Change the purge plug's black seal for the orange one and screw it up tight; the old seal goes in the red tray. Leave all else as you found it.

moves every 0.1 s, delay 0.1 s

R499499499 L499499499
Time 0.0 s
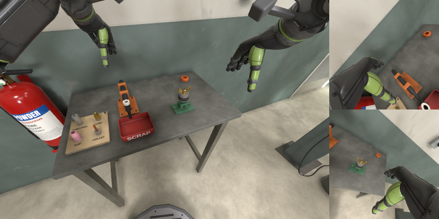C544 R561550336499600500492500600096t515488623i521606624m504606625r487607622l472604602e624538283 L456548365501600499509499400096t515512623i521394624m504394625r487393622l472396602e408536296

Lm500502500
Li498500500m500519499r500511501l500502501
Li496500500m500544485r500542494l502524507
Li495500500m501556462r502564467l506554496
Lm502542456r503552448l507562468
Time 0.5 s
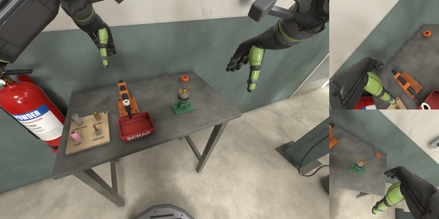C544 R561550336499600500492500600096t515488623i521606624m504606625r487607622l472604602e624538283 L456548365500600499509499400086t515512623i518395624m504426618r487421620l473410608e408536296

Li498500500m502519468r502524453l504539454
Ll502512462
Lm501501493
Lm500500495r500500498
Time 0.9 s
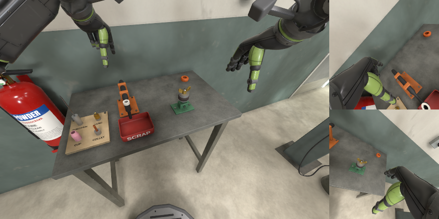C544 R561550336499600500492500600096t515488623i521606624m504606625r487607622l472604602e624538283 L456548365500600499509499400071t515512623i516395624m506457579r490460568l478461563e408536296

Lr500500498l500500498
Ri501500500r500489501l500498501
Ri502500500m501500500r500458494l502476507
Rm502500500r502436467l506446496
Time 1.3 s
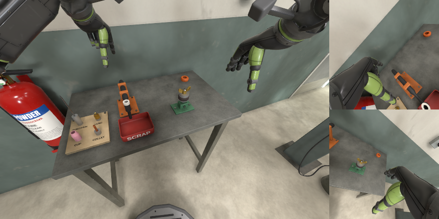C544 R561550336499600500492500600096t515488623i522605624m504606625r487600622l472603603e624538283 L456548365500600499509499400072t515512623i516395624m506456574r490460566l478461560e408536296

Rm502500500r503448447l507438468
Ri501500500r502475456l504461454
Rl502488462
hold
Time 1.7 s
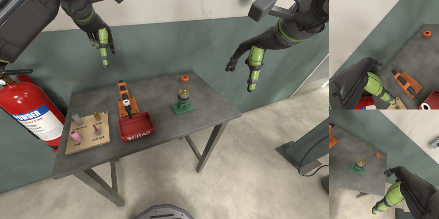C544 R561550336499600500492500600096t515488623i523605624m506606625r490539572l478538570e624538283 L456548365500600499509499400072t515512623i516395624m506456574r490460566l478461560e408536296

Rr500501495l501501494
Rr500500498l500500498 B503496506
Rr500500498 B510486520
Rr500500498 B519474538
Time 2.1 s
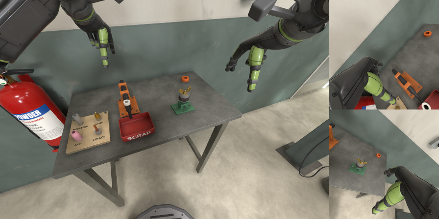C544 R561549337500600500492500600096t515488623i524605624m506606625r490539568l479539560e624538282 L456547365501600500509500400072t515512623i516395624m506456574r490460566l478461560e409536297

Rr500500498 B527464552
Rr500501499 B532459559
Rr500501499 B532459559
B527465551
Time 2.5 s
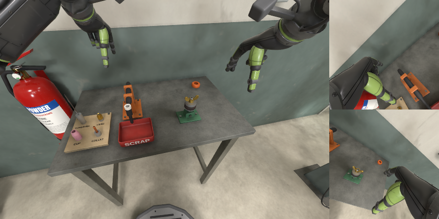C544 R561550337499600500492500600096t515488623i524605624m506606625r490540567l478539560e622538278 L456547365500600499509499400072t515512623i516395624m506456574r490460566l478461560e407536296

B519476537
B509489518
hold
hold
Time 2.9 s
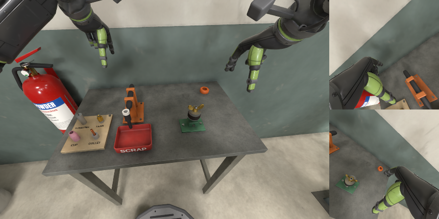C544 R560550336499600499492500600096t515488623i524605624m506606625r490540566l478539560e622538282 L455548364500600499509499400072t515512623i516395624m506456574r490460566l478461560e406536294

hold
hold
hold
hold
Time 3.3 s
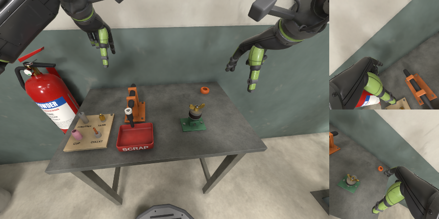C544 R561550337499600500492500600096t515488623i524605624m506606625r490540566l478539560e624538283 L456548365501600499509499400072t515512623i516395624m506456574r490460566l478461560e408536296

R499498498
hold
hold
R506506504500508500500t500503501i500496501m500496500 L507501497500506500500t500497501i500503501
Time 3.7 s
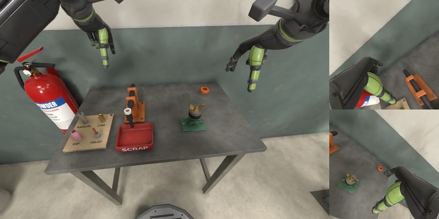C544 R561550336499600500492500600096t515488623i524605624m506606625r490540566l478539560e624538283 L456548365501600499509499400072t515512623i516395624m506456574r490460566l478461560e408536296

R513513509500517500500t500512501i500485501m500488500 L516505494500513500500t500488501i500511501
R519518511500524500500m500488500 L528509490500522500500i500511501
R521520513500527500500t500513500i500489500m500488500 L536511487500529500500t500487500i500513500
R522521514500529499500t500511500i500491500m500488500 L540512485500533500500t500489500i500513500
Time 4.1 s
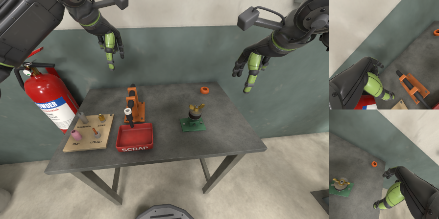C544 R567556340499600500519501598079t515499624i524591626m506595625r490540566l478539560e624540283 L465550362500600499485499401055t515501624i516406625m506456574r490460566l478461560e408538296

R522521514501529499500t500506500i500495500m500494500 L541512484500534500500t500487500i500513500
R521521514501529499500t500506500i500496500m500495500 L541512485500534500500t500486500i500513500
R521520513500528500500t500504500m500499500e496500506 L541512485500533500500t500488500i500512500
R519518512500525500500t500513500i500495500m500494500r500500498l501500498e496492503 L540512485500533499500t500490500i500510500
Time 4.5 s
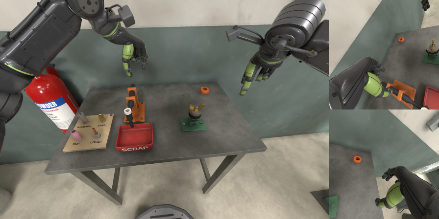C544 R577566347500600500558500581063t515508624i524585626m506586625r490540566l478539560e623542285 L483556356499600500439499421032t515486624i516422625m506456574r490460566l478461560e412544300

R516514509500520499500t500504500i500498500m500498500r501500500l501500500e496490502 L540512485500533499500t500492500i500504500
R508507505501512499500t500498500i500500499r500500501e497494502 L540512485500534500500t500498500i500503500
Ri500502500r500500501l500500501 L541512485500534500500t500497500i499502500
R499499499t500496500 L541512485500533500500t500498499i500504499
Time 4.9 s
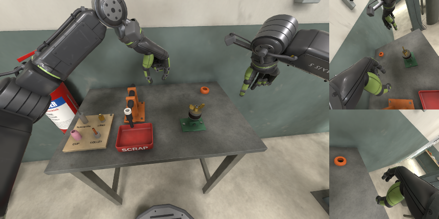C544 R583571350500600500576500565056t515512624i524583625m506584625r490540566l479539559e621539286 L501561350500600500408500460021t515478624i516429625m506457574r490460566l478461560e422549305

L540512485500533500500t501488497i501513497m500500498r500500498l501500498
L540512485500533500500t500496499i500504499m500500499r501500500l501500499e542502508
L540512485500533500500t501491498i501508498m500500498r500500498l501500498
L540512484500534500500t499506502i499493502m500500502r500500501l500500501e549495502
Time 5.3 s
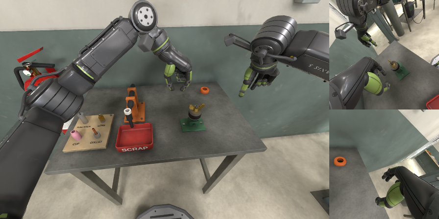C544 R583571350500600501576500565059t515510624i524584626m506584625r490540566l479539560e621539286 L518567344500600500400500508009t516471623i516437624m506457573r490460565l479461559e439552309

L538512485500533500500e549488498
L530508488501525499500m500500502e538486496
L519505492501517499500e528487496
L508502496500509500500
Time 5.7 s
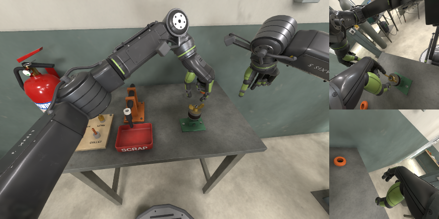C544 R582571350500600501576500565059t515510624i524584626m506584625r490540566l479539560e621539286 L533572339500600500412500548017t515476624i515431625m506457574r490460566l479461560e458548309

hold
hold
hold
hold
hold
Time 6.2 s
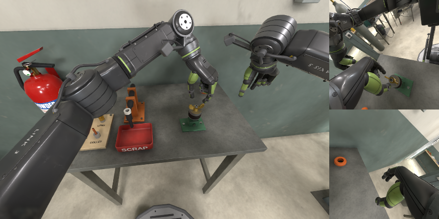C544 R582571350500600501576500565059t515510624i524584626m506584625r490540566l479539560e621539287 L535572338500600500415500553018t515476625i515431625m506457574r490460566l479461560e462546309

R499498498 L498498498
R499497498
hold
hold
hold
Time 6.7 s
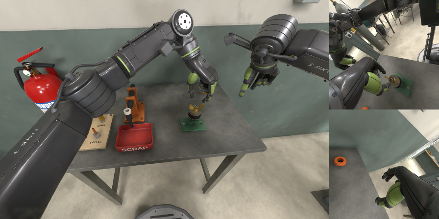C544 R582571350500600501576500565059t515510624i524584626m506584625r490540566l479539560e621539286 L535572338500600500415500553018t515476625i515431625m506457574r490460566l479461560e462546309

L501509499500499500500e498502500
L502518498501498500500e494503502
L500521498e492504502
L499518499500497499500e490502501
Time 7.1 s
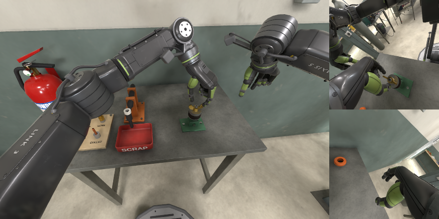C544 R582571350500600501576500565059t515510624i524584626m506584625r490540566l479539560e621539286 L535577338500600501414499551018t515476625i515431625m506457574r490460566l479461560e460547309

L499511499500482499500e477496502
L499503499500467500500e466492501
R498498498500500500500 L498498499500461499500
L499499499501461499500
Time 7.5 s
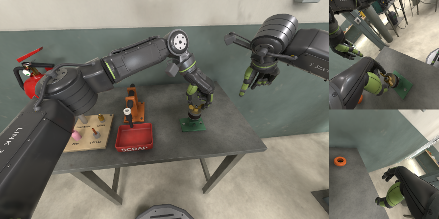C544 R582571350500600501576500565059t515510624i524584626m506584625r490540566l479539560e621539286 L535582338499600500402499521018t514477625i515430625m506457574r490460566l479461560e450545309

R500499499 L499499500501462499500t503499500e479475494
L497499502500464499500t507505500i498494500
L489498509500477499500t509513500i498486499
L479498514t508515500i497484499
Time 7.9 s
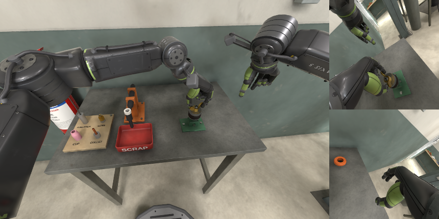C544 R582571350500600500576500565059t515510624i524584626m506584625r490540566l479539560e621539287 L535582339500600500404500471022t513479624i516428626m506457574r490460566l479461560e441536308

L470498508500498500500t502509500i498487499
L467499495t498502500e471498493
L475498479t497498500
L487498469i501504500
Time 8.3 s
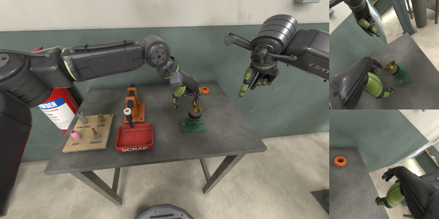C544 R582571350500600500576500565059t515510624i524584626m506584625r490540566l479539560e621539286 L523581340500600501406500467042t516490624i513409624m506457574r490460566l479461560e431535305

L504498468i501506501
L518499474i503507501
L528500487i503506501
L530500502i503504501e530499507
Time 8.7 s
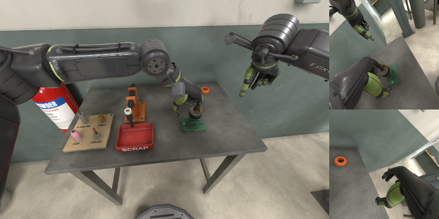C544 R583570350500600500576500565059t515510624i524584626m506584625r490540566l479539560e622539286 L526581329500600501406500467037t515488624i513417625m506457574r490460566l479461560e428532303

L522500518e526504507
L510499528i501499500e518508506
L492499528i500498500
L478498522i500497500
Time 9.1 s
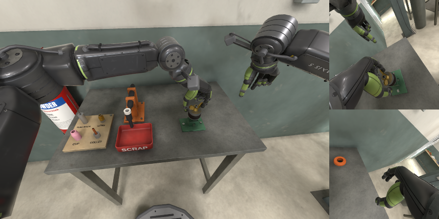C544 R582571350500600500576500565059t515510624i524584626m506584625r490540566l479539560e621539287 L533581338500600500405500468034t515488624i516421626m506457574r490460566l479461560e437533306

L470498508
L469498493i499500500
L478499478
L491499470e484490492
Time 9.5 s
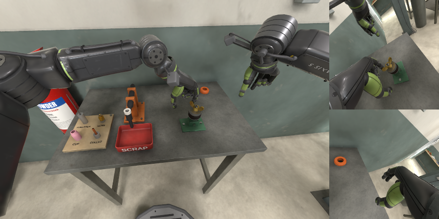C544 R582571350500600500576500565059t515510624i524584626m506584625r490540566l479539560e621539286 L521581339500600500406500467037t515488624i516415626m506457574r490460566l479461560e429536305

L507499470i500505499
L520498476
L529499489i501504500
L530500504
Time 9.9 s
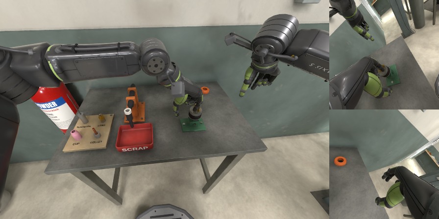C544 R583571350500600500576500565059t515510624i524584626m506584625r490540566l479539560e622539286 L526580329500600501406500467035t515488624i514421625m506457574r490460566l479461560e428532303

L522500519
L509499528i501497500
L492499528i500496500e504507503
L478499522i500495500e490505500
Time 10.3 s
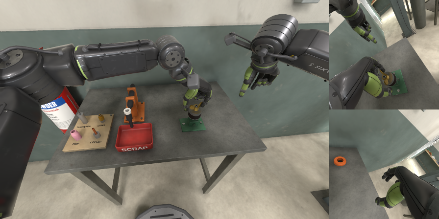C544 R582571350500600500576500565059t515510624i524584626m506584625r490540566l479539560e621539287 L533580338500600500405500468034t515488624i516421625m506457574r490460566l479461560e437534306

L470498508i499497500e477502496
L469498492
L478498478
L491499470i499504500
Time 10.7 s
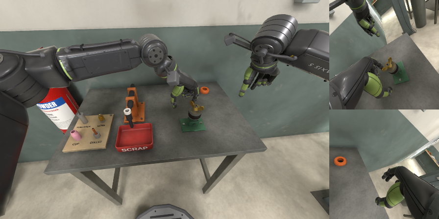C544 R582571350500600500576500565059t515510624i524584626m506584625r490540566l479539560e621539286 L521580339500600500406500467038t515488624i515414625m506457574r490460566l479461560e429535305

L508499470i500505501
L521499476i501506501
L529499490e526493505
L530500505i502502500
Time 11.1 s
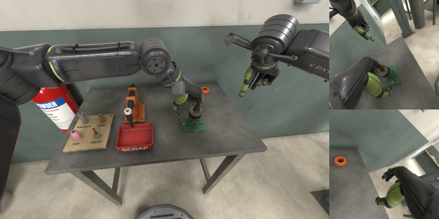C544 R583571350500600500576500565059t515510624i524584626m506584625r490540566l479539560e622539286 L526580329500600501406500467035t515488624i514420626m506457574r490460566l479461560e428532304

L521499520i501499500
L508499528i501497500
L490499527i500496500
L477498521i499495500
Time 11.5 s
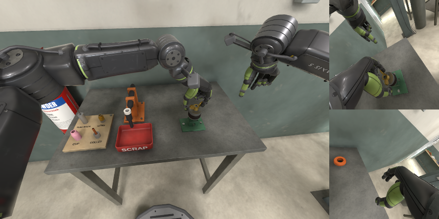C544 R582571350500600500576500565059t515510624i524584626m506584625r490540566l479539560e621539287 L533580338500600500405500468034t515488624i516421626m506457574r490460566l479461560e438534306

L470498507
L470498492e473497493
L479499477i499502499e475492491
L491499470i500504499
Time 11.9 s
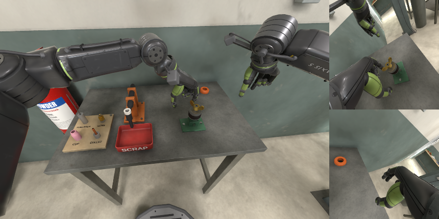C544 R582571350500600500576500565059t515510624i524584626m506584625r490540566l479539560e621539286 L522580339500600500406500467038t515488624i515414626m506457574r490460566l479461560e429536305

L508499470i500505499
L521499477i501505500
L529499490
L530499505i502501501
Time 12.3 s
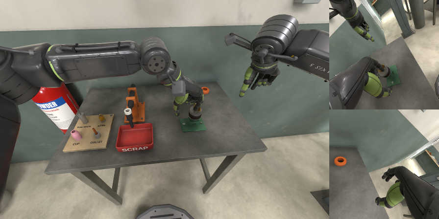C544 R583571350500600500576500565059t515510624i524584626m506584625r490540566l479539560e622539286 L526580329500600501406500467035t515488624i514420625m506457574r490460566l479461560e428532303

L521500520i502498501e527505507
L507500528i501497501e517506505
L490498527i500496500
L477498518
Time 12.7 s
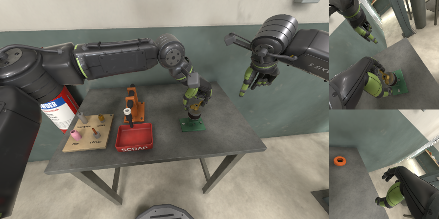C544 R582571350500600500576500565059t515510624i524584626m506584625r490540566l479539560e621539286 L532580338500600500405500467035t515488624i516420626m506457574r490460566l479461560e438533306

L472498503i499499500
L476498492t500495500i499505500
L494499497
L514500506t500495500i500505500
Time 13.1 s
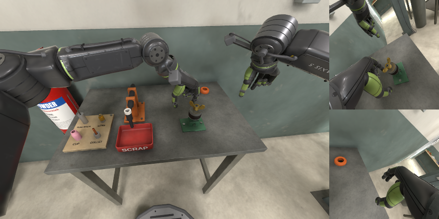C544 R583571350500600500576500565059t515510624i524584626m506584625r490540566l479539560e621539287 L523580340500600500405500467033t515486624i515420626m506457574r490460566l479461560e430535305

L525502503t500496500i500505500
L525503495t500496500i500505500e522496503
L518503491i500505500
L511502491t500496500i500506500
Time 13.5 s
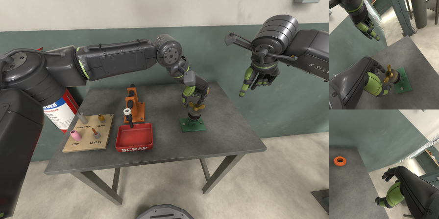C544 R583571350500600500576500565059t515510624i524584626m506584625r490540566l479539560e621539286 L533581340500600500405500467024t515481624i515426626m506457574r490460566l479461560e437536307

L505502494t500496500i500506500
L502500498t500496500i500506500
Lt500496500i500506500
Lt500496500i500506500
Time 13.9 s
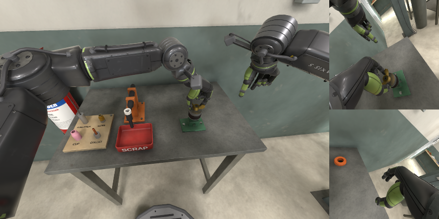C544 R582571350500600500576500565059t515510624i524584626m506584625r490540566l479539560e621539287 L535582338500600500405500467017t515477624i515433626m506457574r490460566l479461560e440535307

Lt500496500i500506500
Lt500495500i501506500
Lt500495500i501506500
Lt500499499i501503499
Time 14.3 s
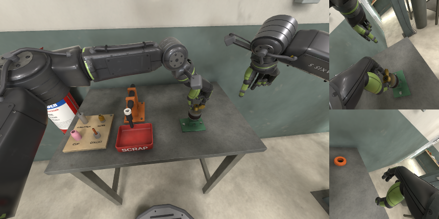C544 R582571350500600500576500565059t515510624i524584626m506584625r490540566l479539560e621539286 L535582338500600500405500467010t515473625i516439626m506457574r490460566l479461560e440535307

L499499499500499500500t500493498i501509497m500500499r500500499l500500499
L499497499500494500500t501486496i502514495m500500497r500500497l501500497
L499493499500490500500t502482495i503517493
L499481498500492499500m500500497r500500497
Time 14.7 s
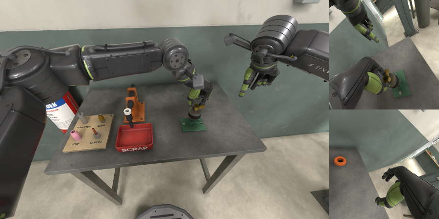C544 R582571350500600500576500565059t515510624i524584626m506584625r490540566l479539560e621539286 L535581338500600500407500462008t515472624i516441626m506457573r490460564l479461558e440534307

L497472498t502482495i503517494m500500497r500500497l501500497
L486471497500499500500m500500497
R497499499 L472477495500498501500m500500497r500500497e478487491
R488500496e496495504 L456485493500496500500m500500497r500499497l500500498e461490487
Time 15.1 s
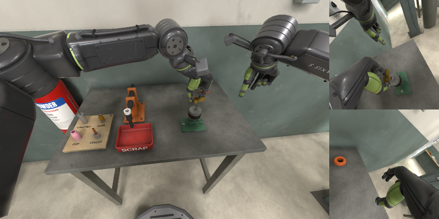C544 R582571350500600500576500565059t515510624i524584626m506584625r490540566l479539560e621539286 L531571338500600500410500457008t515471624i517441626m506456569r490460561l479461555e438529305

R476500493e491487507 L443493491500495500500e449496483
R462501489e483478512 L437497490500494500500t503482495m500500497r500499498l500499498e445501479
R452503487e475470515 L437498490500494500500e447504476
R448503485e468465516 L438498490500494500500m500500497r499499498e450506473
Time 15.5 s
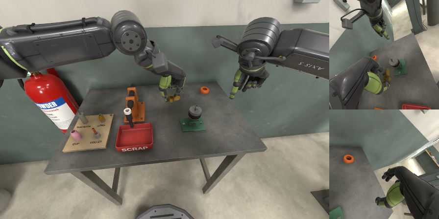C544 R570572347500600500576500565059t515510624i524584626m506584625r490540566l479539560e617533290 L508568334500600501414501450008t515471624i517441626m506456566r490459558l479460553e418526297

R448503485499500500500e462463514 L439498490499495500500e452509470
R448504485e457463513 L439498490499495500500m500499498l500499499e455511467
R449504486e456473515 L438498490500494501500e458512464
R453503487e459482514 L438498490500494501500m500499499r500498499l500499499e461514461
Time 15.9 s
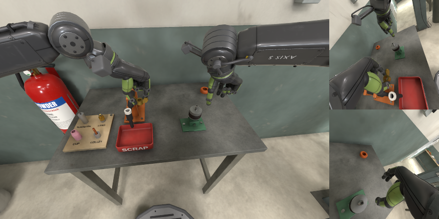C544 R548574341500600500576500565059t515510624i524584626m506584625r490540566l479539560e601518296 L482568331501600500418501443008t515471624i517441626m506456563r490459557l479459552e397530284

R462504489e464483508 L439498491499495500500e466516460
R479502493e478488502 L439497491499495500500e470516459
R494500497e493496500 L440497490500494501500e474516459
L441498490500494501500e479516460
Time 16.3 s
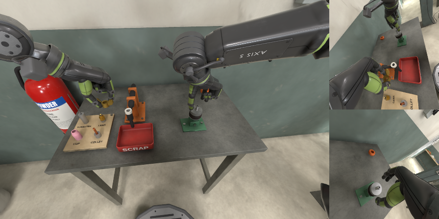C544 R535575338500600500576500565059t515510624i524584626m506584625r490540566l479539560e587510300 L455568327501600500423501436008t515471624i517441626m506455563r490457556l478459551e382537267

L442497491500495500500
L444497491499495500500t504483495
L450498492499495501500
L464499494500496501500
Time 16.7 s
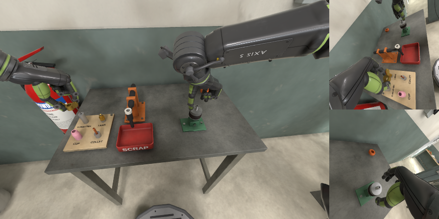C544 R535575338500600500576500565059t515510624i524584626m506584625r490540566l479539560e587511300 L430567323501600500429501430008t516471624i517441626m506455563r490457556l478459551e374544250

L478498496
L491498498
hold
hold
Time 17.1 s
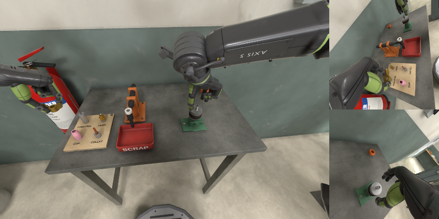C544 R535575338500600500576500565059t515510624i524584626m506584625r490540566l479539560e587511300 L421567322500600500431501428009t517471624i517441626m506455563r490457556l478459551e372547244

hold
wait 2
R502499500 L503498499
hold
hold
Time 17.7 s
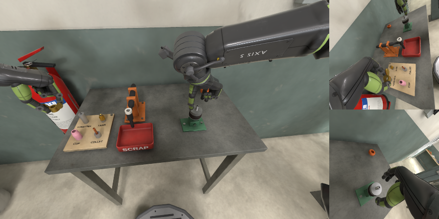C544 R535575338500600500576500565059t515510624i524584626m506584625r490540566l479539560e587511300 L421567322500600500431500428009t517471624i517441626m506455563r490457556l478459551e372547244

hold
R501510501
R501521503t500505500i500495500m500495500
R501524502
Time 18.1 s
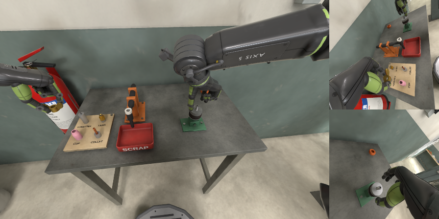C544 R536578339500600500576500565059t515510624i524584626m506584625r490540566l479539560e587511301 L421567322500600500431500428009t517471624i517441626m506455563r490457556l478459551e372547244

R501519501t500505500m500495500
R501510500t500504500i500495500m500495500
Rt500504500i500495500m500495500
Rt500504500i500495500m500495500
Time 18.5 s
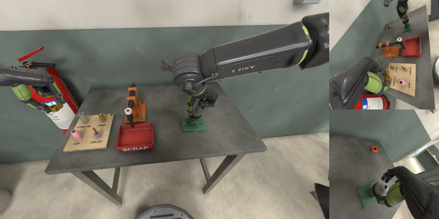C544 R535585340500600500576500565046t515516624i524577626m506577625r490540566l479539560e586515303 L421567322500600500431500428009t517471624i517441626m506455563r490457556l478459551e372547244

Rt500504500i500494500m500495500
Rt500499500i500494500m500498500
Rt500502500i500499500
Rt500509499i500498499m500497499r500500499l500500499
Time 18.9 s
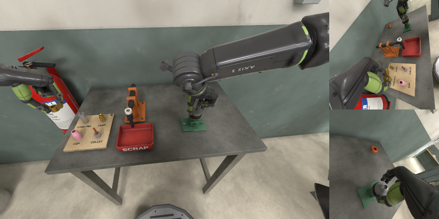C544 R535585340500600500576500565042t515516625i524572626m506573626r490540566l479539560e586515303 L421567322500600500431500428009t517471624i517441626m506455563r490457556l478459551e372547244

Rt501515497i499496498m500495498r500500497l501500497
Rt501516497i499493498m500494498
R501497499t501515497i499492499m500492498r500500497
R501487499i499491499r500500497l501500497
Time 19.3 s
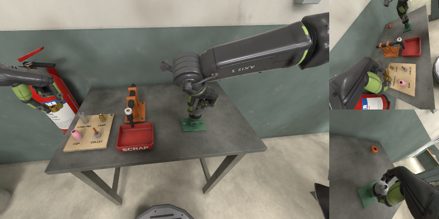C544 R535585340500600500576500565039t515519624i524573625m506573625r490540563l479539557e586515303 L421567322500600500431500428009t517471624i517441626m506455563r490457556l478459551e372547244

R501474500
R501466500r500500497
R498468503r500500497l500500498
R491485517500497500500e489495501
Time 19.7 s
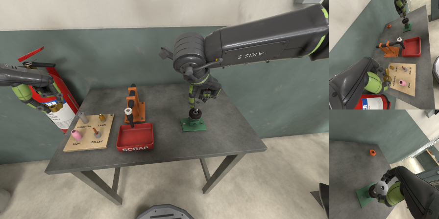C544 R535574340500600500576500565039t515519624i524573625m506573625r490540560l480539554e587512301 L421567322500600500431500428009t517471624i517441626m506455563r490457556l478459551e372547244

R483507531500494500500e481505512
R481527536500493500500r500501498l500501498e478516520
R482540535500493500500e479523522
R483547531501494501500e479527522
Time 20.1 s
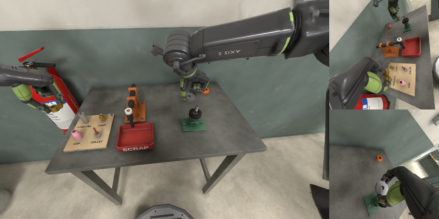C544 R528579352500600499571500571039t515519624i524573626m506573625r491540558l479540552e581514305 L421567322500600500431500428009t517471624i517441626m506455563r490457556l478459551e373547244

R485548527501494501500r499501499l500501499e480528520
R488541521501495501500
R492532516501496500500
R495524510r500502499l500501500
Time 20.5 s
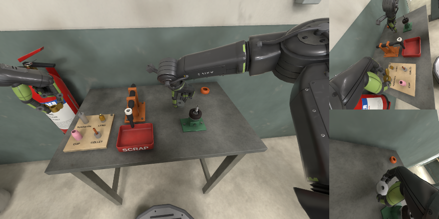C544 R522598364500600500565500576039t515519624i524573626m506573625r490541557l478541551e573525313 L422567322500600500431500428009t517471624i517441626m506455563r490457556l478459551e373547244

R497519505t501511498i499494499m500494498r500501499
R499511501t500504500i500498500m500498500r500500499
Rt500499500i500501500m500501500r500499501l500499500
Rt500497500i500503500m500503500
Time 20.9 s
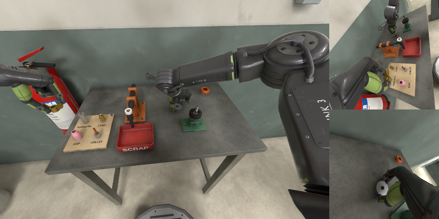C544 R521605366501600500564500577040t515518624i524573626m506573626r490542556l478542551e569530315 L422567322500600500431500428009t517471624i517441626m506455563r490457556l478459551e373547244

Rt500496500i500505500m500505500
Rt500491500i500511500m500511500r500499504l500500501
Rt500494500i500509500m500509500l501499505
Ri500505500l501499504
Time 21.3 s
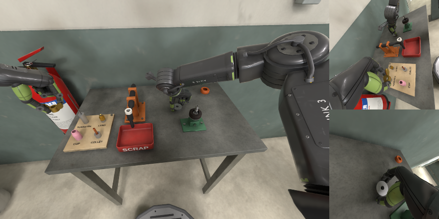C544 R521605366500600500564500577055t515511624i524581626m506581626r490541559l478541552e570530315 L422567322500600500431500428009t517471624i517441626m506455563r490457556l478459551e373547244

Rm500501500r500500505
Rl501498503
Rr500500504
hold
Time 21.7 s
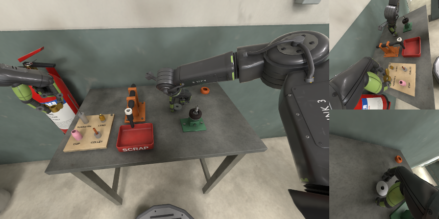C544 R521605366500600500564500577059t515509624i524584626m506584626r490540564l479539557e570530315 L422567322500600500431500428009t517471624i517441626m506455563r490457556l478459551e373547244

Rr500500502l500500501
Rr500500501
Rl500501501
R501497499
R503486496l500501501 Lt501482495
R506474491
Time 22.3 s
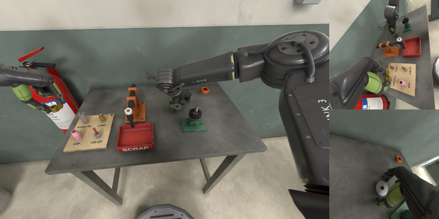C544 R521604366500600500564500577059t515509624i524584626m506584626r490540566l479539559e570530315 L422567322500600500431500428009t517471624i517441626m506455563r490457556l478459551e373547244

R511465482500503500500
R517461472500506500500
R520460466500507500500
R522461462500508500500
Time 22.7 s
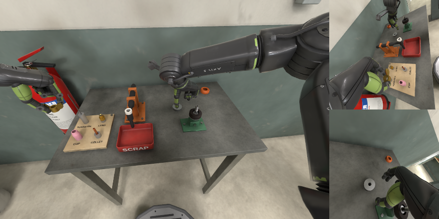C544 R526589357500600501568500573059t515509624i524584626m506584626r490540566l479539559e576522311 L422567322500600500431500428008t516471624i517441626m506455563r490457556l478459551e373547244

R523469460499508500500e522478479
R523482461499508500500
R516504473
R508523488t500505500i500496500m500495500
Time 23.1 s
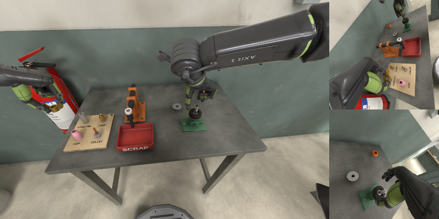C544 R535579341499600501576500565059t515509624i524584626m506584626r490540566l479539559e586513302 L421567322500600500431500428008t516471624i517441626m506455563r490457556l478459551e372547244

R503528497
R501521499t500505500i500496500m500495500
R501511499t500504500i500495500m500495500
Rt500504500i500495500m500495500
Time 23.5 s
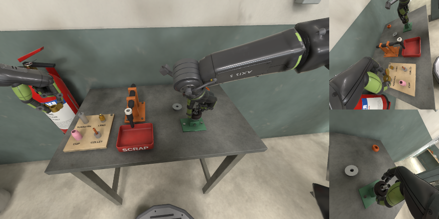C544 R535589339500600500576500565050t515514624i524580626m506579626r490540566l479539559e586517304 L421567322500600500431500428008t516471624i517441626m506455563r490457556l478459551e372547244

Rt500504500i500494500m500494500
Rt500499500i500494500m500498500
Rt500501500i500499500
Rt500507499i500498499m500497499r500500499l500500499
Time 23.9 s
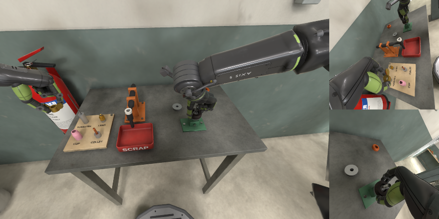C544 R536590340500600500576500565045t515515624i524574626m506575626r490540566l479539559e586517305 L421567322500600500431500428008t516471624i517441626m506455563r490457556l478459551e372547244

Rt501515498i499496499m500494498r500500497l501500497
Rt501516498i499494499m500493498
R501497499i499493499r500500497
R501487499t501515498i499491499m500492498r500500497l501500498
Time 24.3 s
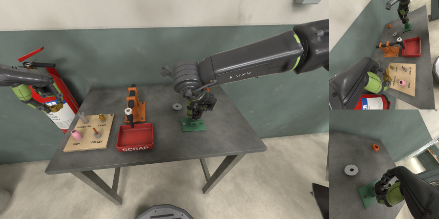C544 R536590340500600500576500565042t515517624i524575626m506574625r490540563l479539557e586517305 L421567322500600500431500428008t516471624i517441626m506455563r490457556l478459551e372547244

R501476499l500500498
R501469499r500500497l500500498
R500466499r500500497l500500498
R498466499500501500500e497484489
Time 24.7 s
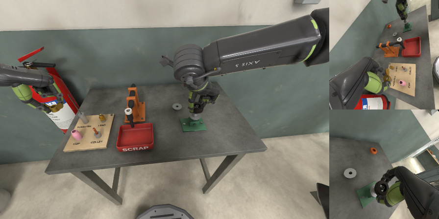C544 R536579339500600500576500565042t515517624i524574626m506574625r490540560l479539554e587514302 L421567322500600500431500428008t516471624i517441626m506455563r490457556l478459551e372547244

R493471497i500492498r500501497l500501498
R479487491500503500500
R465504485500505500500e459485503
R457515481500506500500e448487504
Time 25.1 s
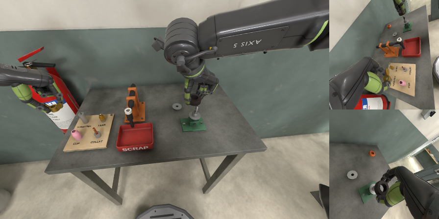C544 R529571337500600500578501563042t515517624i524574625m506574625r491541557l479540552e583508300 L421567322500600500431500428008t516471624i517441626m506455563r490457556l478459551e372547244

R454519480501507500500i499493499r499501499l500501499e446497508
R453521480500507500500e446506510
R454521480500506500500e446509508
R453521480500506501500r500502499l500501499e449518510 Lt503483495
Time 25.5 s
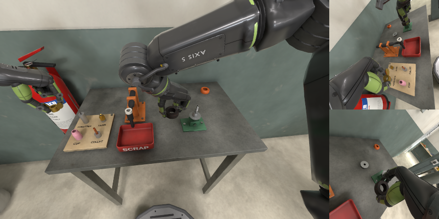C544 R509579329500600500584500554042t515517624i524574625m506574625r490541556l478541551e561506303 L422567322500600500431500428008t516471624i517441626m506455563r490457556l478459551e373547244

R453520480500506501500e453531514
R453520480500506501500e455542516
R456519482500506501500e458545512
R466515486500505501500e466537506
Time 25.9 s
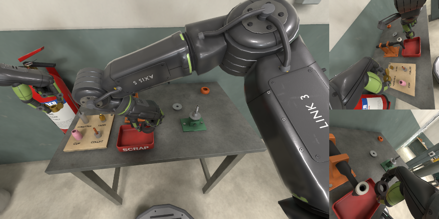C544 R488589321500600500589500546042t515517624i524574625m506574625r490543556l478542550e540518308 L422567322500600500431500428008t517471624i517441626m506455563r490457556l478459551e373547244

R478510490500503500500e477523501
R490504494
hold
R501499499500500501500
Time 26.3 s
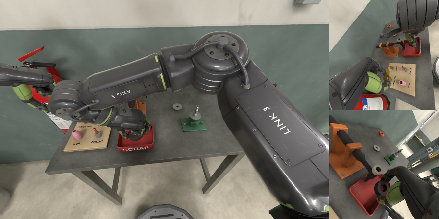C544 R480593317501600500590499543042t515517624i524574625m506574625r490543556l478542550e529529309 L422567322500600500431500428008t517471624i517441626m506455563r490457556l478459551e373547245

hold
R501500500
R500505501e499510503
R500512502e498518506
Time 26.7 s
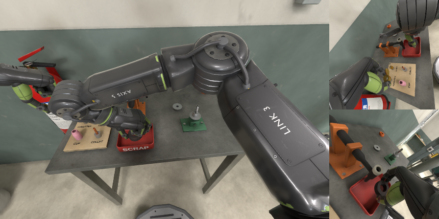C544 R479593317500600500590500543042t515517624i524574625m506574625r490543556l478542550e529529309 L422567322500600500431500428008t517471624i517441626m506455563r490457556l478459551e373547245

R500515501e498517505
R501516500
R501516499
R501515499t501512498i499494499m500494498e498514503
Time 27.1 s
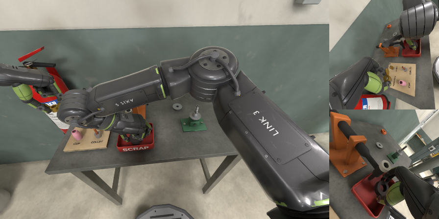C544 R479600318500600500590500543042t515517624i524574625m506574625r490543556l478542550e529535311 L422567322500600500431500428008t517471624i517441626m506455563r490457556l478459551e373547244

R501509499t500504500i500498500m500498500e500513503
Rt500499500i500501500m500501500
Rt500497500i500503500m500503500
R501498499t500495500i500505500m500505500
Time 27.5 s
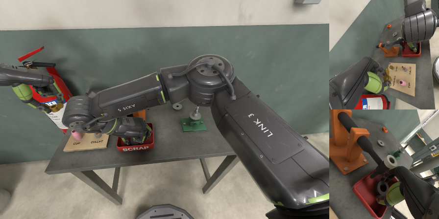C544 R479603318500600500590500543045t515515625i524575626m506575626r490543556l478542550e529540312 L422567322500600500431500428008t517471624i517441626m506455563r490457556l478459551e373547244

Rt500495500i500507500m500507500r500498504l500498504
Rt500498500i500505500m500505500l500499503
Rr500498507l501498506
Rr500500504l501499502
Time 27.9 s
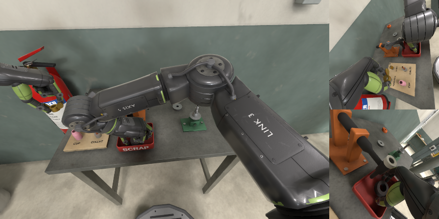C544 R479603318500600500590500543055t515511625i524582626m506581626r490541559l478541553e529539312 L422567322500600500431500428008t517471624i517441626m506455563r490457556l478459551e373547244

Rt500501500r500500503l501498503
Rr500500502l501499503
Rr500500502 Lt501483495i502518493
Rr500500502
R501497499r500500502l500500501
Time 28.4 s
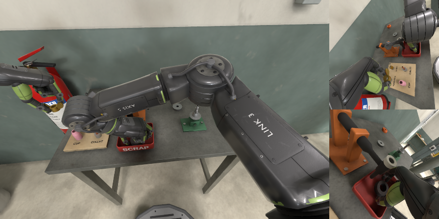C544 R479603318500600500590500543055t515512625i524582626m506582626r490541564l479539558e529539312 L422567322500600500431500428008t517471624i517441626m506455563r490457556l478459551e373547244

R501485499
R501473500r500499501
R501465500e502477494
R503464501t500498500i499502500m500502500e503470491
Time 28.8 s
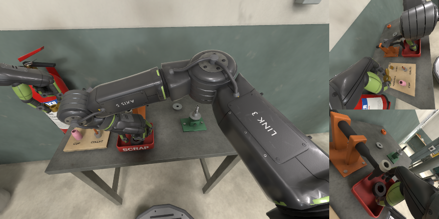C544 R479598318500600500590500543055t515512625i524582626m506582626r490541566l479538559e529536312 L422567322500600500431500428008t517471624i517441626m506455563r490457556l478459551e373547244

R510465508501498500500e512472494
R520469517500496500500e521478499
R532480529500494500500i500501500e534485505
R541493538500492500500e542490507
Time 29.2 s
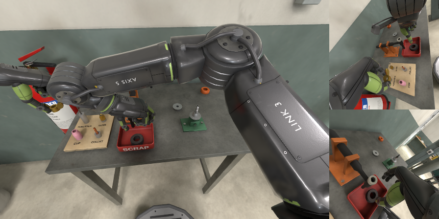C544 R483583322500600500589500545058t515511625i523583626m506583626r490540566l479538559e535525310 L422567322500600500431500428008t517471624i517441626m506455563r490457556l478459551e373547245

R544503542500491500500e542485502
R545507542500491500500e539483497
R544508541500490500500e539492499
R544509541500490500500
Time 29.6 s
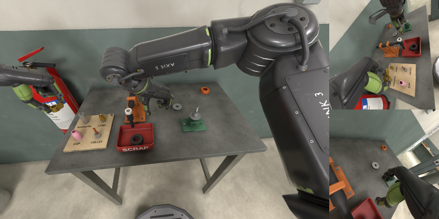C544 R501583339500600500583500556058t515510625i523584626m506584626r490540566l479538559e553519311 L422567322500600500431500428008t517471624i517441626m506455563r490457556l478459551e373547244

R545509542501491500500
R545509542501491500500
R544509542500491500500
R543508542500491500500
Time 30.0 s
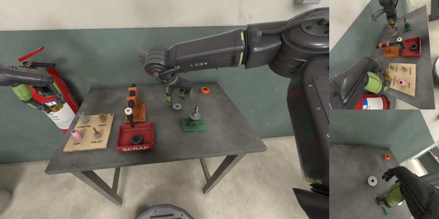C544 R520587358500600500574500568058t515510625i523584626m506584626r490540566l479538559e570522312 L422567322500600500431500428008t517471624i517441626m506455563r490457556l478459551e373547244

R543509542501491500500
R544509542501491501500
R544509542501490501500
R544509542501490500500
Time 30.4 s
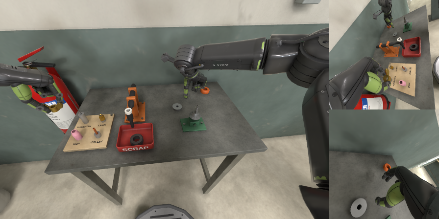C544 R539592376500600499564501577058t515510625i523584626m506584626r490540566l479538559e583528311 L421567322500600500431500428008t517471624i517441626m506455563r490457556l478459551e373547244

R543509542501491500500
R539507538501492500500
R529505528501494500500
R517503517501497501500
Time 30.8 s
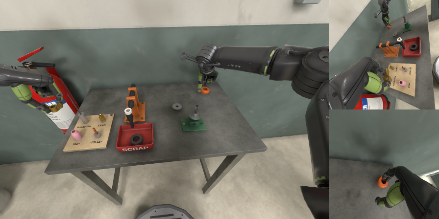C544 R557596394500600499552500585058t515510625i523584626m506584626r490540566l479538559e589535311 L421567322500600500431500428008t517471624i517441626m506455563r490457556l478459551e372547244

R507500508501499501500
hold
hold
hold
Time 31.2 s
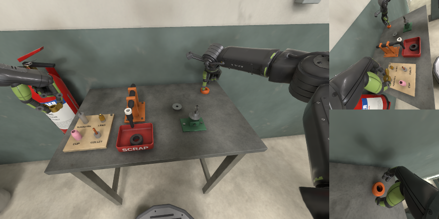C544 R562597399500600500550500587058t515510625i523584626m506584626r490540566l479538559e590537312 L421567322500600500431500428008t517471624i517441626m506455563r490457556l478459551e372547244

R500499499
hold
R502503500
R504511502
R505517502t500505500i500496500m500495500
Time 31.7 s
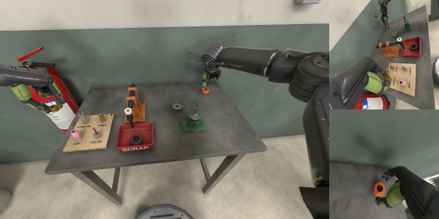C544 R562597399500600500550500587058t515510625i523584626m506584626r490540566l479538559e590538312 L421567322500600500431500428008t517471624i517441626m506455563r490457556l478459551e372547244

R503518501
R502513500i500495500m500495500
Rt500504500i500495500m500494500
Rt500504500i500495500m500494500
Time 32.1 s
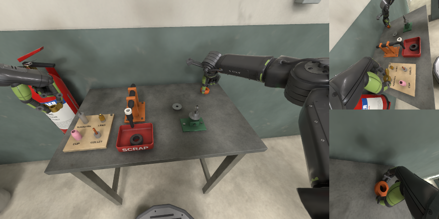C544 R563604400500600500550500587050t515514625i523580626m506579626r490540566l479538559e590541313 L421567322500600500431500428008t517471624i517441626m506455563r490457556l478459551e372547244

R500499499i500495500m500494500
Rt500499500i500495500m500499500
Ri500494500
Rt500502499i500499499m500498499
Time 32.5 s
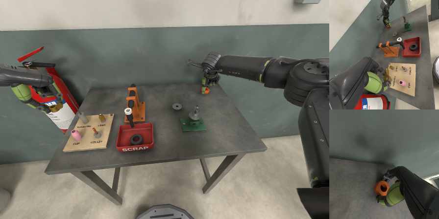C544 R563605400500600500550500587044t515515625i523574626m506575626r490540566l479538559e590541313 L421567322500600500431500428008t517471624i517441626m506455563r490457556l478459551e372547244

Rt500509499i500498500m500495499r500500499l500501500
R501499499t501515498i500497499m500493498r500500497l500501498
R500493496t501517498i499494499m500492498l501500497 Lt500483495
R497482490i499493499r500500497l501501497
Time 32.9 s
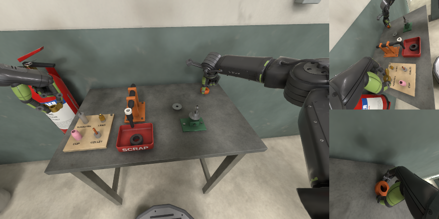C544 R563605400500600500550500587042t515516624i524573626m506574626r490540565l479539559e590541313 L421567322500600500431500428008t517471624i517441626m506455563r490457556l478459551e372547244

R492474478500502500500i499492499m500491498r500500497l501501498
R486473465500506500500r500500497l500500498
R482474455500508500500r500500497l500500498
R480474452500509500500
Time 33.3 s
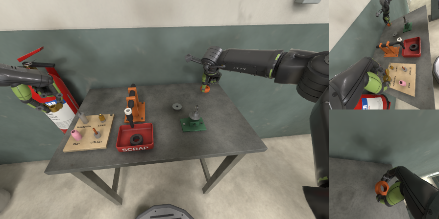C544 R559596391500600500553500585040t516518625i523572626m506573626r490540561l479540555e593535309 L421567322500600500431500428008t516471624i517441626m506455563r490457556l478459551e372547244

R479474451499508500500r500501497l500501498
R479474450499508500500
R480474450499508500500
R480474450499509500500t500515497r499501498l500501498e492477492
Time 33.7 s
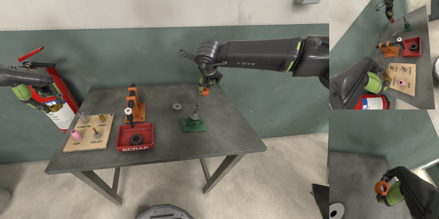C544 R550585371499600501563500578039t516518625i523572626m506572626r490541558l479540553e595526305 L421567322500600500431500428008t516471624i517441626m506455563r490457556l478459551e372547244

R479475450499509499500 Lt503483495
R478477450499508499500
R481486455499507500500r500502499e487481495
R486497465499506500500e486481494
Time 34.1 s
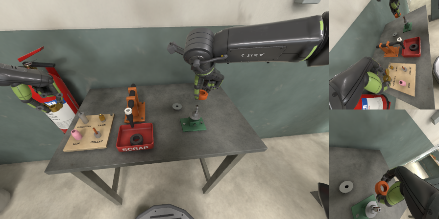C544 R540575350500600501572499569039t515518624i523572626m506573626r490541556l478541551e592517302 L421567322500600500431500428008t516471624i517441626m506455563r490457556l478459551e372547244

R492503477499504500500e489486495
Re495494498
R500500497
hold
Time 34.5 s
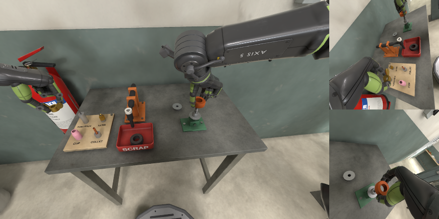C544 R536575340500600501576499565039t515518624i523572626m506573626r490543556l478541551e588511300 L421567322500600500431500428008t517471624i517441626m506455563r490457556l478459551e373547244

hold
R500501500
R500505500
R501514500
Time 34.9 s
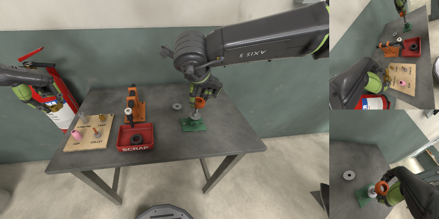C544 R536575340500600500576500565039t515518624i523572626m506573626r490543556l478541551e587511300 L421567322500600500431500428008t517471624i517441626m506455563r490457556l478459551e372547244

R501522500
R501523499
R501520499
R501517499
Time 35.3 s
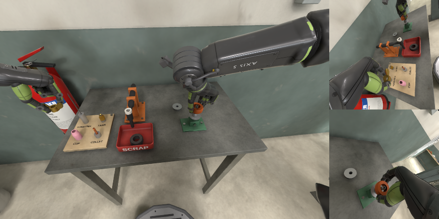C544 R535583340500600500576500565040t515518624i524572626m506573626r490543556l478541551e587515303 L421567322500600500431500428008t517471624i517441626m506455563r490457556l478459551e372547244

R501514499t501512498i500495499m500494498
R501508499t500504500i500498500m500498500
Rt500499500i500501500m500501500
Rt500497500i499503500m500503500
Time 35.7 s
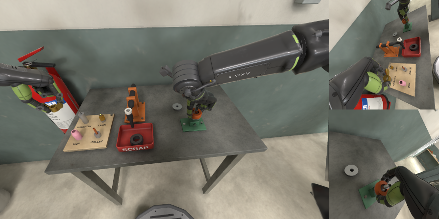C544 R536590340500600500576500565041t515516624i524572626m506573626r490543556l478541551e586518305 L421567322500600500431500428008t517471624i517441626m506455563r490457556l478459551e372547244

Rt500496500i500505500m500505500
Rt500491499i500512499m500511499r500498504l500500503
Rt500494500i500509500m500508500r500499504l500499503
Rt500498500r500498507l501498506
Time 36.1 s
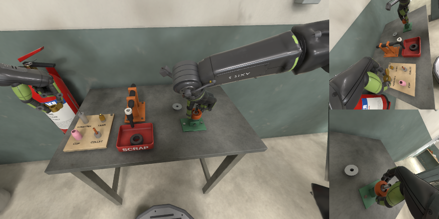C544 R536590340500600500576500565052t515511624i524578626m506579626r490543556l478541551e586518305 L421567322500600500431500428008t517471624i517441626m506455563r490457556l478459551e372547244

Ri500501500m500501500l500499504
Rr500500504l500500503
Rr500500502l500500502
Rr500500502
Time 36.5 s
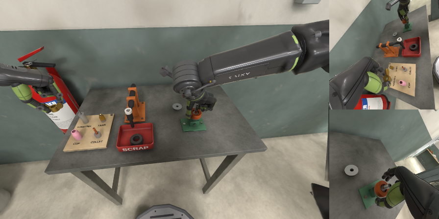C544 R536590340500600500576500565060t515509624i524584625m506584626r490541564l478540557e586518305 L421567322500600500431500428008t517471624i517441626m506455563r490457556l478459551e372547244

hold
R501496499r500500502l501500501
R501485499
R500474501
R497471506500499500500l500499501e498487492
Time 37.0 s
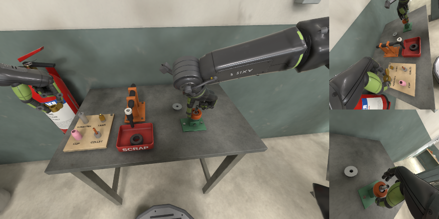C544 R536586340500600500576500565060t515509624i524584625m506584626r490541566l479540559e586517304 L421567322500600500431500428008t517471624i517441626m506455563r490457556l478459551e372547244

R493477513500497500500e493490496
R485498525500495500500
R479521536500493501500
R477535540500492501500
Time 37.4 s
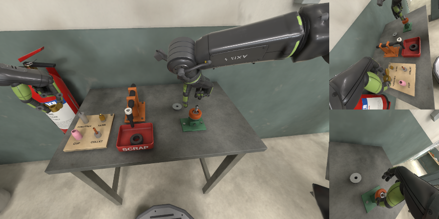C544 R531581348500600500572500569060t515509624i524584625m506584626r490541566l479539560e583514304 L421567322500600500431500428008t517471624i517441626m506455563r490457556l478459551e372547245

R479538539500493500500
R482535532501494500500
R485528525501495501500
R492516513501497501500
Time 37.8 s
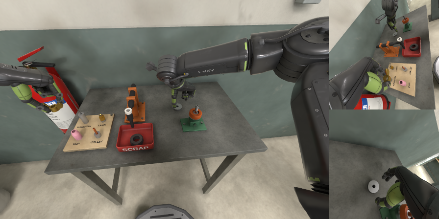C544 R522596363500600499565500576060t515509624i524584625m506584626r490541566l479539560e573524312 L422567322500600500431500428008t517471624i517441626m506455563r490457556l478459551e373547244

hold
hold
R501499499
R501500500
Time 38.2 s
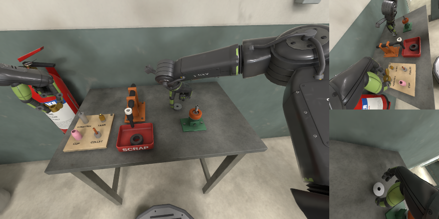C544 R521599366500600500564500577060t515509624i524584625m506584626r490541566l479539560e570527314 L422567322500600500431500428008t517471624i517441626m506455563r490457556l478459551e373547244

R501506500
R502512499t500505500i500495500m500495500
R502515499
R502513499t500505500i500495500m500495500
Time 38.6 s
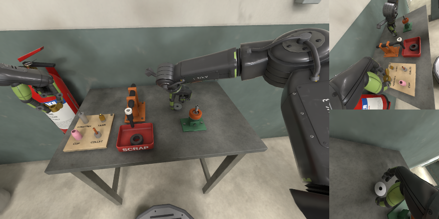C544 R521602366500600500564500577055t515511624i524582625m506582626r490541566l479539560e570529315 L422567322500600500431500428008t517471624i517441626m506455563r490457556l478459551e373547244

R501507499t500504500i500495500m500494500
Rt500504500i500495500m500494500
R501499499t500504500i500495500m500494500
Rt500504500i500495500m500494500
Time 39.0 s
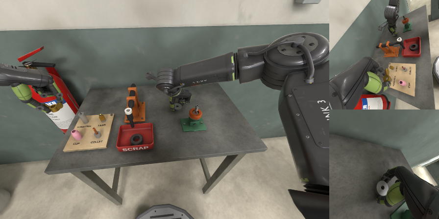C544 R521605366500600500564500577044t515516624i524576625m506575626r490541566l479539560e570531315 L422567322500600500431500428008t517471624i517441626m506455563r490457556l478459551e373547244

Rt499500500i500495500m500499500
Rt500501500i500499500m500499500
Rt500507499i500498500m500497499r500500499l500500499
Rt501514498i499496499m500494498r500500497l501500497
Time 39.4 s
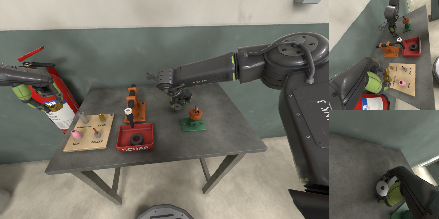C544 R521605366500600500564500577042t515516625i524573626m506573626r490541566l479539560e570531315 L422567322500600500431500428008t517471624i517441626m506455563r490457556l478459551e373547244

R501497499t501516497i499494498m500493497
R503487496r500500497l501501497
R506474492t501515498i499492499m500491498r500500497l501501497
R510463484500503500500t501515497r500500497e511476488
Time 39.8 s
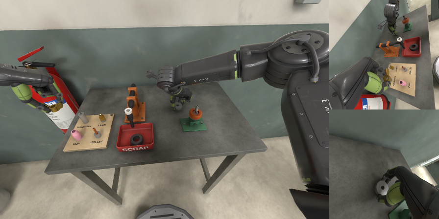C544 R521602365500600500564500577039t515519624i524573625m506573625r490541563l479539556e571529315 L422567322500600500431500428008t517471624i517441626m506455563r490457556l478459551e373547244

R514456477500505500500r500500497l500500498
R516453473500505500500m500492498r500500497l500500498
R517454471500506500500
R520462467500507500500r500501497l500501498
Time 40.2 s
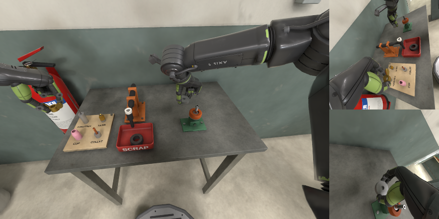C544 R527583355499600500569500573039t515518624i524572626m506572626r490541559l479540554e578519309 L422567322500600500431500428008t517471624i517441626m506455563r490457556l478459551e373547244

R521473463500507499500
R519488467500506499500
R515500476499504500500r499501499l500501499
R509503487499502500500
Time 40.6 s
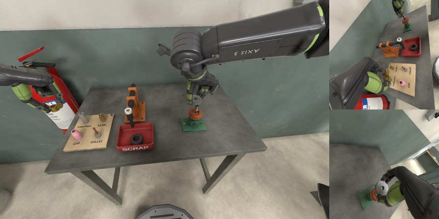C544 R534575342500600501575499566039t515518624i524572626m506572626r490541557l479541552e586512301 L421567322500600500431500428008t517471624i517441626m506455563r490457556l478459551e372547244

hold
Rr500501499
hold
R501500499
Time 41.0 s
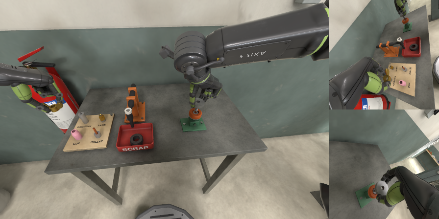C544 R536575340500600500576500565039t515518624i524572626m506572626r490542556l478541551e588512300 L421567322500600500431500428008t517471624i517441626m506455563r490457556l478459551e373547244

R501502499
R500503499
R500503499
R501502499
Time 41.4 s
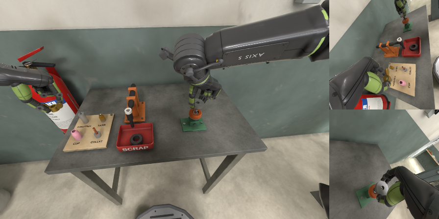C544 R535577340500600500576500565039t515518624i524572626m506572626r490543556l478541551e588512301 L421567322500600500431500428008t517471624i517441626m506455563r490457556l478459551e372547244

R502502499
R502502499
R501503499
R501504499
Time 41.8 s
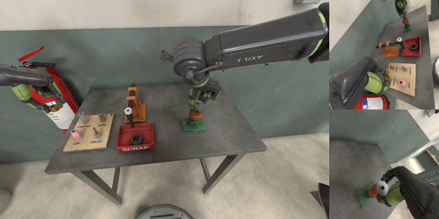C544 R536578340500600500576500565039t515518624i524572626m506572626r490543556l478541551e588513301 L421567322500600500431500428008t517471624i517441626m506455563r490457556l478459551e372547244

R501505499e498499501
R501505499
R501505499
R501505499
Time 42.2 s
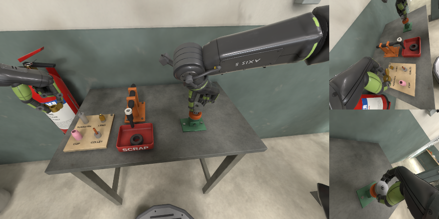C544 R535581339500600500576500565039t515518624i524572626m506572626r490543556l478541551e587513302 L421567322500600500431500428008t517471624i517441626m506455563r490457556l478459551e372547244

R501505500
R501505499
R501505499
R501504499
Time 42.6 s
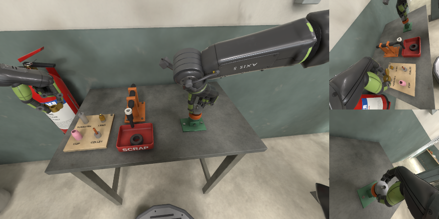C544 R535583339500600500576500565039t515518624i524572626m506572626r490543556l478541551e587514303 L421567322500600500431500428008t517471624i517441626m506455563r490457556l478459551e372547244

R501504499
R501504499t501510499i500495499m500495499
Rt500502500i500499500m500499500
Rt500498500i500502500m500501500
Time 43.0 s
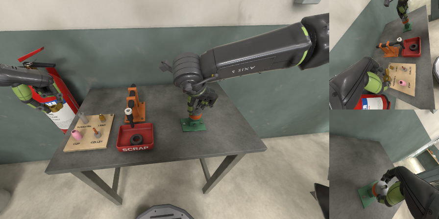C544 R535585339500600500576500565039t515518624i524573626m506572626r490543556l478541551e587515303 L421567322500600500431500428008t517471624i517441626m506455563r490457556l478459551e372547244

Rt500497500i500504500m500504500
Rt500494500i500508500m500508500r500500501l500500501
Rt500491500i500510500m500512499r500499502
Rt500494500m500508500r500498506l500498505
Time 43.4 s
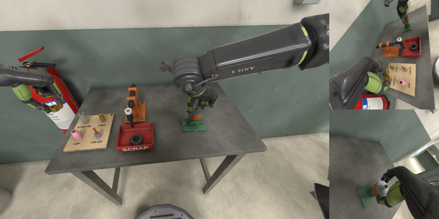C544 R535585339500600500576500565050t515513624i524579626m506578626r490543557l478541552e587515304 L421567322500600500431500428008t517471624i517441626m506455563r490457556l478459551e372547244

Rt500498500r500499504l500499503
Ri500501500l501497504
Rm500499500r500500502l501498503
hold
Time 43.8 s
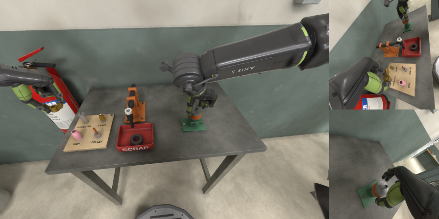C544 R535585339500600500576500565060t515510624i524584626m507585626r490541561l478539556e587515303 L421567322500600500431500428008t517471624i517441626m506455563r490457556l478459551e372547244

Rr500500502
Rr500500502l500501501
Rr500500502
Rr500500502l500501501
R502495500l500500501 L504499500500498500500t503483495
R505482500r500499501 L513499502500493500500
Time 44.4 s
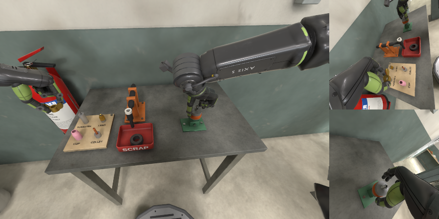C544 R535585339500600500576500565059t515510624i524584626m507584626r490541565l478539559e587515303 L422567322500600500431500428008t517471624i517441626m506455563r490457556l478459551e372547244

R514471501500499500500 L525499504500487500500
R533473505500498500500 L541499506500478500500
R550481509500497500500 L552500508500472500500e512477529
R560489510500496500500e549511471 L558501510501469500500
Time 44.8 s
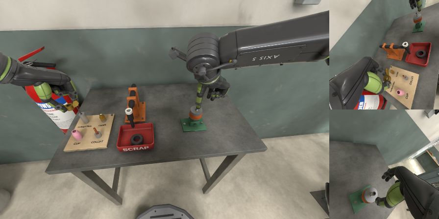C544 R545575341500600500575500567059t515510624i524584626m507584626r490540566l478539559e594513299 L435568325500600500451500413008t518471624i517441626m506455563r490457556l478459551e374544249

R562494510500496500500e548516469 L558500510501468500500
R561495510500496500500e544520469 L557501510500468500500
R561495510500496500500e539523469 L556501510500467499500
R560495511500496500500 L557501510501467499500
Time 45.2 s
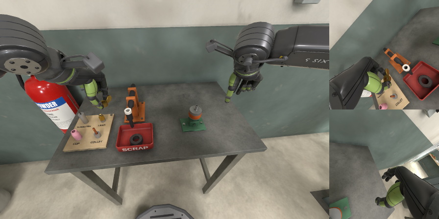C544 R571573346500600500570501571059t515510624i524584626m507584626r490540566l478539559e614520285 L458569329499600499494499400008t518471624i517441626m506455563r490457556l478459551e385530268

R557496509501496499500 L556501509501468499500
R545496507501497499500 L553501509501469500500
R530496504 L551503508501470500500
R513497502 L551509508501471499500
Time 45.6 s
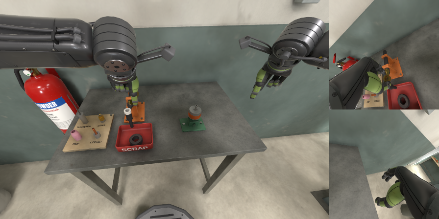C544 R593572350500600500567500575059t515510624i524584626m507584626r490540566l478539559e626530274 L482570333499600500540500409008t518471624i517441626m506455563r490457556l478459551e413516289

L550513508501473499500e575499521
L544512507500477499500
L533508505500482499500t501483495
L516504501501490500500
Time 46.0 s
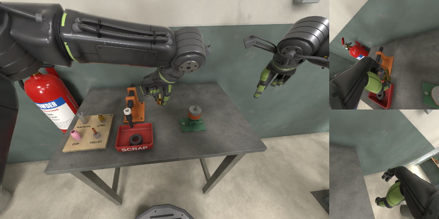C544 R595571350500600500567500575059t515510624i524584626m507584626r490540566l478539559e627532273 L502575337500600500571500430008t518471624i517441626m506455563r490457556l478459551e444515299

L503501499501497500500
hold
L499499499500501499500
hold
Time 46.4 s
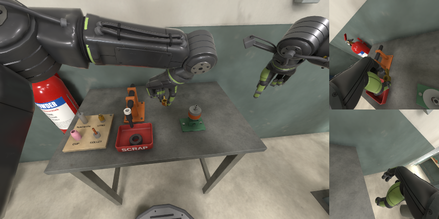C544 R595571350500600500567500575059t515510624i524584626m507584626r490540566l478539559e627532273 L504576337500600500575500434008t518471624i517441626m506455563r490457556l478459551e450517300

hold
L498498499
hold
hold
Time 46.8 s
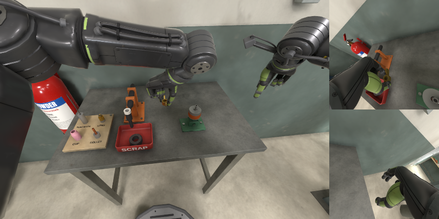C544 R595571350500600500567500574059t515510624i524584626m507584626r490540566l478539559e627532273 L504576337500600500575500434008t518471624i517441626m506455563r490457556l478459551e450517300

R498499499500499500500 L499499500t500483495
hold
hold
B501495493
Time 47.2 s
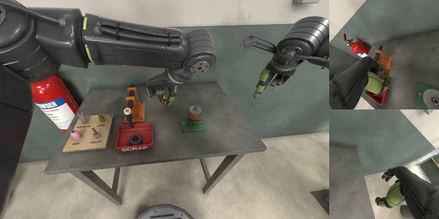C544 R594571350500600500566500575059t515510624i524584626m507584626r490540566l478539559e627532273 L504576338500600500575500434008t516471624i517441626m506455563r490457556l478459551e450517300

L499499498 B502483477
R502499499 B502470461
B502464454
B502468459
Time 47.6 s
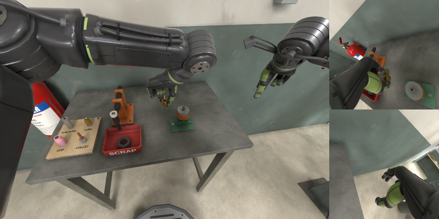C544 R595571350501600500566500575059t515510624i524584626m507584626r490540566l478539559e626532274 L505576338501600500575500434008t516471624i517441626m506455563r490457556l478459551e448517299

B501481475
hold
hold
hold
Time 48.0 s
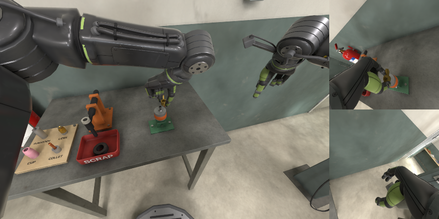C544 R593571350500600500566500575059t515510624i524584626m507584626r490540566l478539559e625531273 L503576337500600500575500434008t516471624i517441626m506455563r490457556l478459551e448517300

hold
hold
hold
hold
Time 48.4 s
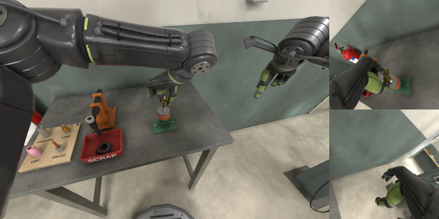C544 R595572350500600500566500575059t515510624i524584626m507584626r490540566l478539559e627532272 L504576338500600500575500434008t516471624i517441626m506455563r490457556l478459551e450517300

hold
hold
hold
L499500499
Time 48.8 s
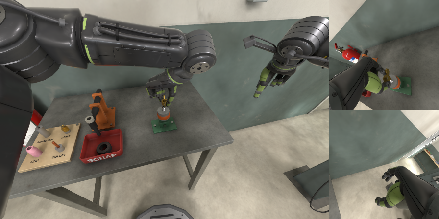C544 R595571350500600500566500575059t515510624i524584626m507584626r490540566l478539559e627532273 L504576337500600500575500434008t516471624i517441626m506455563r490457556l478459551e450517300

L498502498
L496503498
L495504498
L495504498
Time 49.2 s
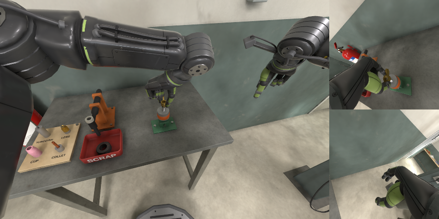C544 R595571350500600500566500575059t515510624i524584626m507584626r490540566l478539559e627532273 L503577337500600500575500434008t516471624i517441626m506455563r490457556l478459551e449517300

L497503498
L499502499
L499501499
L499502499
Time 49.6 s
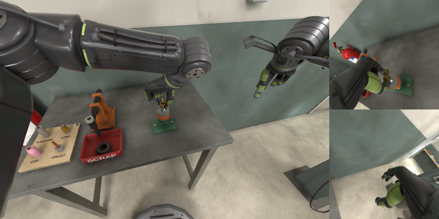C544 R595571350500600500566500575059t515510624i524584626m507584626r490540566l478539559e627532273 L503579337500600500575500434008t516471624i517441626m506455563r490457556l478459551e448518301

L499503499
L499504499t503483495
L499506499
L499506499t503484495i502516494
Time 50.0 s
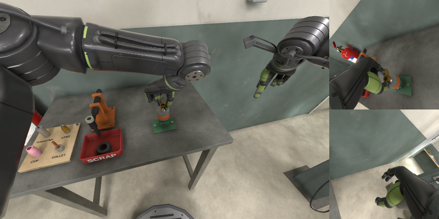C544 R595571350500600500566500575059t515510624i524584626m507584626r490540566l478539559e627532273 L503580337500600500575500434008t517471624i517441626m506455563r490457556l478459551e448519301

L499503499t500493499i500507498
Lt498500500i500499500
Lt498502500i500497500
Lt499504500i500495500
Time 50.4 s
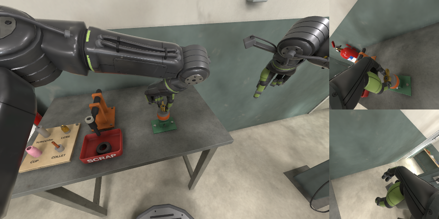C544 R595571350500600500566500575059t515510624i524584626m507584626r490540566l478539559e627532273 L503582337500600500575500434011t517473625i517440626m506455563r490457556l478459551e448520301

Lt498507499i499489499m500500502r500501502l500501502
Li499492499m500502507r500502506l501502505
Lt499501500i499495500m500501509r500501504l500501504
Lt499498500m500501507r500503504
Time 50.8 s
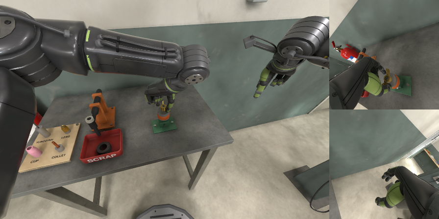C544 R595571350500600500566500575059t515510624i524584626m507584626r490540566l478539559e627532273 L503582337500600500575500434021t516480624i516430625m506457567r490459559l478460554e448520302

Lm500500505r500502504l500500502
hold
Lt500499500m500500502
Lr500500502l500500502
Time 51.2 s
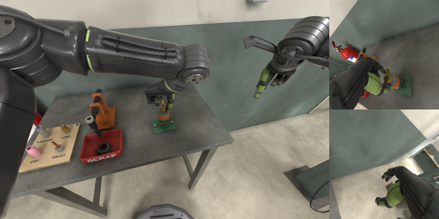C544 R595571350500600500566500575059t515510624i524584626m507584626r490540566l478539559e627532273 L503582337500600500575500434018t515477624i516430626m507457574r490461564l478460557e448520302

hold
Lr500499501
Lr500499501l501500501
L498499498
hold
Ll500501501
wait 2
L514495504500502500500t499508500i499492500e513508504
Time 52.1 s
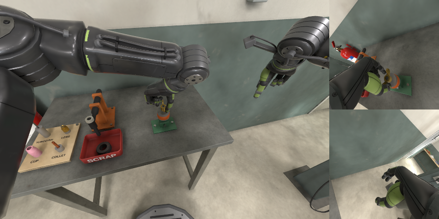C544 R595571350500600500566500575059t515510624i524584626m507584626r490540566l478539559e627532273 L502582337500600500575500434018t516477624i516430626m507457574r490460566l479461560e448520301

L528492506500505500500t499514500i499488500e525511505
L531495495500505501500t500512500
L527498482500505500500t500506500
L513499470500506500500t500501500i501500500
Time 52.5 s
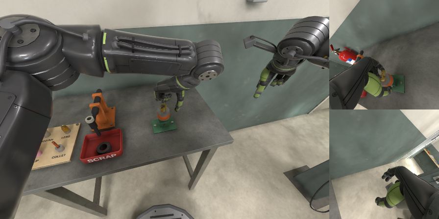C544 R595571350500600500566500575059t515510624i524584626m507584626r490540566l478539559e627532272 L512580337500600500572500430036t515488624i514417626m507457574r490460566l478461560e456522302

L498499466500506500500
L482499471500506500500i500504499e481490496
L472499482500505499500i500505499e473483492
L469500499500505500500e471488494
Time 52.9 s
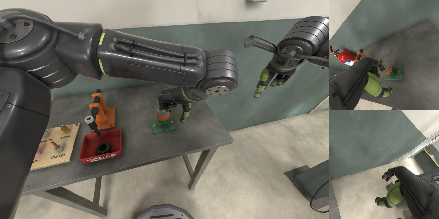C544 R594571350500600500566500575059t515510624i524584626m507584626r490540566l478539559e627532272 L512580325500600500565500424037t515489624i516416626m507457574r490460566l478461560e453520301

L473499515499505500500i499501500e474497498
L485500526499504500500i498498500
L500500530500504500500
L515500523500505500500i499495501
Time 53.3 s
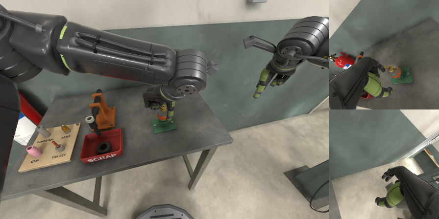C544 R595571350500600500566500575059t515510624i524584626m507584626r490540566l478539559e627532273 L503580330500600500559500419034t515489624i515422625m507457574r490460566l478461560e443517300

L526500511500506500500
L528499494501506500500i501497501
L523499480501506500500e517503501
L509499471500506500500
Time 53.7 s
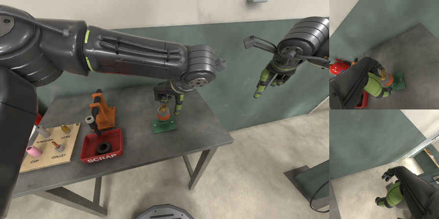C544 R595572350500600500566500575059t515510624i524584626m507584626r490540566l478539559e627532272 L512580335500600500552500415037t515488624i514415626m507457574r490460566l478461560e450519301

L494500468500505499500i501504500
L479499475500505499500i501505499
L470499486500505500500i500506499
L468499502499505500500i499505499
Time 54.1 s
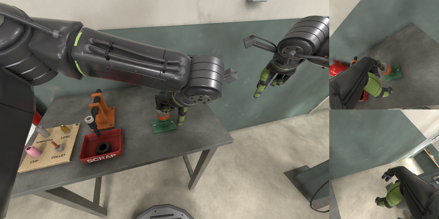C544 R594571350500600500566500575059t515510624i524584626m507584626r490540566l478539559e627532273 L511580324500600501545500411037t515489624i516416626m507457574r490460566l478461560e446519301

L473500516499505500500
L486500526500505501500i499499500
L500500529500505501500e499504502
L516500523500505500500i499495501e513503504
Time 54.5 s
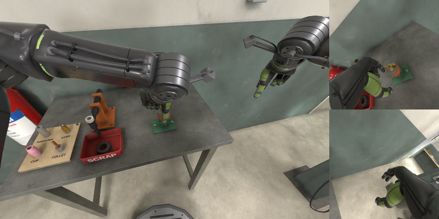C544 R595571350500600500566500575059t515510624i524584626m507584626r490540566l478539559e627532273 L501580329500600500538500407034t515489624i515423625m507457574r490460566l478461560e435520301

L526500511500505499500i499495501e522502505
L528500494500506500500i500495501
L522499480500506500500i501498500
L508499471501506500500
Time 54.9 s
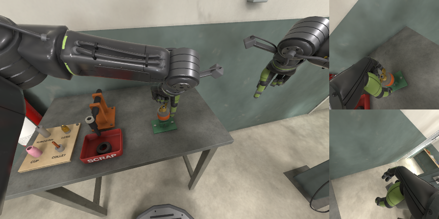C544 R595571350500600500566500575059t515510624i524584626m507584626r490540566l478539559e627532272 L510581334499600500530500405037t515488624i514416626m507457574r490460566l478461560e442521302

L494499468501505499500i501503500
L479499476500505499500i501505500
L469499487499505500500i500507500
L468499503499505500500i500506500
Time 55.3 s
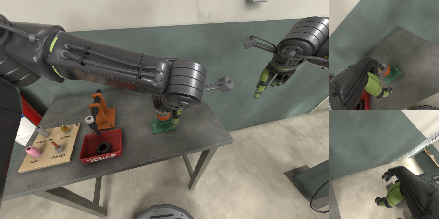C544 R595571350500600500566500575059t515510624i524584626m507584626r490540566l478539559e627532273 L509581323500600501522501403038t515489624i516414626m507457574r490460566l478461560e438520301

L473500517499505500500i499504500
L486500527500505501500
L501500530500505501500i499498500
L516501523500505500500i499496500
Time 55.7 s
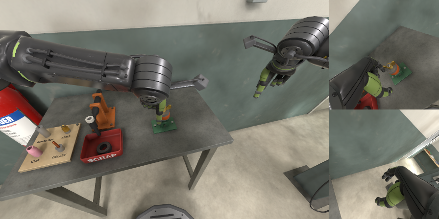C544 R595571350500600500566500575059t515510624i524584626m507584626r490540566l478539559e627532273 L499581329500600500514500401033t515489624i516423626m507457574r490460566l478461560e426523300

L526501511500505500500i499494500
L527499495500506500500i500495499
L522499481500506499500i500497499
L508499471501506499500i501499500
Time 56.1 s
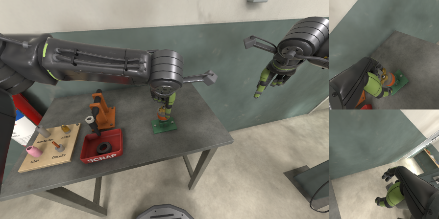C544 R595572350500600500566500575059t515510624i524584626m507584626r490540566l478539559e627532272 L508581334499600499506500400036t515488624i514417625m507457574r490460566l478461560e433525302

L493499468501505500500i501502500
L478499476500503500500
L470499488i501506500
L470500505i500506501
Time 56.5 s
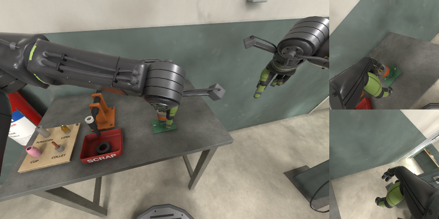C544 R595571350500600500566500575059t515510624i524584626m507584626r490540566l478539559e627532273 L507581323500600501499501400038t515489624i515414625m507457574r490460566l478461560e429524301

L475500519
L489500527i499501500
L504500528e508502504
L519500520i499497500
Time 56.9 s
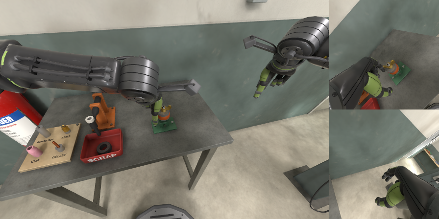C544 R595571350500600500566500575059t515510624i524584626m507584626r490540566l478539559e627532273 L498581329500600500499500400034t515489624i516422626m507457574r490460566l478461560e421527299

L524500510t500495500i499505500
L515501504t500488500i500505500
L503502504t500488500i501505500
L497501504t500494500i501506500
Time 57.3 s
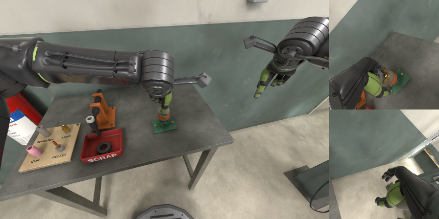C544 R595571350500600500566500575059t515510624i524584626m507584626r490540566l478539559e627532273 L505582335499600500500500400028t515484625i514425625m507457574r490460566l478461560e428527302

L497500504t500496500
L499501503500502500500t500500499i501501500
L500502502500504500500t500493499i501506499m500500499r500500499l500500499
L499502501500508500500t501489498i502510498m500500497r500500497l501500497
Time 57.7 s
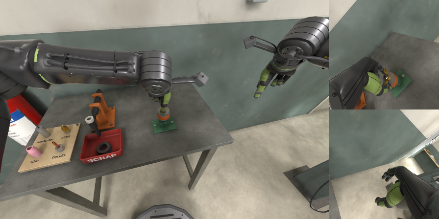C544 R595571350500600500566500575059t515510624i524584626m507584626r490540566l478539559e627532273 L504582337500600500498500400019t515477625i515429625m507457574r490460566l478461560e427528302

L499500500500514500500t501487498i502512498
L499500499500523500500t500487497i502512497m500500497r500500497l501499497
L500499498500529500500t499489497i502512497m500500497r500500497l501499497e478510495
L500499498499532500500t498491498i502510498m500500497r500500497
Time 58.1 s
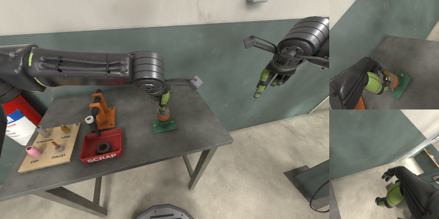C544 R595571350500600500566500575059t515510624i524584626m507584626r490540566l478539559e627532272 L504583337499600500478500402010t518471624i515434625m507457571r490460563l479461557e422531301

L500499498499534500500t497495499i501507499m500500497r500500497l500500498
L500499498500534500500t496497499i501505499m500500497r500500497l500500498
L501500497500532499500t495498500i501505500r500499498l500499498
L501500497500521499500t494499500i501504500m500499499l500499499
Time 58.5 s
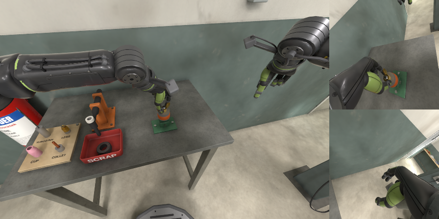C544 R595571350500600500566500575059t515510624i524584626m507584626r490540566l478539559e628532272 L504583337499600500436500423010t521470624i515433625m507457567r490460560l479460554e414536299

Lt493500500i501503500m500499501r499499501l500500501
Lt492502500i501502499m500499503r499499502l500500503
Lm500500504r500500503l500501503
L501500496500503501500t492503500i501501500m499500504r500500503l500501503e501497500
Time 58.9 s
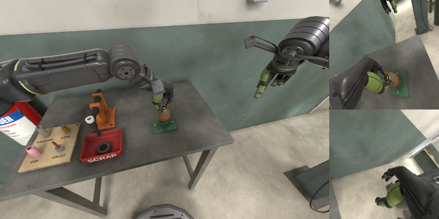C544 R595571350500600500566500575059t515510624i524584626m507584626r490540566l478539559e628532272 L504583338501600500424500435011t523471624i515432625m507456567r490459560l479460554e412539299

L501500496500510501500r500500503
L501500497500517500500m500500503r500500502l501500502
L501500497500520500500i501502500m500500502r500500502
L501500496500521500500m500500502
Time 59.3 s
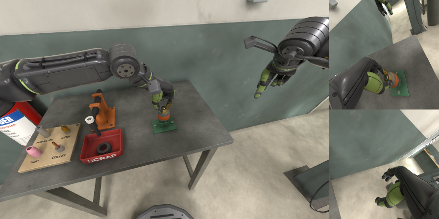C544 R595571350500600500566500575059t515510624i524584626m507584626r490540566l478539559e628532272 L504583338500600500418500443012t524471624i514431626m506456570r490459563l478461557e412540299

L501500495500522500500l500500501
L501500495500522500500t489500501i501504500m500500501
L500500495499522500500
L500501495499522501500i501507499
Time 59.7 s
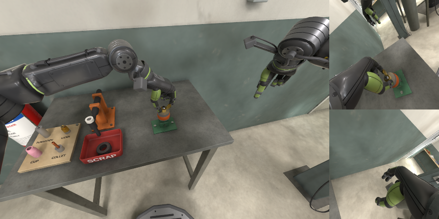C544 R595572350500600500566500575059t515510624i524584626m507584626r490540566l478539559e627532272 L504583338500600501406501467014t526472624i514428626m506457572r490459564l479461558e413545300

L500502494499522501500t488500500
L500502494499523501500e511508506
L500502493499523500500e513507507
L499502492499524501500i501507499
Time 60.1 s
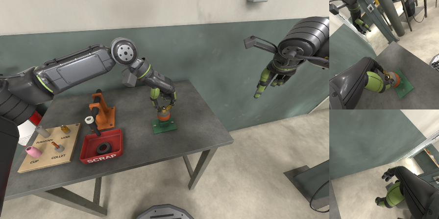C544 R595571350500600500566500575059t515510624i524584626m507584626r490540566l478539559e627532272 L504582338500600501400500492013t531471624i514427626m506457572r490459565l479461558e416548302

L499502492499524501500t483503501i501505499
L499502492499524501500t482504501
L499502491498520501500
L498502491498516501500
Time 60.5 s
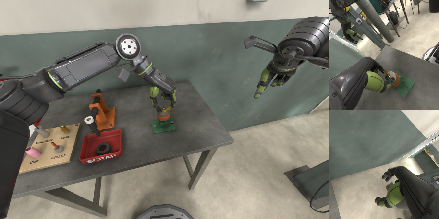C544 R595572349500600500566500575059t515510624i524584626m507584626r490540566l478539559e627532271 L504582339501600502402500517013t536470623i514427626m506457573r490459565l479461558e420550304

L498502490499515501500
L498501490499515501500
L497501490498514501500
L497502490498514501500
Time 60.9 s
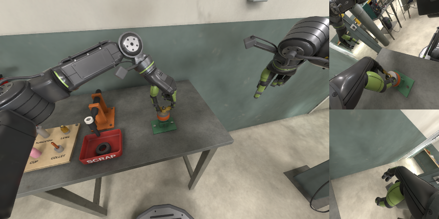C544 R595572349500600500566500575059t515510624i524584626m507584626r490540566l478539559e627532271 L504582339501600502404501528012t537469622i514427626m506457573r490459565l479461558e422551305

L497501490498515502500
L497501490498515502500
L497501490499515501500
L496501490499516501500
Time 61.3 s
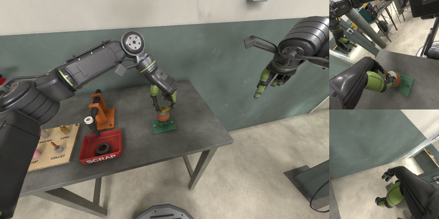C544 R594572349500600500566500575059t515510624i524584626m507584626r490540566l478539559e627532271 L504582339501600501407500536012t539469622i514427626m506457573r490459565l479461558e425551306

L496501490498516502500m500500501
L496501489498515502500
L496501489498515502500
L495501489498516502500
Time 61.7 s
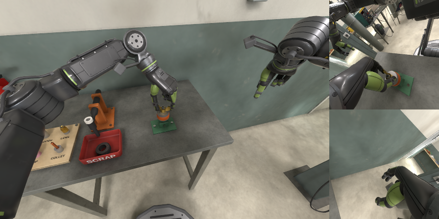C544 R594572349500600500566500575059t515510624i524584626m507584626r490540566l478539559e627532271 L504582339501600502410500544011t540468622i513427626m507457573r490459565l479461558e426552306

L495501489498517502500e514499503
L495501489498517502500e513498502
L494501489498517502500
L494501489498516502500
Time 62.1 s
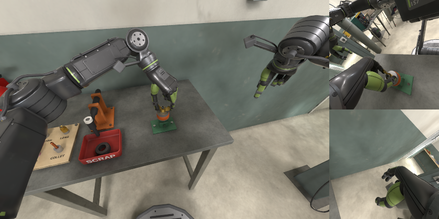C544 R594571349500600500566500575059t515510624i524584626m507584626r490540566l478539559e626532271 L505582339502600501414501551011t542468621i513427626m507457573r490459565l479461558e429551307

L494501489498514502500
hold
hold
L493502489499495502500
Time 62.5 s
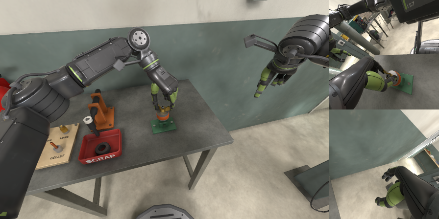C544 R594571349500600500566500575059t515510624i524584626m507584626r490540566l478539559e626531271 L505582339502600501417501555010t543467621i513427626m507457573r490459565l479461558e430550307

L493502489499478502500t479508504r500500501
L494502491498470502500t482508503i501503500e475497492
L496501493498468501500t487511502i501500500l500500501e477492491
L498499496499467500500t492512501i501497500m500500501e479488490
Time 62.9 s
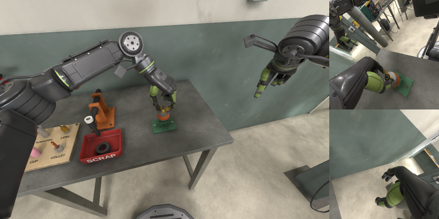C544 R594571349500600500566500575059t515510624i524584626m507584626r490540566l478539559e627532272 L504582338501600501403500525015t528472624i514426626m507457573r490459565l479461559e421550305

L499494498499469500500t491508500i501497499r500501501
L500485498500476500500i501497499
L499477498500484500500t495503500i500497500
L497469496500491500500t499514500i500486500
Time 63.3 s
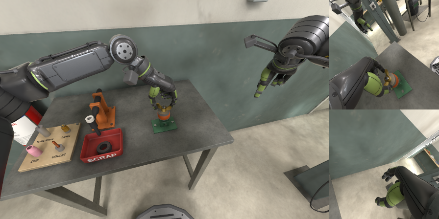C544 R595571350500600500566500575059t515510624i524584626m507584626r490540566l478539559e627532272 L504579337500600500402500481028t516483625i515424625m507457574r490460566l478461559e414544301

L495465491500495500500t500522500i500478500
L489467479500492500500
L484472469500486500500
L482476466500484500500e478476478
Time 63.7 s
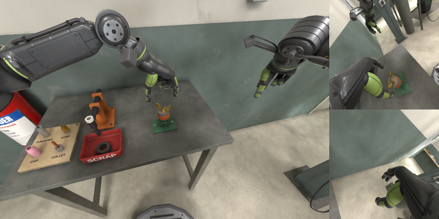C544 R595571350500600500566500575059t515510624i524584626m507584626r490540566l478539559e627532272 L502566333500600500405500469058t515502625i515403626m507457574r490460566l478461559e411536298

L484481470500486500500e482478479
L491489482500492500500
hold
hold
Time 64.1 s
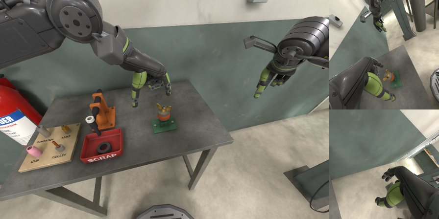C544 R595571350500600500566500575059t515510624i524584626m507584626r490540566l478539559e628532273 L496559322500600501413500451062t515506625i515401625m507457574r490460566l478461559e404528290

hold
hold
hold
hold
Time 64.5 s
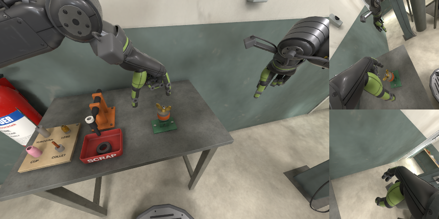C544 R595571350500600500566500575059t515510624i524584626m507584626r490540566l478539559e627532272 L496559322500600500413500451062t515506625i515401625m507457574r490460566l478461559e404528290

hold
L499499499
hold
hold
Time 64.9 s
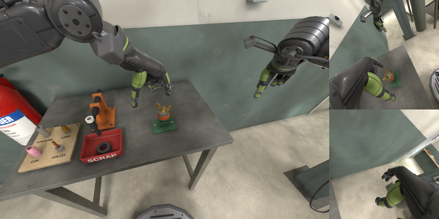C544 R595571350500600500566500575059t515510624i524584626m507584626r490540566l478539559e627532273 L496559322500600500413500451062t515506625i515401625m507457574r490460566l478461559e404528290

hold
hold
hold
hold
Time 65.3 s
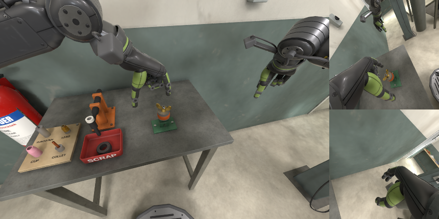C544 R595571350500600500566500575059t515510624i524584626m507584626r490540566l478539559e627532273 L496559322500600500413500451062t515506625i515401625m507457574r490460566l478461559e404528290

done
